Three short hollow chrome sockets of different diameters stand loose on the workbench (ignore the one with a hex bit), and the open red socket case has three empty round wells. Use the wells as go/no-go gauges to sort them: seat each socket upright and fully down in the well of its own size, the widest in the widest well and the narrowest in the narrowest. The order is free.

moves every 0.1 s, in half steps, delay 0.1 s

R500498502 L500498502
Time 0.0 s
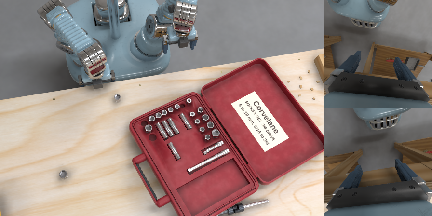C569 R461840397500600500598500520094e420815457 L534833436500600500598500520094e545815503

R500492502 L500492502
R500480502e500482500 L498480502e500482498
R498462502e500464500 L498462502e500464500
R498448502e500452500 L498448502e500452498
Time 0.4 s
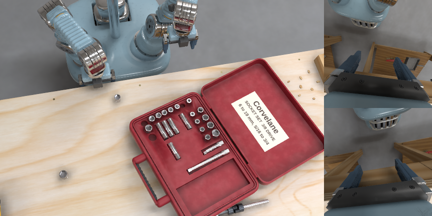C569 R461836397500600500598500520094e420811457 L534830436500600500598500520094e545812503

R498442502e504454496 L500442502e500454494
R500444500e506456496 L500444500e501456492
R500448500e504456498 L500448500e500454496
R500454502e500454500 L498454502e500454500
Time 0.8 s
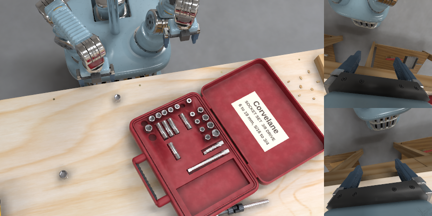C569 R461826397500600500598500520094e421802457 L534819436500600500598500520094e545803502

R500454502e498454500 L498454502e500454502
R500456502e498454502 L500456502e500454504
R498466500e494456504 L500466502e499456508
R498482502
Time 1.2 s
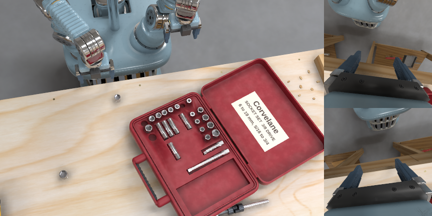C569 R461818397500600500598500520094e421793457 L534812436500600500598500520094e545794503

hold
hold
hold
hold
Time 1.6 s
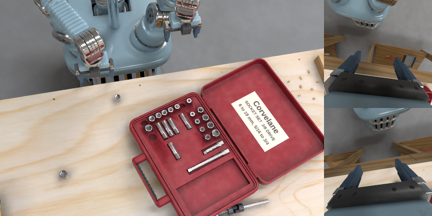C569 R461818397500600500598500520094e420792457 L534811436500600500598500520094e545793503

R500496502500498502460
R500488500497484508460
R500480498495468518460
R498474496492454525470
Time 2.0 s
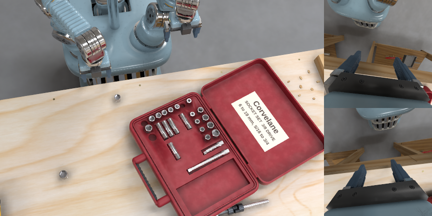C569 R461816397495600498595506530057e423792457 L534811436500600500598500520094e545793503

R498472494492446531500
R499470492489438535500
R501470490489432537500
R503470490489430539500
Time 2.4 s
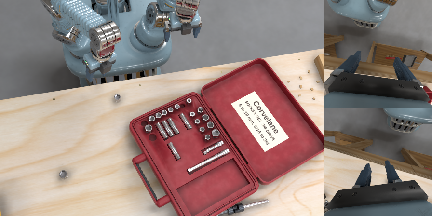C569 R461811395475596486572528564042e429793456 L534811436500600500598500520094e545793503

R503472488489430539500
R505474486489430539500
R507474484489428539500
R509474485489428539500
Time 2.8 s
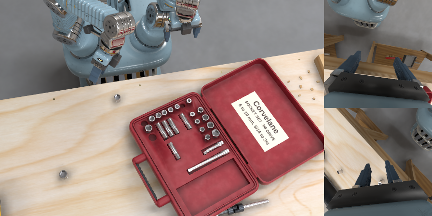C569 R462806392463585463524547585042e429792459 L534811436500600500598500520094e545793503

R511476485487428539500
R513480483487428539500
R515482481487428539500
R517484481489430539500
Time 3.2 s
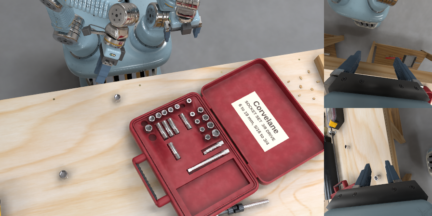C569 R465802389466571439469553579042e422791464 L534811436500600500598500520094e545793503

R519486481489430539500
R521490482489428539500
R523494482489428539500
R523496482489428537500
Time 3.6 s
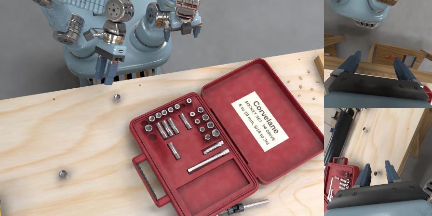C569 R469801384482559421424543549042e413791467 L534811436500600500598500520094e545793503

R525496482489430537500
R525498484489430537500
R527500484489432537500
R525504486489436535500
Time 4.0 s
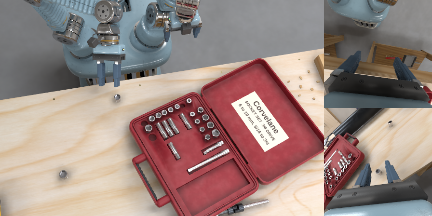C569 R475801381508552415402521504042e403792468 L534811436500600500598500520094e545793503

R523508488490442531500
R519510491492450525500
R515510493494462520500
R508506495497478512500
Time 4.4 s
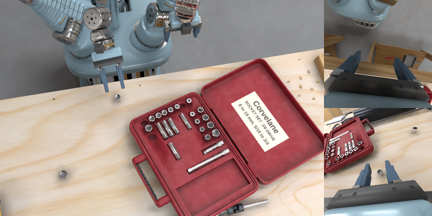C569 R479803378527550418405502470042e398793469 L534811436500600500598500520094e545793503

R504504498
R500500500500498500500
hold
hold
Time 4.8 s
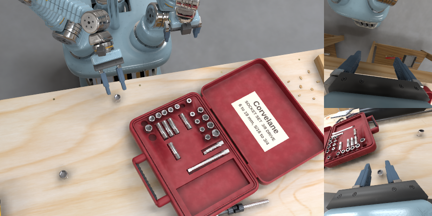C569 R479804378529550419406500466042e398793469 L534811436500600500598500520094e545793503

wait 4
R500494504
hold
hold
hold
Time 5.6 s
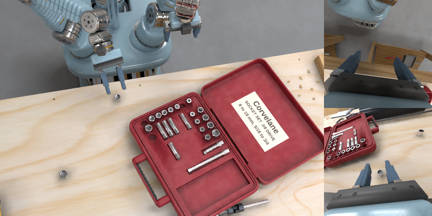C569 R479804378529550419406500466042e398793469 L534811436500600500598500520094e545793503

R500510498
R500524494
R501536492
R502538494
R502532496
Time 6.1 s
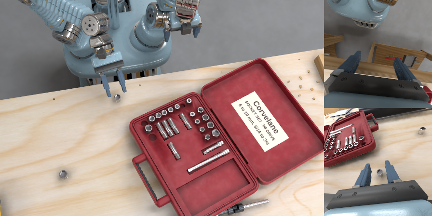C569 R480809377529550419406500466042e398793469 L534811436500600500598500520094e545793503

R500520498
R498508500
hold
R500498502
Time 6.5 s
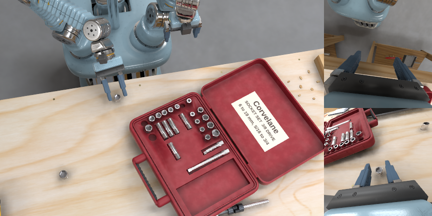C569 R480813376529550419406500466042e398793469 L534811436500600500598500520094e545793503

R500498502500500500460
R500498502500500500460
R498498502500500500468
hold
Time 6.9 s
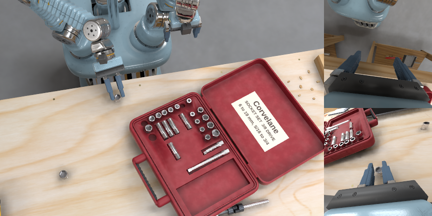C569 R480813376529550419406500466021e398793469 L534811436500600500598500520094e545793503

R498494502
R500486502
R502474500500502500500
R513456489498510500500
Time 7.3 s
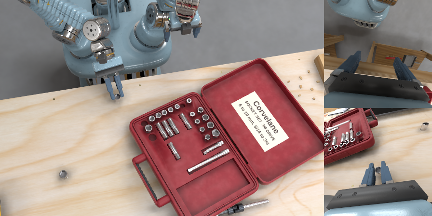C569 R480811376529550419406500466020e398793469 L534811436500600500598500520094e545793503

R524442476494520500500
R539442463492530501500
R548446453490536501500e619490471
R552456448490540501500
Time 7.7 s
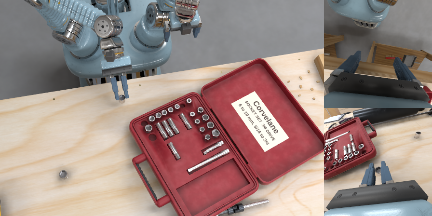C569 R487801369514548413401498483020e414791464 L534811436500600500598500520094e545793503

R554458446488540501500
R555464442488542501500
R555468442488538499500
R548484449490532499500
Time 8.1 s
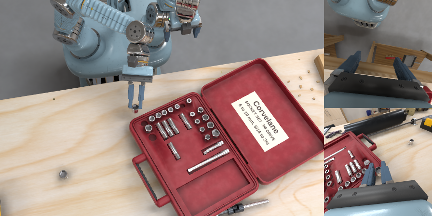C569 R498794358489542410401498511020e443796456 L534811436500600500598500520094e545793503

R535498461494522502500
R518504477496512502500
R505504490
hold
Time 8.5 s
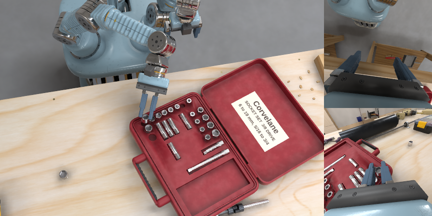C569 R503795352480539410402498521020e456802450 L534811436500600500598500520094e545793503

hold
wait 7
R496496502
hold
R496496502
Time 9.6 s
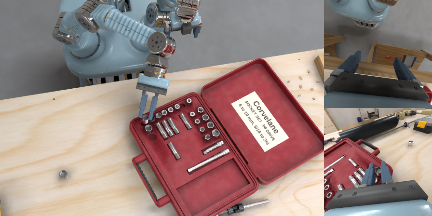C569 R503795352480539410402498521020e456802450 L534811436500600500598500520094e545793503

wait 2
R496500502
R496504502
R496506502
R496506502
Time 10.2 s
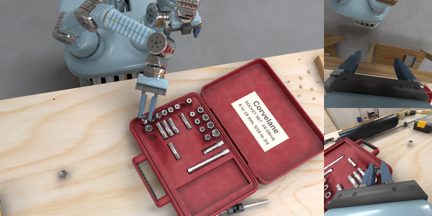C569 R502796352480539410402498521020e455802451 L534811436500600500598500520094e545793503

R496506500
R496506500
R498506502
R498506502
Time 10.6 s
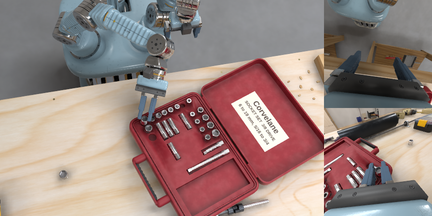C569 R502798352480539410402498521020e454801451 L534811436500600500598500520094e545793503

R498504502
R498504500
R498504502
R498506502
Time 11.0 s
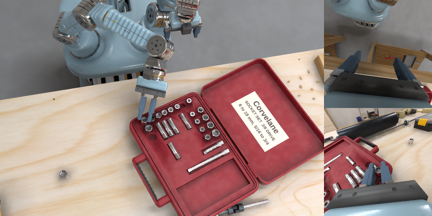C569 R502800352480539410402498521020e454801451 L534811436500600500598500520094e545793503

R498496502
hold
hold
hold
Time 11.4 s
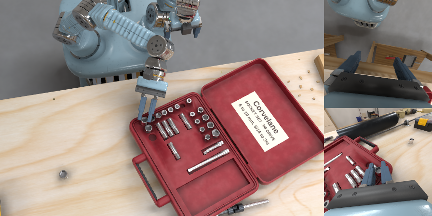C569 R502800352480539410402498521020e454801451 L534811436500600500598500520094e545793503

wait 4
R498496502
hold
R498498502
R498502500
R498504500
R498496502
hold
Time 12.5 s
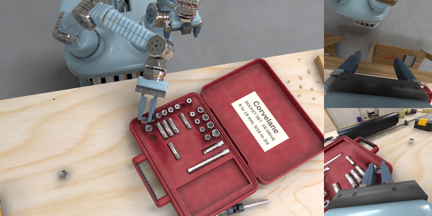C569 R502800352480539410402498521020e454801452 L534811436500600500598500520094e545793503

hold
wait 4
R498498500
R498500500
R498502500
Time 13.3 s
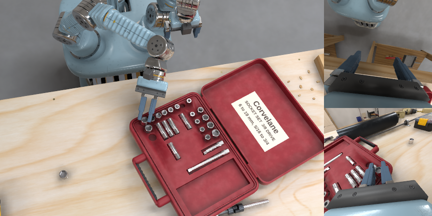C569 R502800352480539410402498521020e454801451 L534811436500600500598500520094e545793503

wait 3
R498502502
hold
R500500500
R498500500
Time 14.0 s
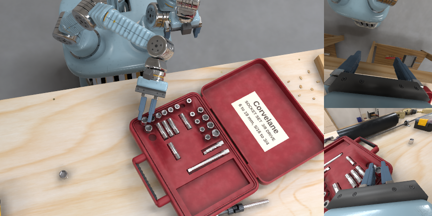C569 R502800352480539410402498521020e454801451 L534811436500600500598500520094e545793503

R496500500
R496498504
hold
R500498504
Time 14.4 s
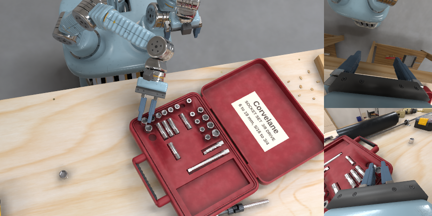C569 R502800352480539410402498521020e453801452 L534811436500600500598500520094e545793503

R498500502
R498502502
hold
R498502502
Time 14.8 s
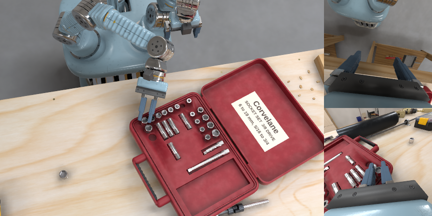C569 R502801352480539410402498521020e453801452 L534811436500600500598500520094e545793503

hold
R498502502
R498500502498500500500
R496500502
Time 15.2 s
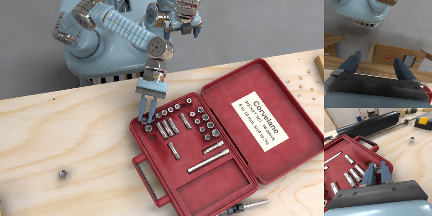C569 R502802352480539410402498521020e453800452 L534811436500600500598500520094e545793503

R496500502
R498502500
R498502500
R498500500500500498500
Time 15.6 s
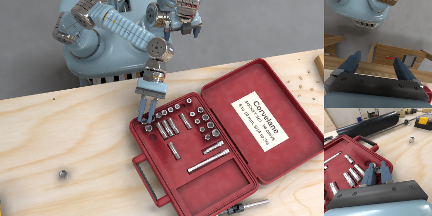C569 R502803352480539410402498521020e453800452 L534811436500600500598500520094e545793503

R498500502
R498500502
R498500502
R498502502
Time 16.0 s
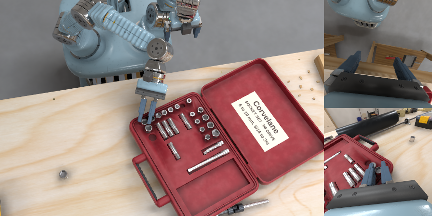C569 R502803352480539410402498521020e453800452 L534811436500600500598500520094e545793503

R498504500500500500500
hold
R496504500
R496502500500500500500
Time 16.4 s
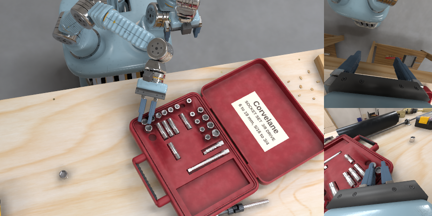C569 R502803352480538410402498521020e452800452 L534811436500600500598500520094e545793503

hold
R496502500500500502500
R496500500
R498496502500500500500
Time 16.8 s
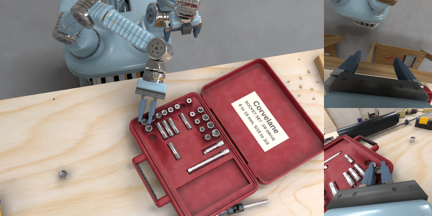C569 R502803352480537409402498521020e452800453 L534811436500600500598500520094e545793503

hold
hold
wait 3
R498496502500500498510
R498496502500500498506
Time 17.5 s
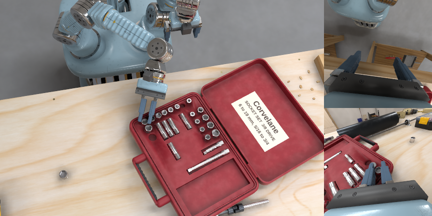C569 R502803352480537409402498521021e452800453 L534811436500600500598500520094e545793503

hold
hold
R498494502
R498486502
R494476502500500500520
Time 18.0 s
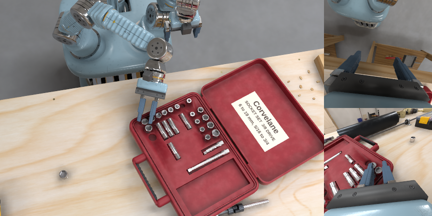C569 R502803352481537409402499521026e452800453 L534811436500600500598500520094e545793503

R479468492
R457466479502498500500
R433478463504496498500
R415494451504494498500
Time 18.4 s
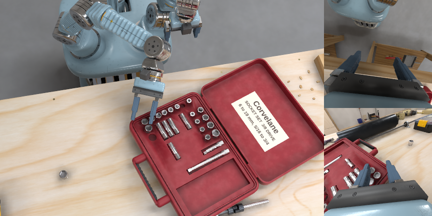C569 R497797349481538410402499520046e448799451 L534811436500600500598500520094e545793503

R406506445504494498500
R406512443506494498500
R406512443506494498500
R406512443506494498500
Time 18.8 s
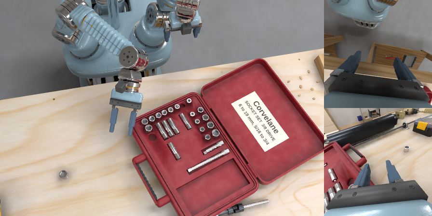C569 R479799338485542411401499516046e436797447 L534811436500600500598500520094e545793504

R406512445506492498500
R406512445506492498500
R406510445506494496500
R408510443506494496500
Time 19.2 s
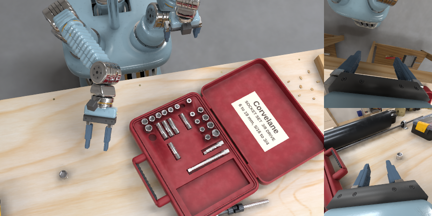C569 R461802326490546412401499511046e426798443 L534811436500600500598500520094e545793504

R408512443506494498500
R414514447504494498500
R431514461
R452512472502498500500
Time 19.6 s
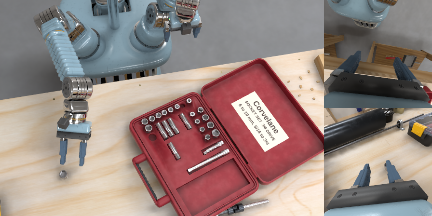C569 R444805315494550413400501507046e420800437 L534811436500600500598500520094e545793504

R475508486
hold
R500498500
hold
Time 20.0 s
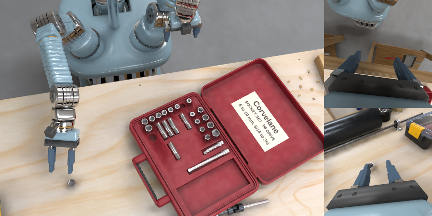C569 R439807312494550414400500507046e419801436 L534811436500600500598500520094e545793504

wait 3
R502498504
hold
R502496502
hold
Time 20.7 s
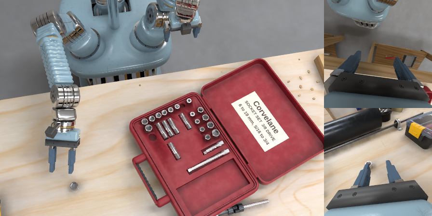C569 R440807312494550414400500507046e419801436 L534811436500600500598500520094e545793504

hold
hold
R517494483492496499500
R537494465484494501500
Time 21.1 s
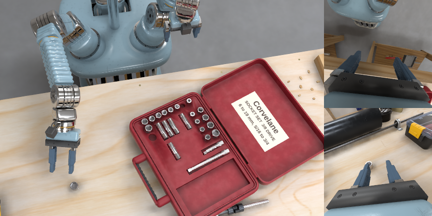C569 R441807311495549413400500506046e420802435 L534811436500600500598500520094e545793504

R548496453482494501500
R541498459484494501500
R524498476488496499500
R509500491
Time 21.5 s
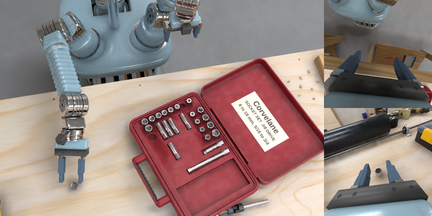C569 R449807303498540408400500502046e425805430 L534811436500600500598500520094e545793504

hold
hold
hold
R500510494
R501524488
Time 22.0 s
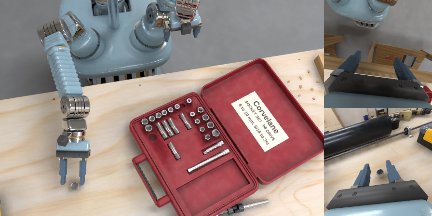C569 R449807303498539408400501502046e425805430 L534811436500600500598500520094e545793504

R499530488
R498522496
R498510502
hold
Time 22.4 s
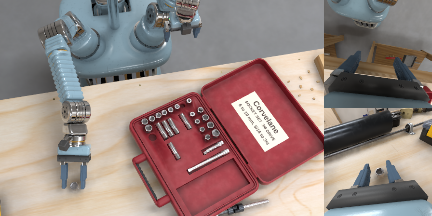C569 R449813301498539408400501502046e425805430 L534811436500600500598500520094e545793504

hold
R500498502500500500460
R500498502500500500460
R500496502500500500460
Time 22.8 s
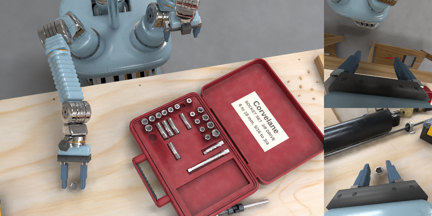C569 R449813301498539408400501502037e425805430 L534811436500600500598500520094e545793504

R500496502500500500471
hold
hold
R498494502
R498486502
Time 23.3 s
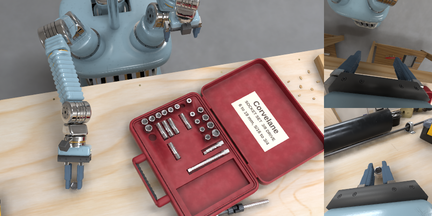C569 R449813301498539408400501502025e425805430 L534811436500600500598500520094e545793504

R502474504
R515458511498496500500
R532448523498494502500
R557450540496490502500
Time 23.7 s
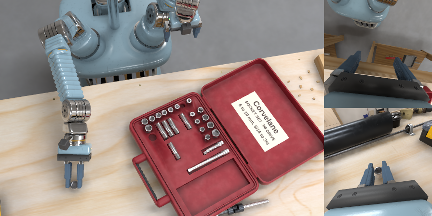C569 R451808302500539408400501501025e426805430 L534811436500600500598500520094e545793504

R578458554496486504500
R586468561496484504500
R590472561496482504500
R592474561496480504500
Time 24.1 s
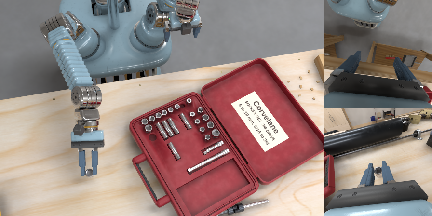C569 R466801312507536407400498491025e428801436 L534811436500600500598500520094e545793504

R592474561496480504500
R591474563494480504500
R591476563494480504500
R591476563496480502500
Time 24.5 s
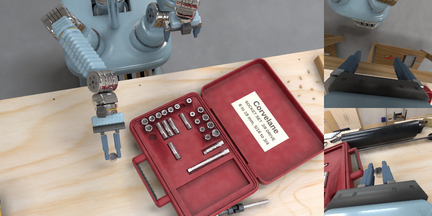C569 R484797324519533408403495478025e429798442 L534811436500600500598500520094e545793503

R589474563496480502500
R590478561496482502500
R586482559496484504500e531496518
R567496545498490502500
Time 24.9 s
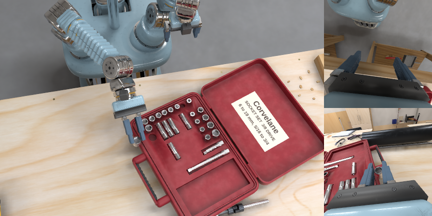C569 R502793336530531410406492466025e434797446 L534811436500600500598500520094e545793503

R546508530498492502500
R521514514
hold
R498500502
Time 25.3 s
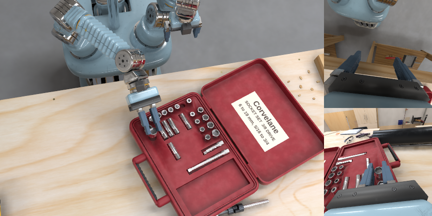C569 R511794341534531411408491462025e436797448 L534811436500600500598500520094e545793503

hold
hold
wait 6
R496496502
hold
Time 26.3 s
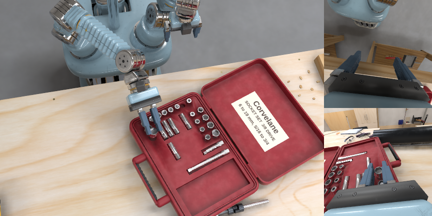C569 R510794341534531411408491462025e435797447 L534811436500600500598500520094e545793504

hold
hold
R498498502
R498502502
R498506500
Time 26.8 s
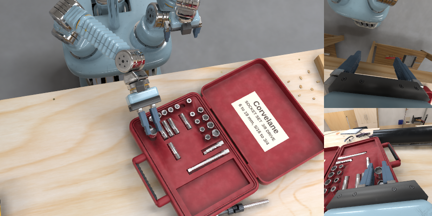C569 R510795341534531411408491462025e435797448 L534811436500600500598500520094e545793503

R498508498
R498508498
R498508500
R498506500
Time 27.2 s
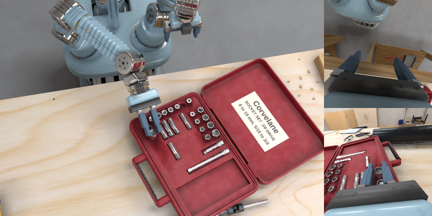C569 R510797340534531411408491462025e435797448 L534811436500600500598500520094e545793504

R498504500
R498504500
R498506502
R498506502
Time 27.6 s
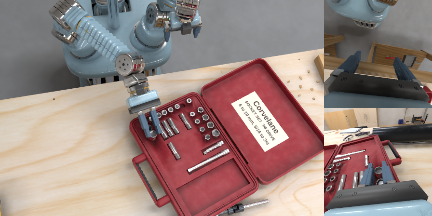C569 R510799340534531411408491462025e435797448 L534811436500600500598500520094e545793504

R498506502
R498496502
hold
hold
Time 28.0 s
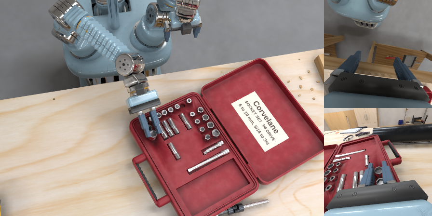C569 R510799340534531411408491462025e435797448 L534811436500600500598500520094e545793503

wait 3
R500496502
hold
R500496502
hold
R498500502
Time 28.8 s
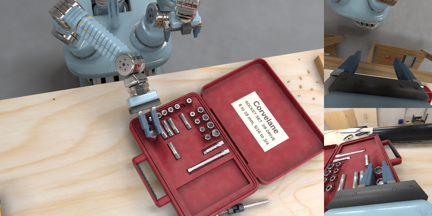C569 R510799340534531411408491462025e435797448 L534811436500600500598500520094e545793504

R498502502
R498504502
R498504500
R498504500
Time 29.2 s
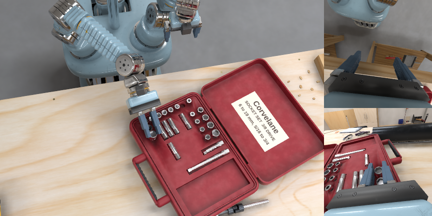C569 R510800340534531411408491462025e435797448 L534811436500600500598500520094e545793504

R498504500
R498504502
R498504502
R498502502
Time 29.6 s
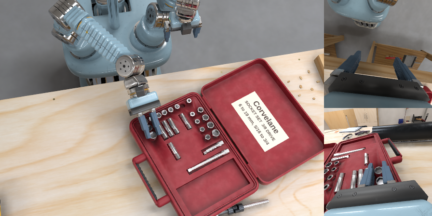C569 R510801340534531411408491462025e435796448 L534811436500600500598500520094e545793504

hold
hold
hold
R498498502500500498510
R498498502500500498505
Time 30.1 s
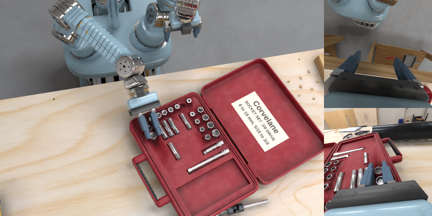C569 R510802340534531411408491462028e435796448 L534811436500600500598500520094e545793504

hold
hold
R500492502
R500482504
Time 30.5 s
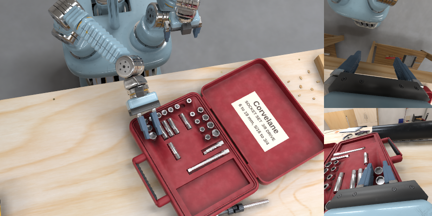C569 R510802340534530411408492462030e435796448 L534811436500600500598500520094e545793504

R496474502502502494514
R486468497509504483500
R479472492519506467500
R469474490525506456500
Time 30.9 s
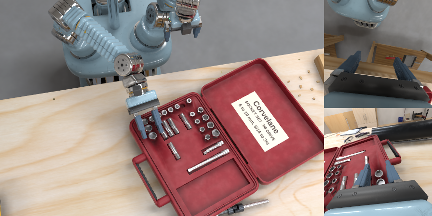C569 R508797339535532412407504464044e434797447 L534811436500600500598500520094e545793504

R465478487530506448500
R461482485532508444500
R461490485532508442500
R461496485532508442500
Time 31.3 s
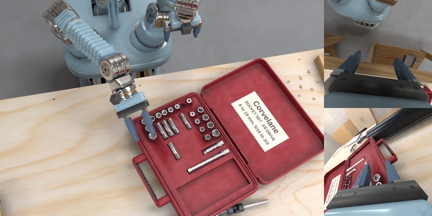C569 R501794336543536417414544474044e428797444 L534811436500600500598500520094e545793504

R463500487532508442500
R463504487534508442500
R465508487534508442500
R465510487532508442500
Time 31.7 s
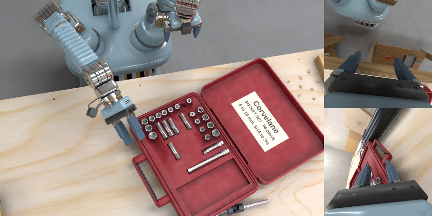C569 R494795333553535423438578493044e421798442 L534811436500600500598500520094e545793504

R467518489532508444500
R469522490530508448500
R473524492528508454500
R480526494523506462500
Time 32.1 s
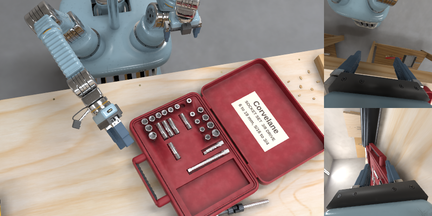C569 R489800331561530426470594514044e413799442 L534811436500600500598500520094e545793504

R486522497516504473500
R492510499507502486500
R498500502502500496500
hold
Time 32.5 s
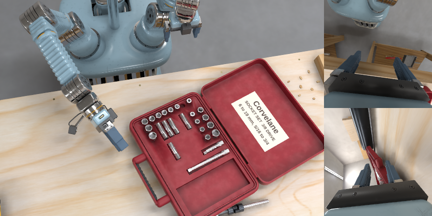C569 R487803330563528427482596521044e411799441 L534811436500600500598500520094e545793504

hold
R500498500
hold
hold
hold
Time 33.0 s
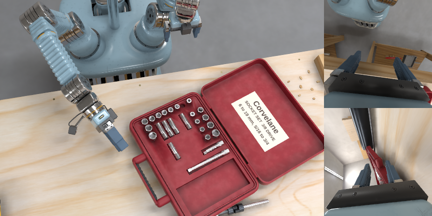C569 R487803330563528428482596521044e411799441 L534811436500600500598500520094e545793504

hold
hold
hold
R502496504
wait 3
R500498504498494498540
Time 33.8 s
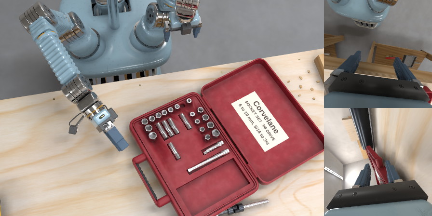C569 R487803330563528428482596521044e411799441 L534811436500600500598500520094e545793504

R499498508494488494540
R497498508493486491540
R497496510491484489528
R499496510491482489500
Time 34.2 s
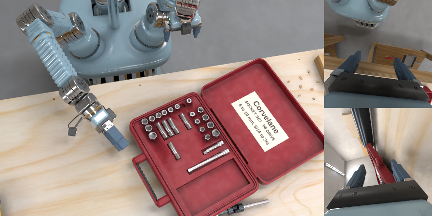C569 R487803331569523431484597517088e405801439 L534811436500600500598500520094e545793504

R499496510491482489500
R501496508493482491500
R501494510493484491500
R499496508493484491500
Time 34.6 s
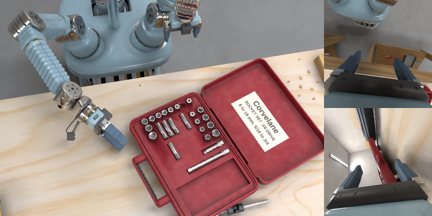C569 R487803333578515439489599510094e399805435 L534811436500600500598500520094e545793504

R499494510493486491500
hold
R500496504
hold
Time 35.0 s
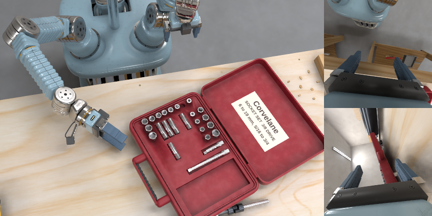C569 R487803334583509445493600505094e395808433 L533811436500600500598500520094e545793504

hold
hold
R504498496500500500460 L500498500500504498460
R507498490500502502460 L500498500502508494460
R509500487500502502460 L500498500503510492460e488496493
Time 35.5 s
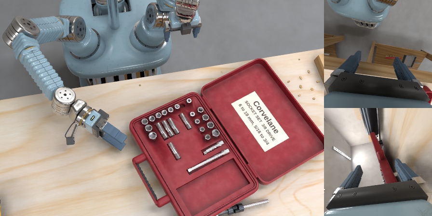C569 R488803333583509445493600505088e396808432 L533811436501600500598499518079e545793503

R509500489500504502464 L502498500503510492466e478494498
R509500489 L504498500503512490500e468492500
R511500489502502500500 L504498498503514490500e470492498
R509500489502502502500 L504498498503514490500e472494498
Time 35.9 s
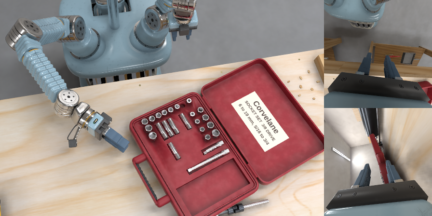C569 R489803330582510443492600506044e399809430 L534811435507600502599493511037e540792503

R511500489502504502500 L504498498505514490500e476494496
R515500483502506502500 L504498498505520484500e473494492
R520504475502508504500 L506496494507526481500e469494490
R524506472504508504500 L507496490508530477500e457494491
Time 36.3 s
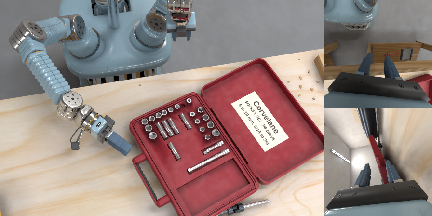C569 R492804327580512441491599508044e404809428 L535811434516599504599484498037e534791502

R528506474504508504500 L505496486508532477500e440492493
R528506476502508504500 L501494484508532477500e436494495
R528506476502508504500 L501494482508534475500e448496492
R524506480 L502492480508532475500
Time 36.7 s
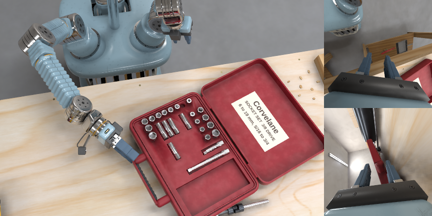C569 R497806321576516437488599510044e412809425 L536811431533594504592469476037e524789500

R521502486502504502500 L500492478508532477500
R511496493500502502500 L496492474508532477500
R504490498498502504500 L494492471508534477500
R500486502496500504500 L492492469508532475500
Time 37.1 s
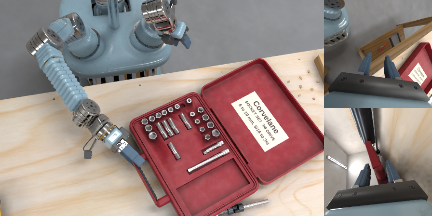C569 R501807318575518436487598511045e416810424 L535810426548588501578457454037e518789498

R500482504494500504500 L490490469508532475500
R502476504492500503500 L490490467508532477500
R502474504492500505500 L489492465508534477500
R504472504491500507500 L487492461508534477500
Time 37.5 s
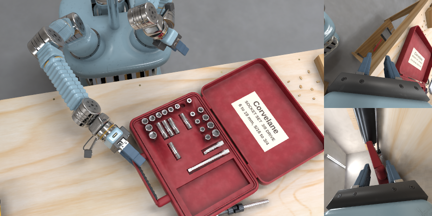C569 R501804318574517435484598507045e417809424 L534809419562579494558449436037e513790496

R504472504491498507500 L485492461508534477500
R506470504489498507500 L485492459508532477500
R506468504489498507500 L481494458508532477500
R508464507487498507500 L479494454508532475500e485504489
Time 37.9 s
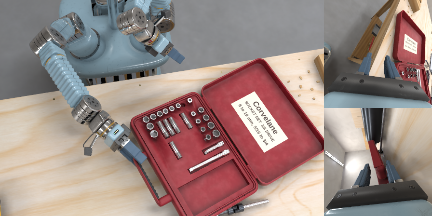C569 R501800319574517435479598501045e420809424 L531808411571568483534446423037e508790495

R508462507485498507500 L479494454508532477500e489504491
R507460509483498507500 L477494454508534477500
R507460509483498507500 L477496454508534477500
R509458509483498507500 L475496454506534476500
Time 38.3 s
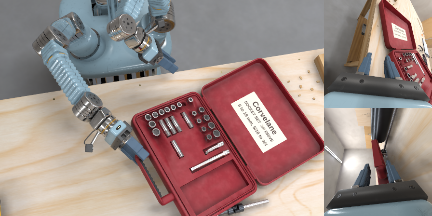C569 R503793320574515434474596492046e422809424 L526807401576557470506448415037e505791493

R509454509483496507500 L473496454506532476500
R511456511483496507500 L472498452508532477500
R511460509484496505500 L472498452508532477500
R511458511484496505500 L470498452508534477500
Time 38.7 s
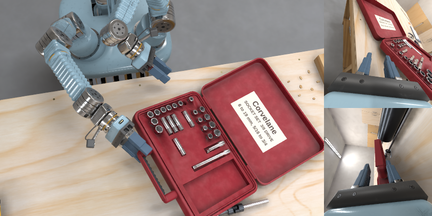C569 R505786321575512435469593481046e424810424 L521807391577547457480454414037e502792492

R513460511486496505500 L467498453508534477500
R513460511486496505500 L469500456508534477500
R513462511486496505500 L467500457508534477500e501500492
R513464511486496505500 L467500457508534477500e503500492
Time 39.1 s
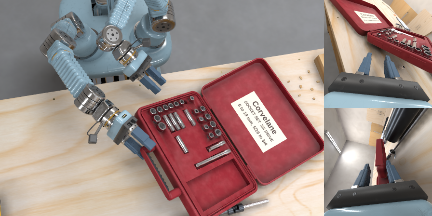C569 R507780323576509436466589471046e429811423 L514807382572538442453464419037e500792491

R513468509486496505500 L467500457508532477500e501502490
R513470509486496505500 L465500459508532477500
R513470509488496503500 L465502461508534477500
R511474509490496503500 L467502465508534477500
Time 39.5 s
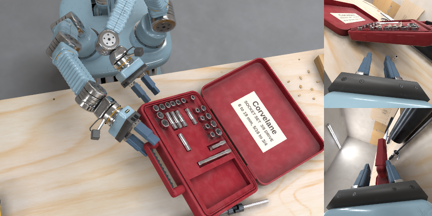C569 R509775324578507438463585463046e434814421 L507808373563531429432478430037e500793489

R511476509490496501500 L466502467508532477500
R510480507492496501500 L468502472508528479500
R510484507494498502500 L470502476505526482500
L475502480503520486500
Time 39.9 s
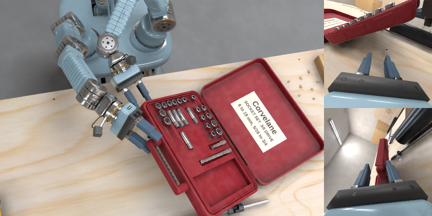C569 R511771325579506439462582458046e442818419 L501809366552526419417494445037e501793489

R506492506 L481502485503514490500
R504494504 L489502491502508494500
hold
hold
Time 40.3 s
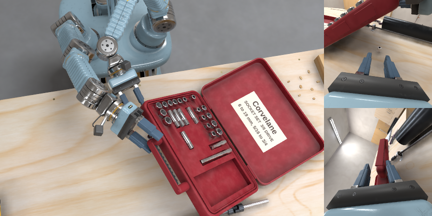C569 R511771325579505439461581457046e443819418 L497810363546524415412500452037e500793488

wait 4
L502494504
L504492504
hold
L502496504
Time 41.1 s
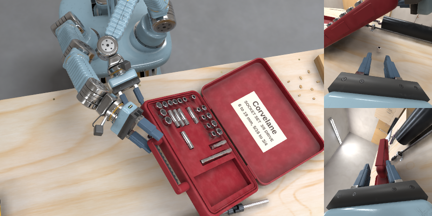C569 R511771325579505439461581457046e444819418 L498810363546524415412500452037e501793488

R504496504
Re496498500
hold
hold
L507498490
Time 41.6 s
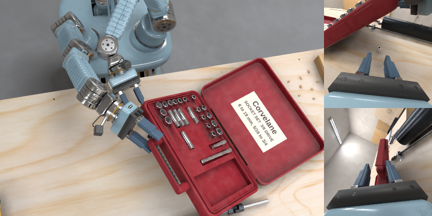C569 R511771325579505439461581457046e443818419 L498810363546524415412500452037e501792488

L514500475500502500500e502504476
Re500504498 L521502459500504500500e503506466
L524504450498506500500e501508462
Re496500500 L526506444498506500500e493510459
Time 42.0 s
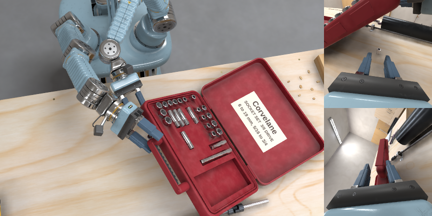C569 R511771325579506439461581457046e443819418 L501810357545525414411500454037e501793483

L526506442498508500500e483514459
Re496500500 L524504448e485514463
L521504457500506500500e491514465
Re498500498 L516504471e498510472
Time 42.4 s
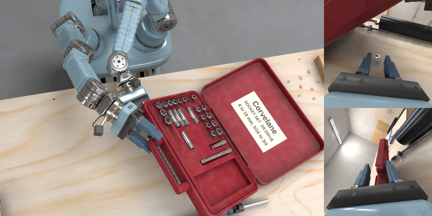C569 R511771325579506439461581457046e443819419 L505812346542524412410500457037e498796476

L511502481
hold
hold
hold
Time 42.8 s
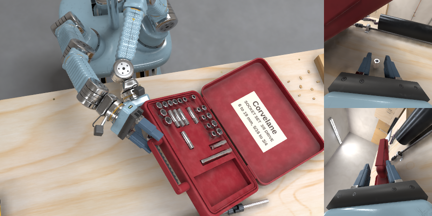C569 R511771325579506439461581457046e443818419 L507813342540524412409500458037e498797473

L502496502498500500462
hold
hold
hold
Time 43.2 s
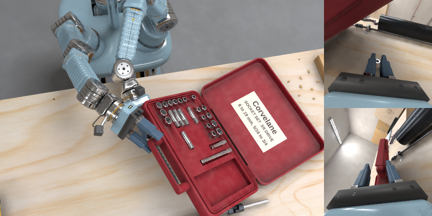C569 R511771325579505439461581457046e443819419 L507813342540524412409500458016e498797473

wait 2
L500492504
L500486504
L497480514e497498508
L492476531e496494524
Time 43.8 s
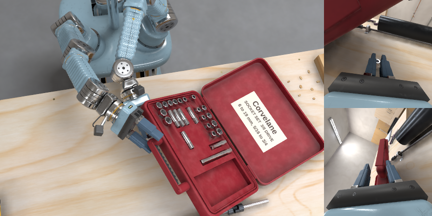C569 R511771325579506439461581457046e443818419 L507812343540524412409500459015e498796474

L480474555e499488544
L475474570e508484557
L472476580e513484563
Re494498500 L474480584
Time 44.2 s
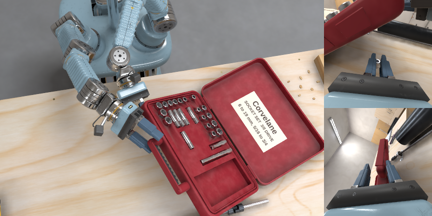C569 R511771325579505439461581457046e444819418 L502807355540523411409500459015e499793485

L476484576
L481486565
L487488543
L494492524
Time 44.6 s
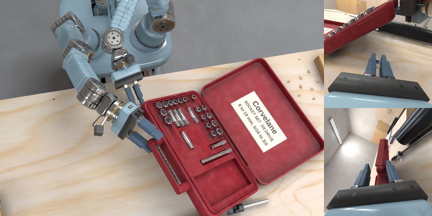C569 R511771325579505439461581457046e443818419 L498805367540523411409500459015e503791495

hold
hold
hold
R500498502500500498500e484492503 L504496504
R498504502502500496500e465480507 L506496506
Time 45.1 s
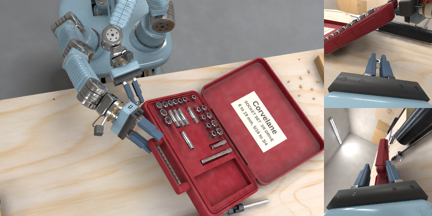C569 R511771325579505439461581457046e442818419 L498805368540524412409500458015e503791495

R494512498506502494500e453476510 L509494509500502500500
R490518497511504493500e453478510 L511494509
R488522497513504493500e457480511 L515494511498502500500
R484528495515504491500e461482511 L517494513
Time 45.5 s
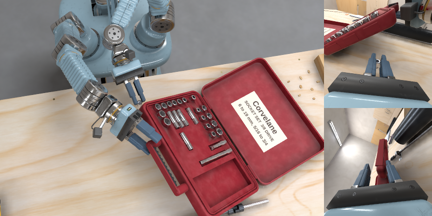C569 R509774324578506437463585462046e433813421 L499804369540524411409500459015e506791497

R484530495515504491500e465486509 L521492516496502500500
R484534493517506491500 L521492516
R484534495519506491500 L523492516496502498500
R484536495519506489500 L523492518
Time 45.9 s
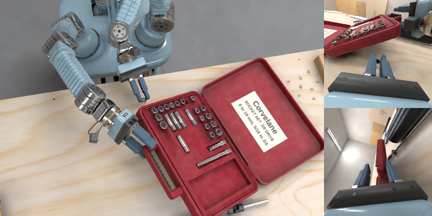C569 R506782322576509436466590473046e427810423 L503803372538522410408500460015e510790500

R486536495519504489500 L525490518496502498500
R486536495519504489500 L527490518
R488538495519504489500 L527490518498502498500
R488538495519504491500 L527492520498502498500
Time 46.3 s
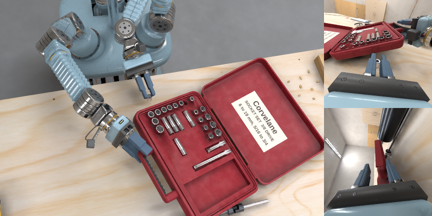C569 R504790320575513435472595486046e422809424 L508802374538520409408500462015e517790502

R490538497521504492500 L527492520496502498500
R492536499519504491500 L529492520496502500500e560502505
R492536499517502491500 L529488520496502500500e570504501
R494534500515502491500 L529492518496502498500e570508497
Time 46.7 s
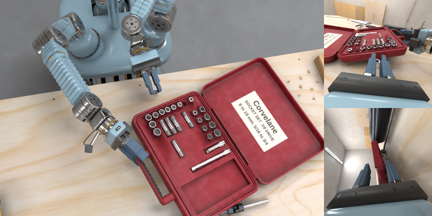C569 R502798319574516434478597499045e420809425 L513801378536517408407500463015e529790504

R496528500513502491500 L525492518496502498500e548508506
R496524502511502491500 L523494518496502498500e525506516
R498520502509500493500 L521492518e500502528
R498518502508500495500 L523492518498502498500e483500535
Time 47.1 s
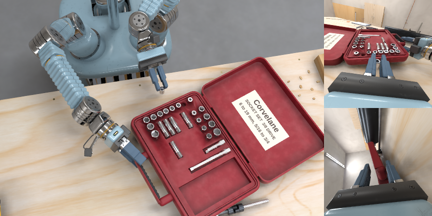C569 R501804318574517435484598508045e417810424 L518800381535515407406501465015e535791507

R500518502508500499500 L521492516
R500518502510500503500 L519492515498502500500
R500516502510500505500 L515494513498500500500
R500514504508500507500 L515494511498500500500
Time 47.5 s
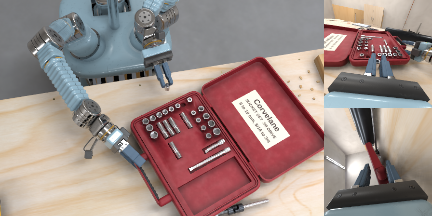C569 R501809318574521436484598514045e418810424 L522799383534514407406501466015e531791513

R498512504507500509500 L511494509
R498508504505500508500 L508494507498502500500
R494502506 L504496506
R491498509
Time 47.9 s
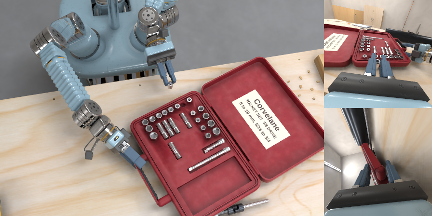C569 R501812318573527437479596518045e419809424 L524799385533513406406501467015e530791516

R485496513
R483494517
R478494520 L500496502
R474496522
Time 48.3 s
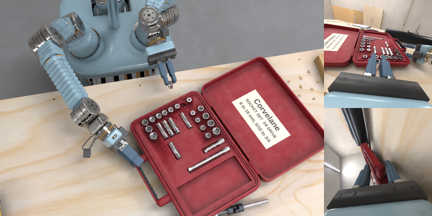C569 R498812321573527437479596518045e415807427 L524799385533512406406501467015e530791516

R470496526
R468496528
R466492531
R463486533
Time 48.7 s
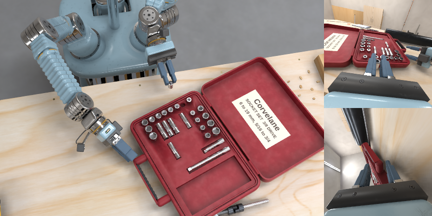C569 R492811325573527437479596518044e409804432 L524799385533512406406501467015e530791516

R463478533
R466474531
R472474526
R478478520
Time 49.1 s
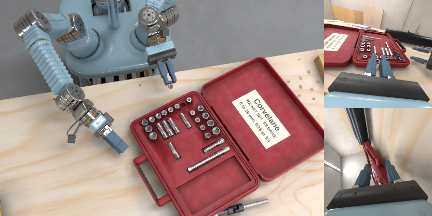C569 R485808332573527437479596518044e404802439 L524799385533512406406501467015e530791516

R489484513
hold
hold
hold
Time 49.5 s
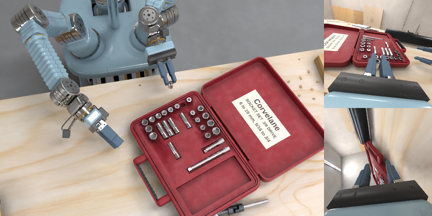C569 R483806333573527437479596518044e403801440 L524799385533512406406501467015e530791516

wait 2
L511496489500500498500
L524494472
L540496455
L544496447500500498500
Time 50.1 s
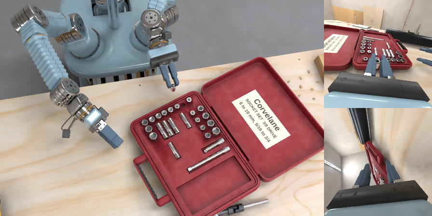C569 R483806333573527437479596518044e403801440 L528799380533513407406502467015e534791511

R500496502 L538502453
L529506466500500498500
L513506485
L504502496
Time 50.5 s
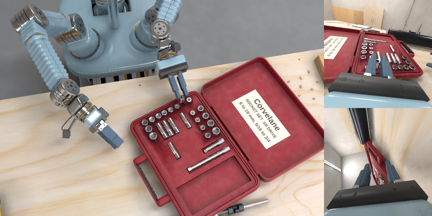C569 R483806333573527437479596518044e403801440 L534800372533513407406503467015e541792502

hold
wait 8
L500500502
L500504502
L502508502
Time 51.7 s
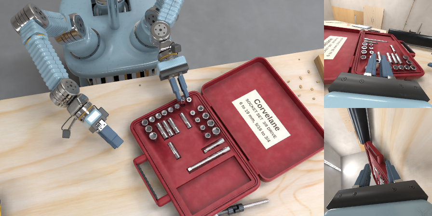C569 R483806333573527437479596518044e403801440 L534801372533513407406503467015e541792502

L502508502
L502508502
L500508500
L502506500
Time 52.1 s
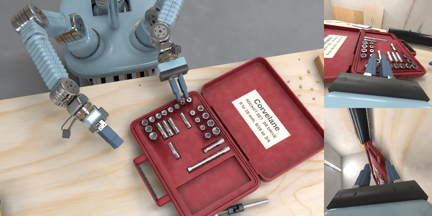C569 R483806333573527437479596518044e403801440 L534803372533513407406503467015e541792502

L500506500
L502506502
L500506502
L500506502
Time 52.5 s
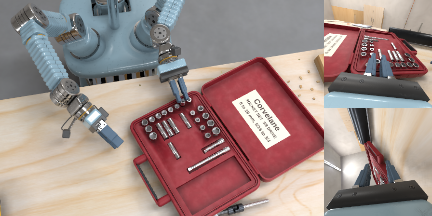C569 R483806333573527437479596518044e403801440 L534805372533513407406503467015e542792502

L500496502
hold
hold
hold
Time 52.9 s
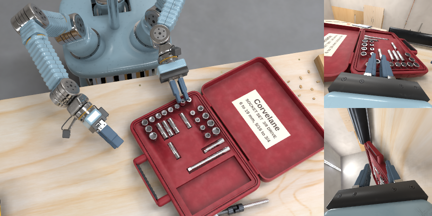C569 R483806333573527437479596518044e403801440 L534805371533513407406503467015e542792502

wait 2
L500498502
hold
L500496502
hold
L500498502
L500502502
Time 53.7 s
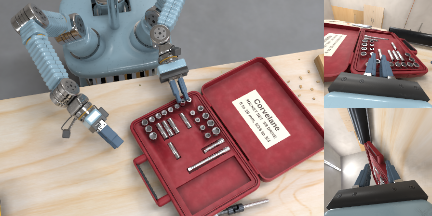C569 R483806333573527437479596518044e403801440 L534805371533513407406503467015e542792502

L502504502
L500496502
hold
hold
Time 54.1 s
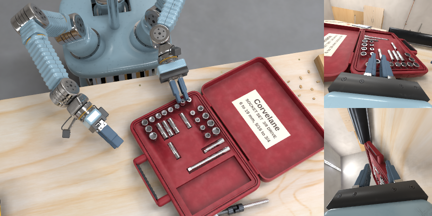C569 R483806333573527437479596518044e403801440 L534805371533512407406503467015e542792501

hold
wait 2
L502498502
hold
L502500502
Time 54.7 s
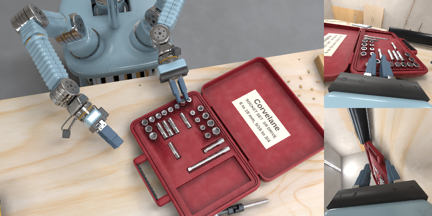C569 R483806333573527437479596518044e403801440 L534805371533513407406503467015e542792502

L500500502
L500502502
L500502502
hold
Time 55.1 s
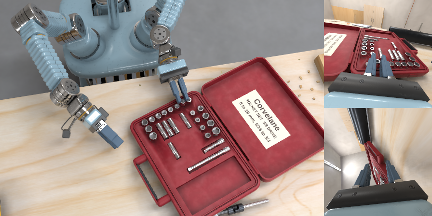C569 R483806333573527437479596518044e403801440 L534806371533513407406503467015e542792501

L500500502
L500500502
L500502502
hold
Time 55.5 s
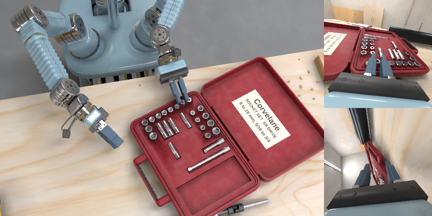C569 R483806333573527437479596518044e403801440 L534806371533513407406503467015e542792501

L500500502
L500500502
L500502502
L500502502
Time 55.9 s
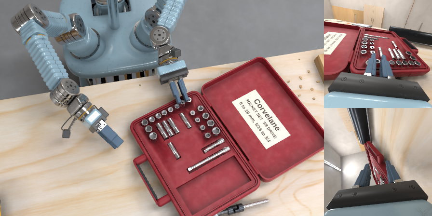C569 R483806333573527437479596518044e403801440 L534807371533512407406503467015e543792501

hold
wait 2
L502502502
hold
L500500500
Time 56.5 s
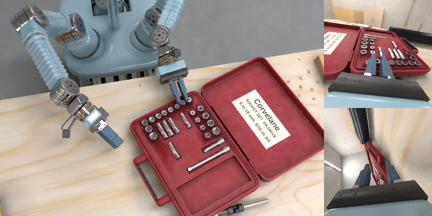C569 R483806333573527437479596518044e403801440 L534807371533512406406503467015e543792501

hold
L498502502
hold
L500502504
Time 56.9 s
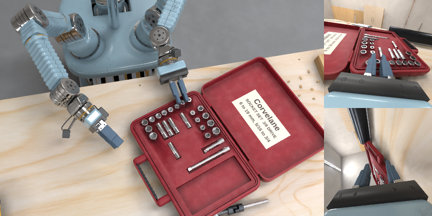C569 R483806333573527437479596518044e403801440 L534807371534512407406503466015e543792501

L502500504
L502500506
hold
L504502504
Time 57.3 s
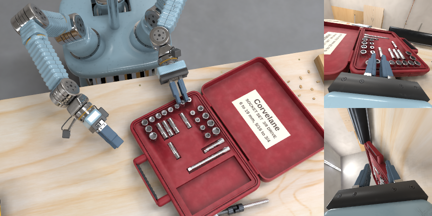C569 R483806333573527437479596518044e403801440 L534807371533512406406503467015e542792501

hold
L506502502
L506500500
hold
L504502498
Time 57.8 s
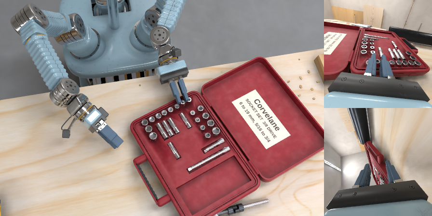C569 R483806333573527437479596518044e403801440 L535807371533512406406503467015e542792501

L502502498
L500502496
L500500498
L498502500
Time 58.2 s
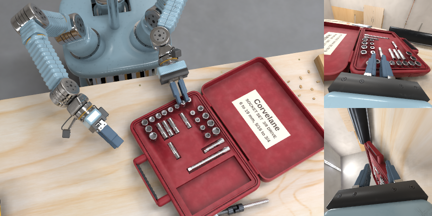C569 R483806333573527437479596518044e403801440 L535807371533512407406503467015e543792500

L496500502
L494500504
hold
L496502506
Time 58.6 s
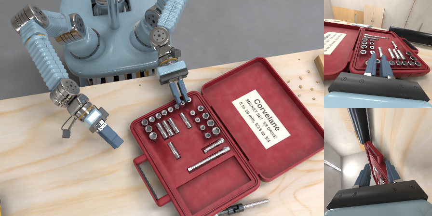C569 R483806333573527437479596518044e403801440 L534807371534512407406503466015e543793500

L496502506
L497500508
hold
L499502508
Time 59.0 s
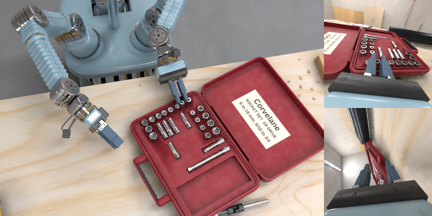C569 R483806333573527437479596518044e403801440 L534807371534512407406503467015e542792501

hold
L502502506
L504500504
L506500504
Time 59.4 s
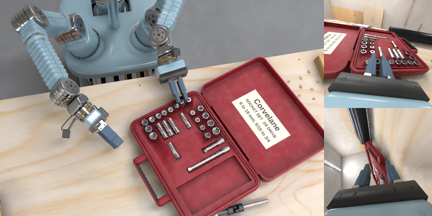C569 R483806333573527437479596518044e403801440 L534807372533512406406503467015e542792502

L508502505
L508500501
L508500499
L508500497
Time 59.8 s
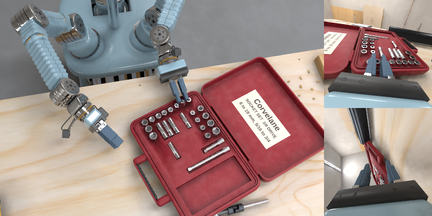C569 R483806333573527437479596518044e403801440 L534807372533512406406503467015e541792502

L510500499
L510500497
L508500497
L508502497
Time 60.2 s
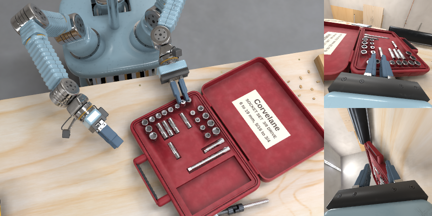C569 R483806333573527437479596518044e403801440 L535807371533512406405503467015e542792502

L506502496
L506500496
L502500496
hold
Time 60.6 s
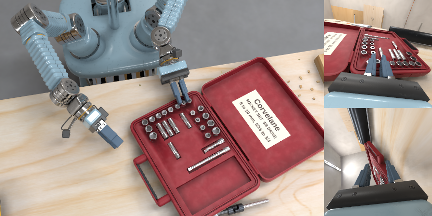C569 R483806333573527437479596518044e403801440 L535807371533512406406503467015e543792501

L500502496
L498500496
L496500498
hold
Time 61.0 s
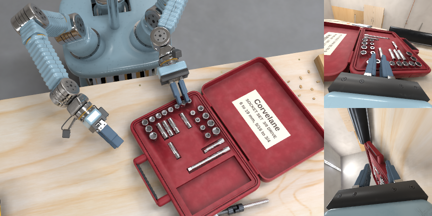C569 R483806333573527437479596518044e403801440 L535807370534512407406503466015e544793499

L494500502
hold
L492502503
L490502505
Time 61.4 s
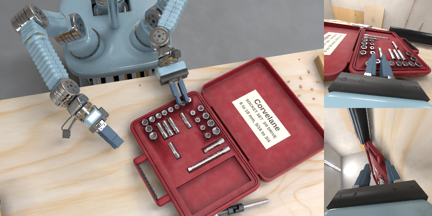C569 R483806333573527437479596518044e403801440 L535807370534512407406503466015e544793499

L487500507
L496500502502500500500
L498500500
L502500498502498502500
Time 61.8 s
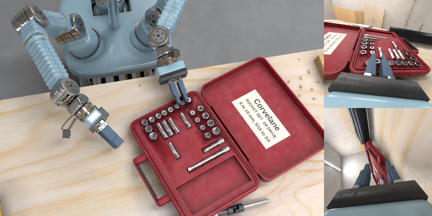C569 R483806333573527437479596518044e403801440 L534807371535512407406503465015e544793499

L502500500500496502500
hold
L500500502500498500500
L498500506
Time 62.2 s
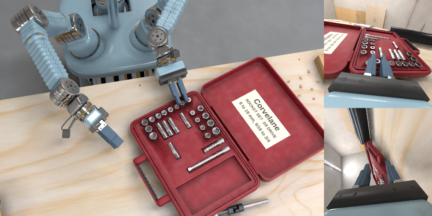C569 R483806333573527437479596518044e403801440 L534807371536512408407502464015e546793498

L497500508
L499502508
hold
L499502508
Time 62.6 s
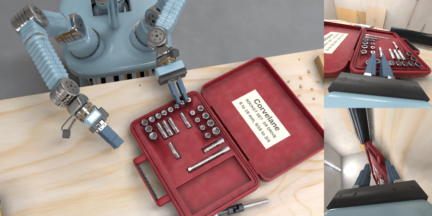C569 R483806333573527437479596518044e403801440 L534807371537512408407502463015e545793499

L501502510
hold
L502500506
L504500504
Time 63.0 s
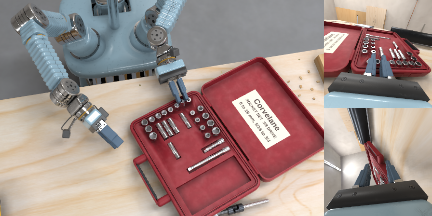C569 R483806333573527437479596518044e403801440 L534807372537512408407502463015e543793500

L506502502
hold
L508500503
L512500501
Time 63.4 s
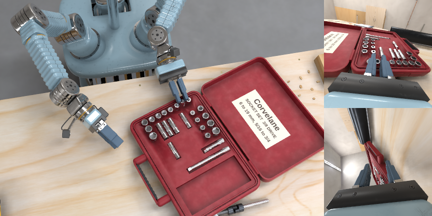C569 R483806333573527437479596518044e403801440 L534807372536512407407502464015e543792501

L514500499
hold
L510502497
L510500497
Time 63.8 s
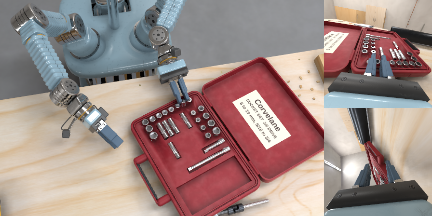C569 R483806333573527437479596518044e403801440 L535807372536512407407502464015e543792501

L510500495
L508502497
L506502496
hold
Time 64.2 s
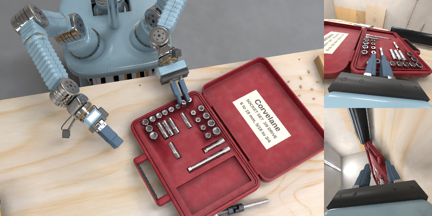C569 R483806333573527437479596518044e403801440 L535807371536512408407502464015e544793499

L504500496
L502500496
L500500496
L498500496
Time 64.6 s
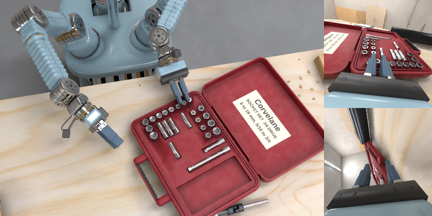C569 R483806333573527437479596518044e403801440 L535807371537512408407503463015e545793498

L498500496
L496500498
L496502502
L494502502
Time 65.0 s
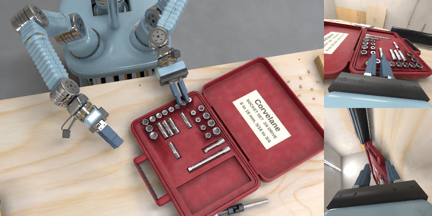C569 R483806333573527437479596518044e403801440 L535807371537512408407503463015e546793497

L492500501
L496500502
L498500502502500502500
L500500504500498502500
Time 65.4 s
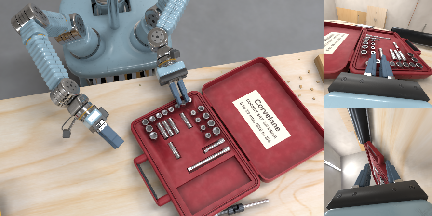C569 R483806333573527437479596518044e403801440 L535807371537512408407503463015e546793497

L500500504500496500500
L502500502
L500500502502498500500
L500500506
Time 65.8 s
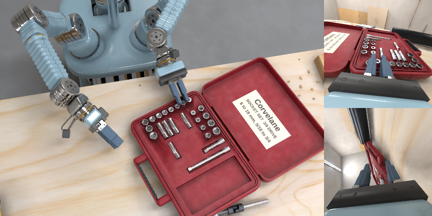C569 R483806333573527437479596518044e403801440 L535807371539512409408502461015e547794496

L497502508
L499502508
hold
L500500502
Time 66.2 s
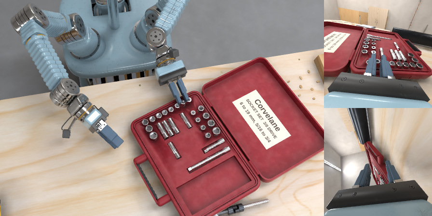C569 R483806333573527437479596518044e403801440 L535807371539512409408502461015e546793497

L500500504502504500500
hold
L500502504502498500500
L500502502502492500500
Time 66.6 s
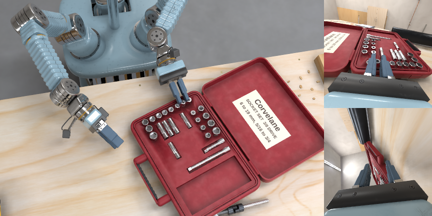C569 R483806333573527437479596518044e403801440 L535807372538512408408502462015e545793498

L500500502
L500500502502500500500
L498500500502506500500
L498500500502508500500
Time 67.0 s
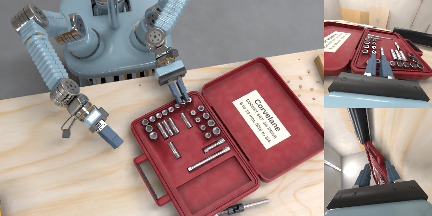C569 R483806333573527437479596518044e403801440 L535807372540512409409502460015e546793497

L502500502500502500500
L502502504500494502500
L502502502500492502500
L500500500502498500500
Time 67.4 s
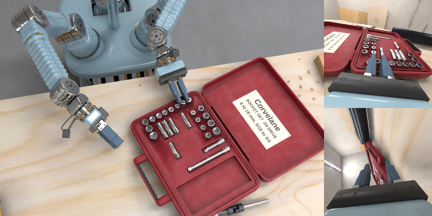C569 R483806333573527437479596518044e403801440 L535807372540512409409502459015e547794496

L498500500502506500500
L498500502502508500500
L500502504500502500500
L502502504500496500500
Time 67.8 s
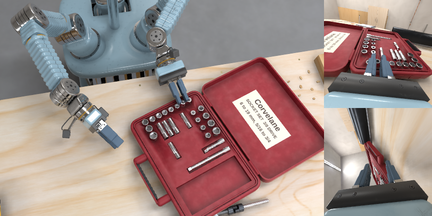C569 R483806333573527437479596518044e403801440 L535807371538512408408502462015e546793498

L502500504502492500500
L502500502502496500500
L502500502502504500500
L500500502502508500500
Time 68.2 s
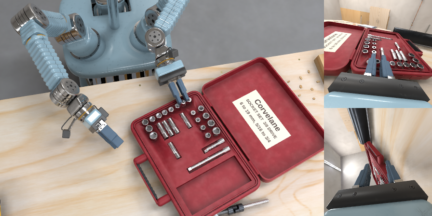C569 R483806333573527437479596518044e403801440 L535807372541512410409502459015e547793497

L502502502
L502500500500498500500
L504500500500492502500
hold
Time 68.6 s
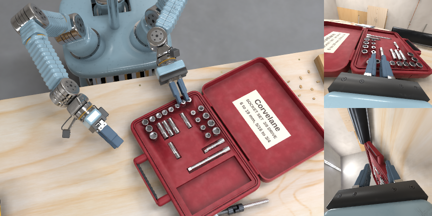C569 R483806333573527437479596518044e403801440 L535807372540512409408502460015e547794497

L500502500502502500500
L498500498502508498500
hold
L500502500500498500500
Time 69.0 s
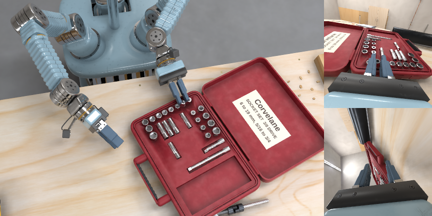C569 R483806333573527437479596518044e403801440 L535807371538512408408503462015e546793497

L502502502500494502500
L500502502500494502500
L500500502502500500500
L498500504502506500500
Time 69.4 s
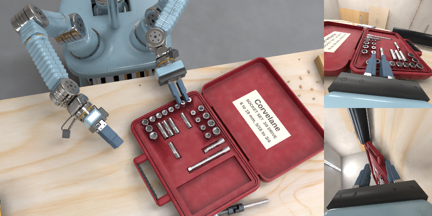C569 R483806333573527437479596518044e403801440 L535807371541512410409502459015e547794496

hold
L500502504
L502502504500494500500
L504502506
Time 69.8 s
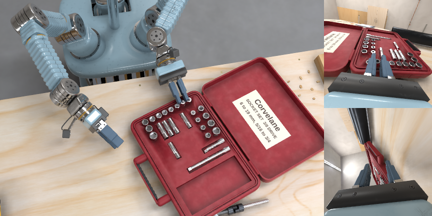C569 R483806333573527437479596518044e403801440 L535807372539512409408502461015e546793497

L502500504
L502500502504504500500
L502500502504506500500
L504500502502504500500
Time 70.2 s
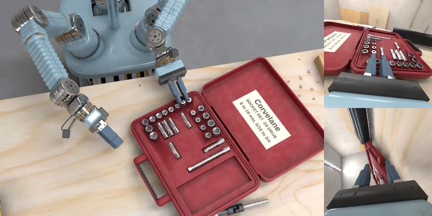C569 R483806333573527437479596518044e403801440 L535807372539512409408502461015e545793498

L504500502500498500500
L504500500500492502500
L504500498
L504500496502502500500
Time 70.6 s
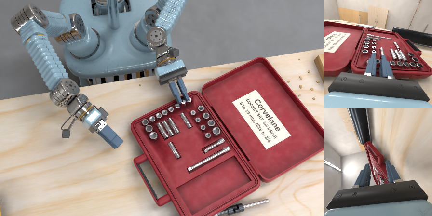C569 R483806333573527437479596518044e403801440 L535807372541512410409502459015e547794496

L502500498502508498500
L502502498
L500502498500498500500
L500500498500492502500
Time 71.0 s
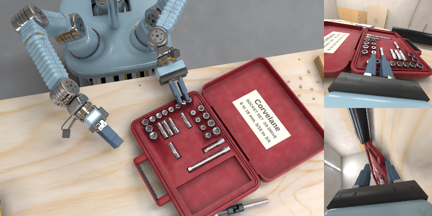C569 R483806333573527437479596518044e403801440 L535807371538512408408503462015e546793497

hold
L500502498500500500500
L498500498500506498500
L498500502502508500500
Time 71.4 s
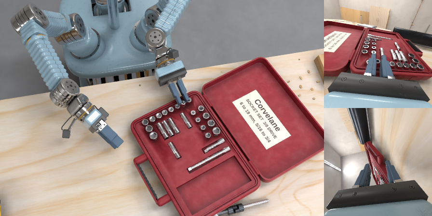C569 R483806333573527437479596518044e403801440 L535807371540512409409502460015e547794496

L498500502502502500500
L498502504500494500500
L496502504
L496502506
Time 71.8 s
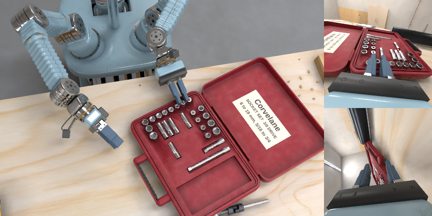C569 R483806333573527437479596518044e403801440 L535807371541512410409502459015e548794495

L496500504502506500500
L496500504502508500500
L498502506
L497502508502500502500
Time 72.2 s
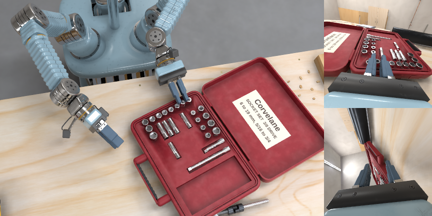C569 R483806333573527437479596518044e403801440 L534807371539512409408503461015e546793498

hold
hold
L498502504502500500500
hold
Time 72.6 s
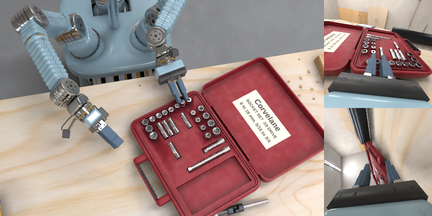C569 R483806333573527437479596518044e403801440 L534807372539512409408502461015e546793498

hold
L500500502
L500498500
hold
L500498500500498500510
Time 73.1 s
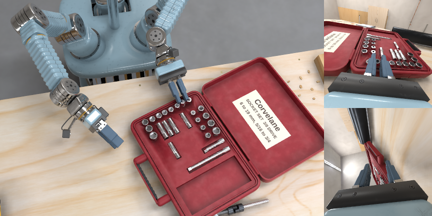C569 R483806333573527437479596518044e403801440 L534807372539513409408502461015e546793497

L500498502500498500506
L498496502
L500488504
L498474506500500500539
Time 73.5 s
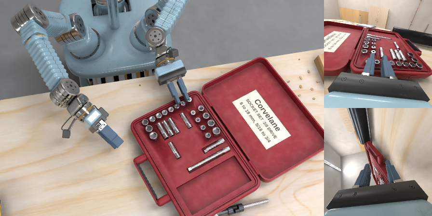C569 R483806333573527437479596518044e403801440 L534806372540513409408502460021e546793497

L493456517
L486444531
L478444556
L470452572
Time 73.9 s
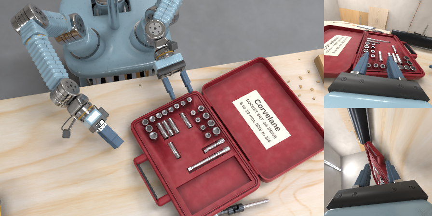C569 R483806333573527437479596518044e403801440 L532798377540513409408502460060e540792504

L471466570
L478478554
L490490529
hold
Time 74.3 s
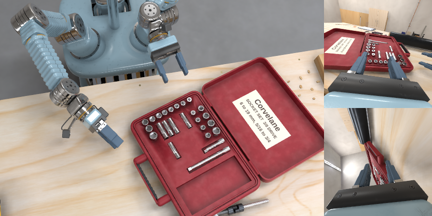C569 R483806333573527437479596518044e403801440 L527793388540512409408502460060e531792516

hold
hold
hold
hold
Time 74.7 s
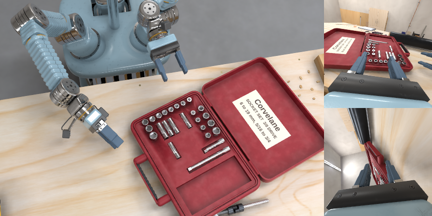C569 R483806333573527437479596518044e403801440 L527793388540513409408502460060e531792516

hold
hold
hold
hold
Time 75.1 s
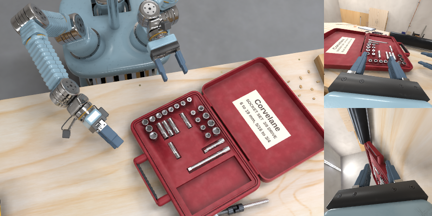C569 R483806333573527437479596518044e403801440 L527793388540513409408502460060e531792516

hold
hold
hold
hold
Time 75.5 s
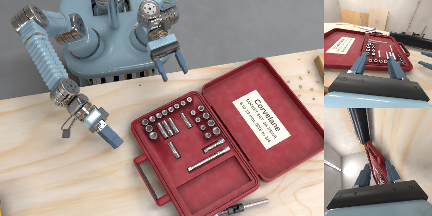C569 R483806333573527437479596518044e403801440 L527793388540513409408502460060e531792516

done
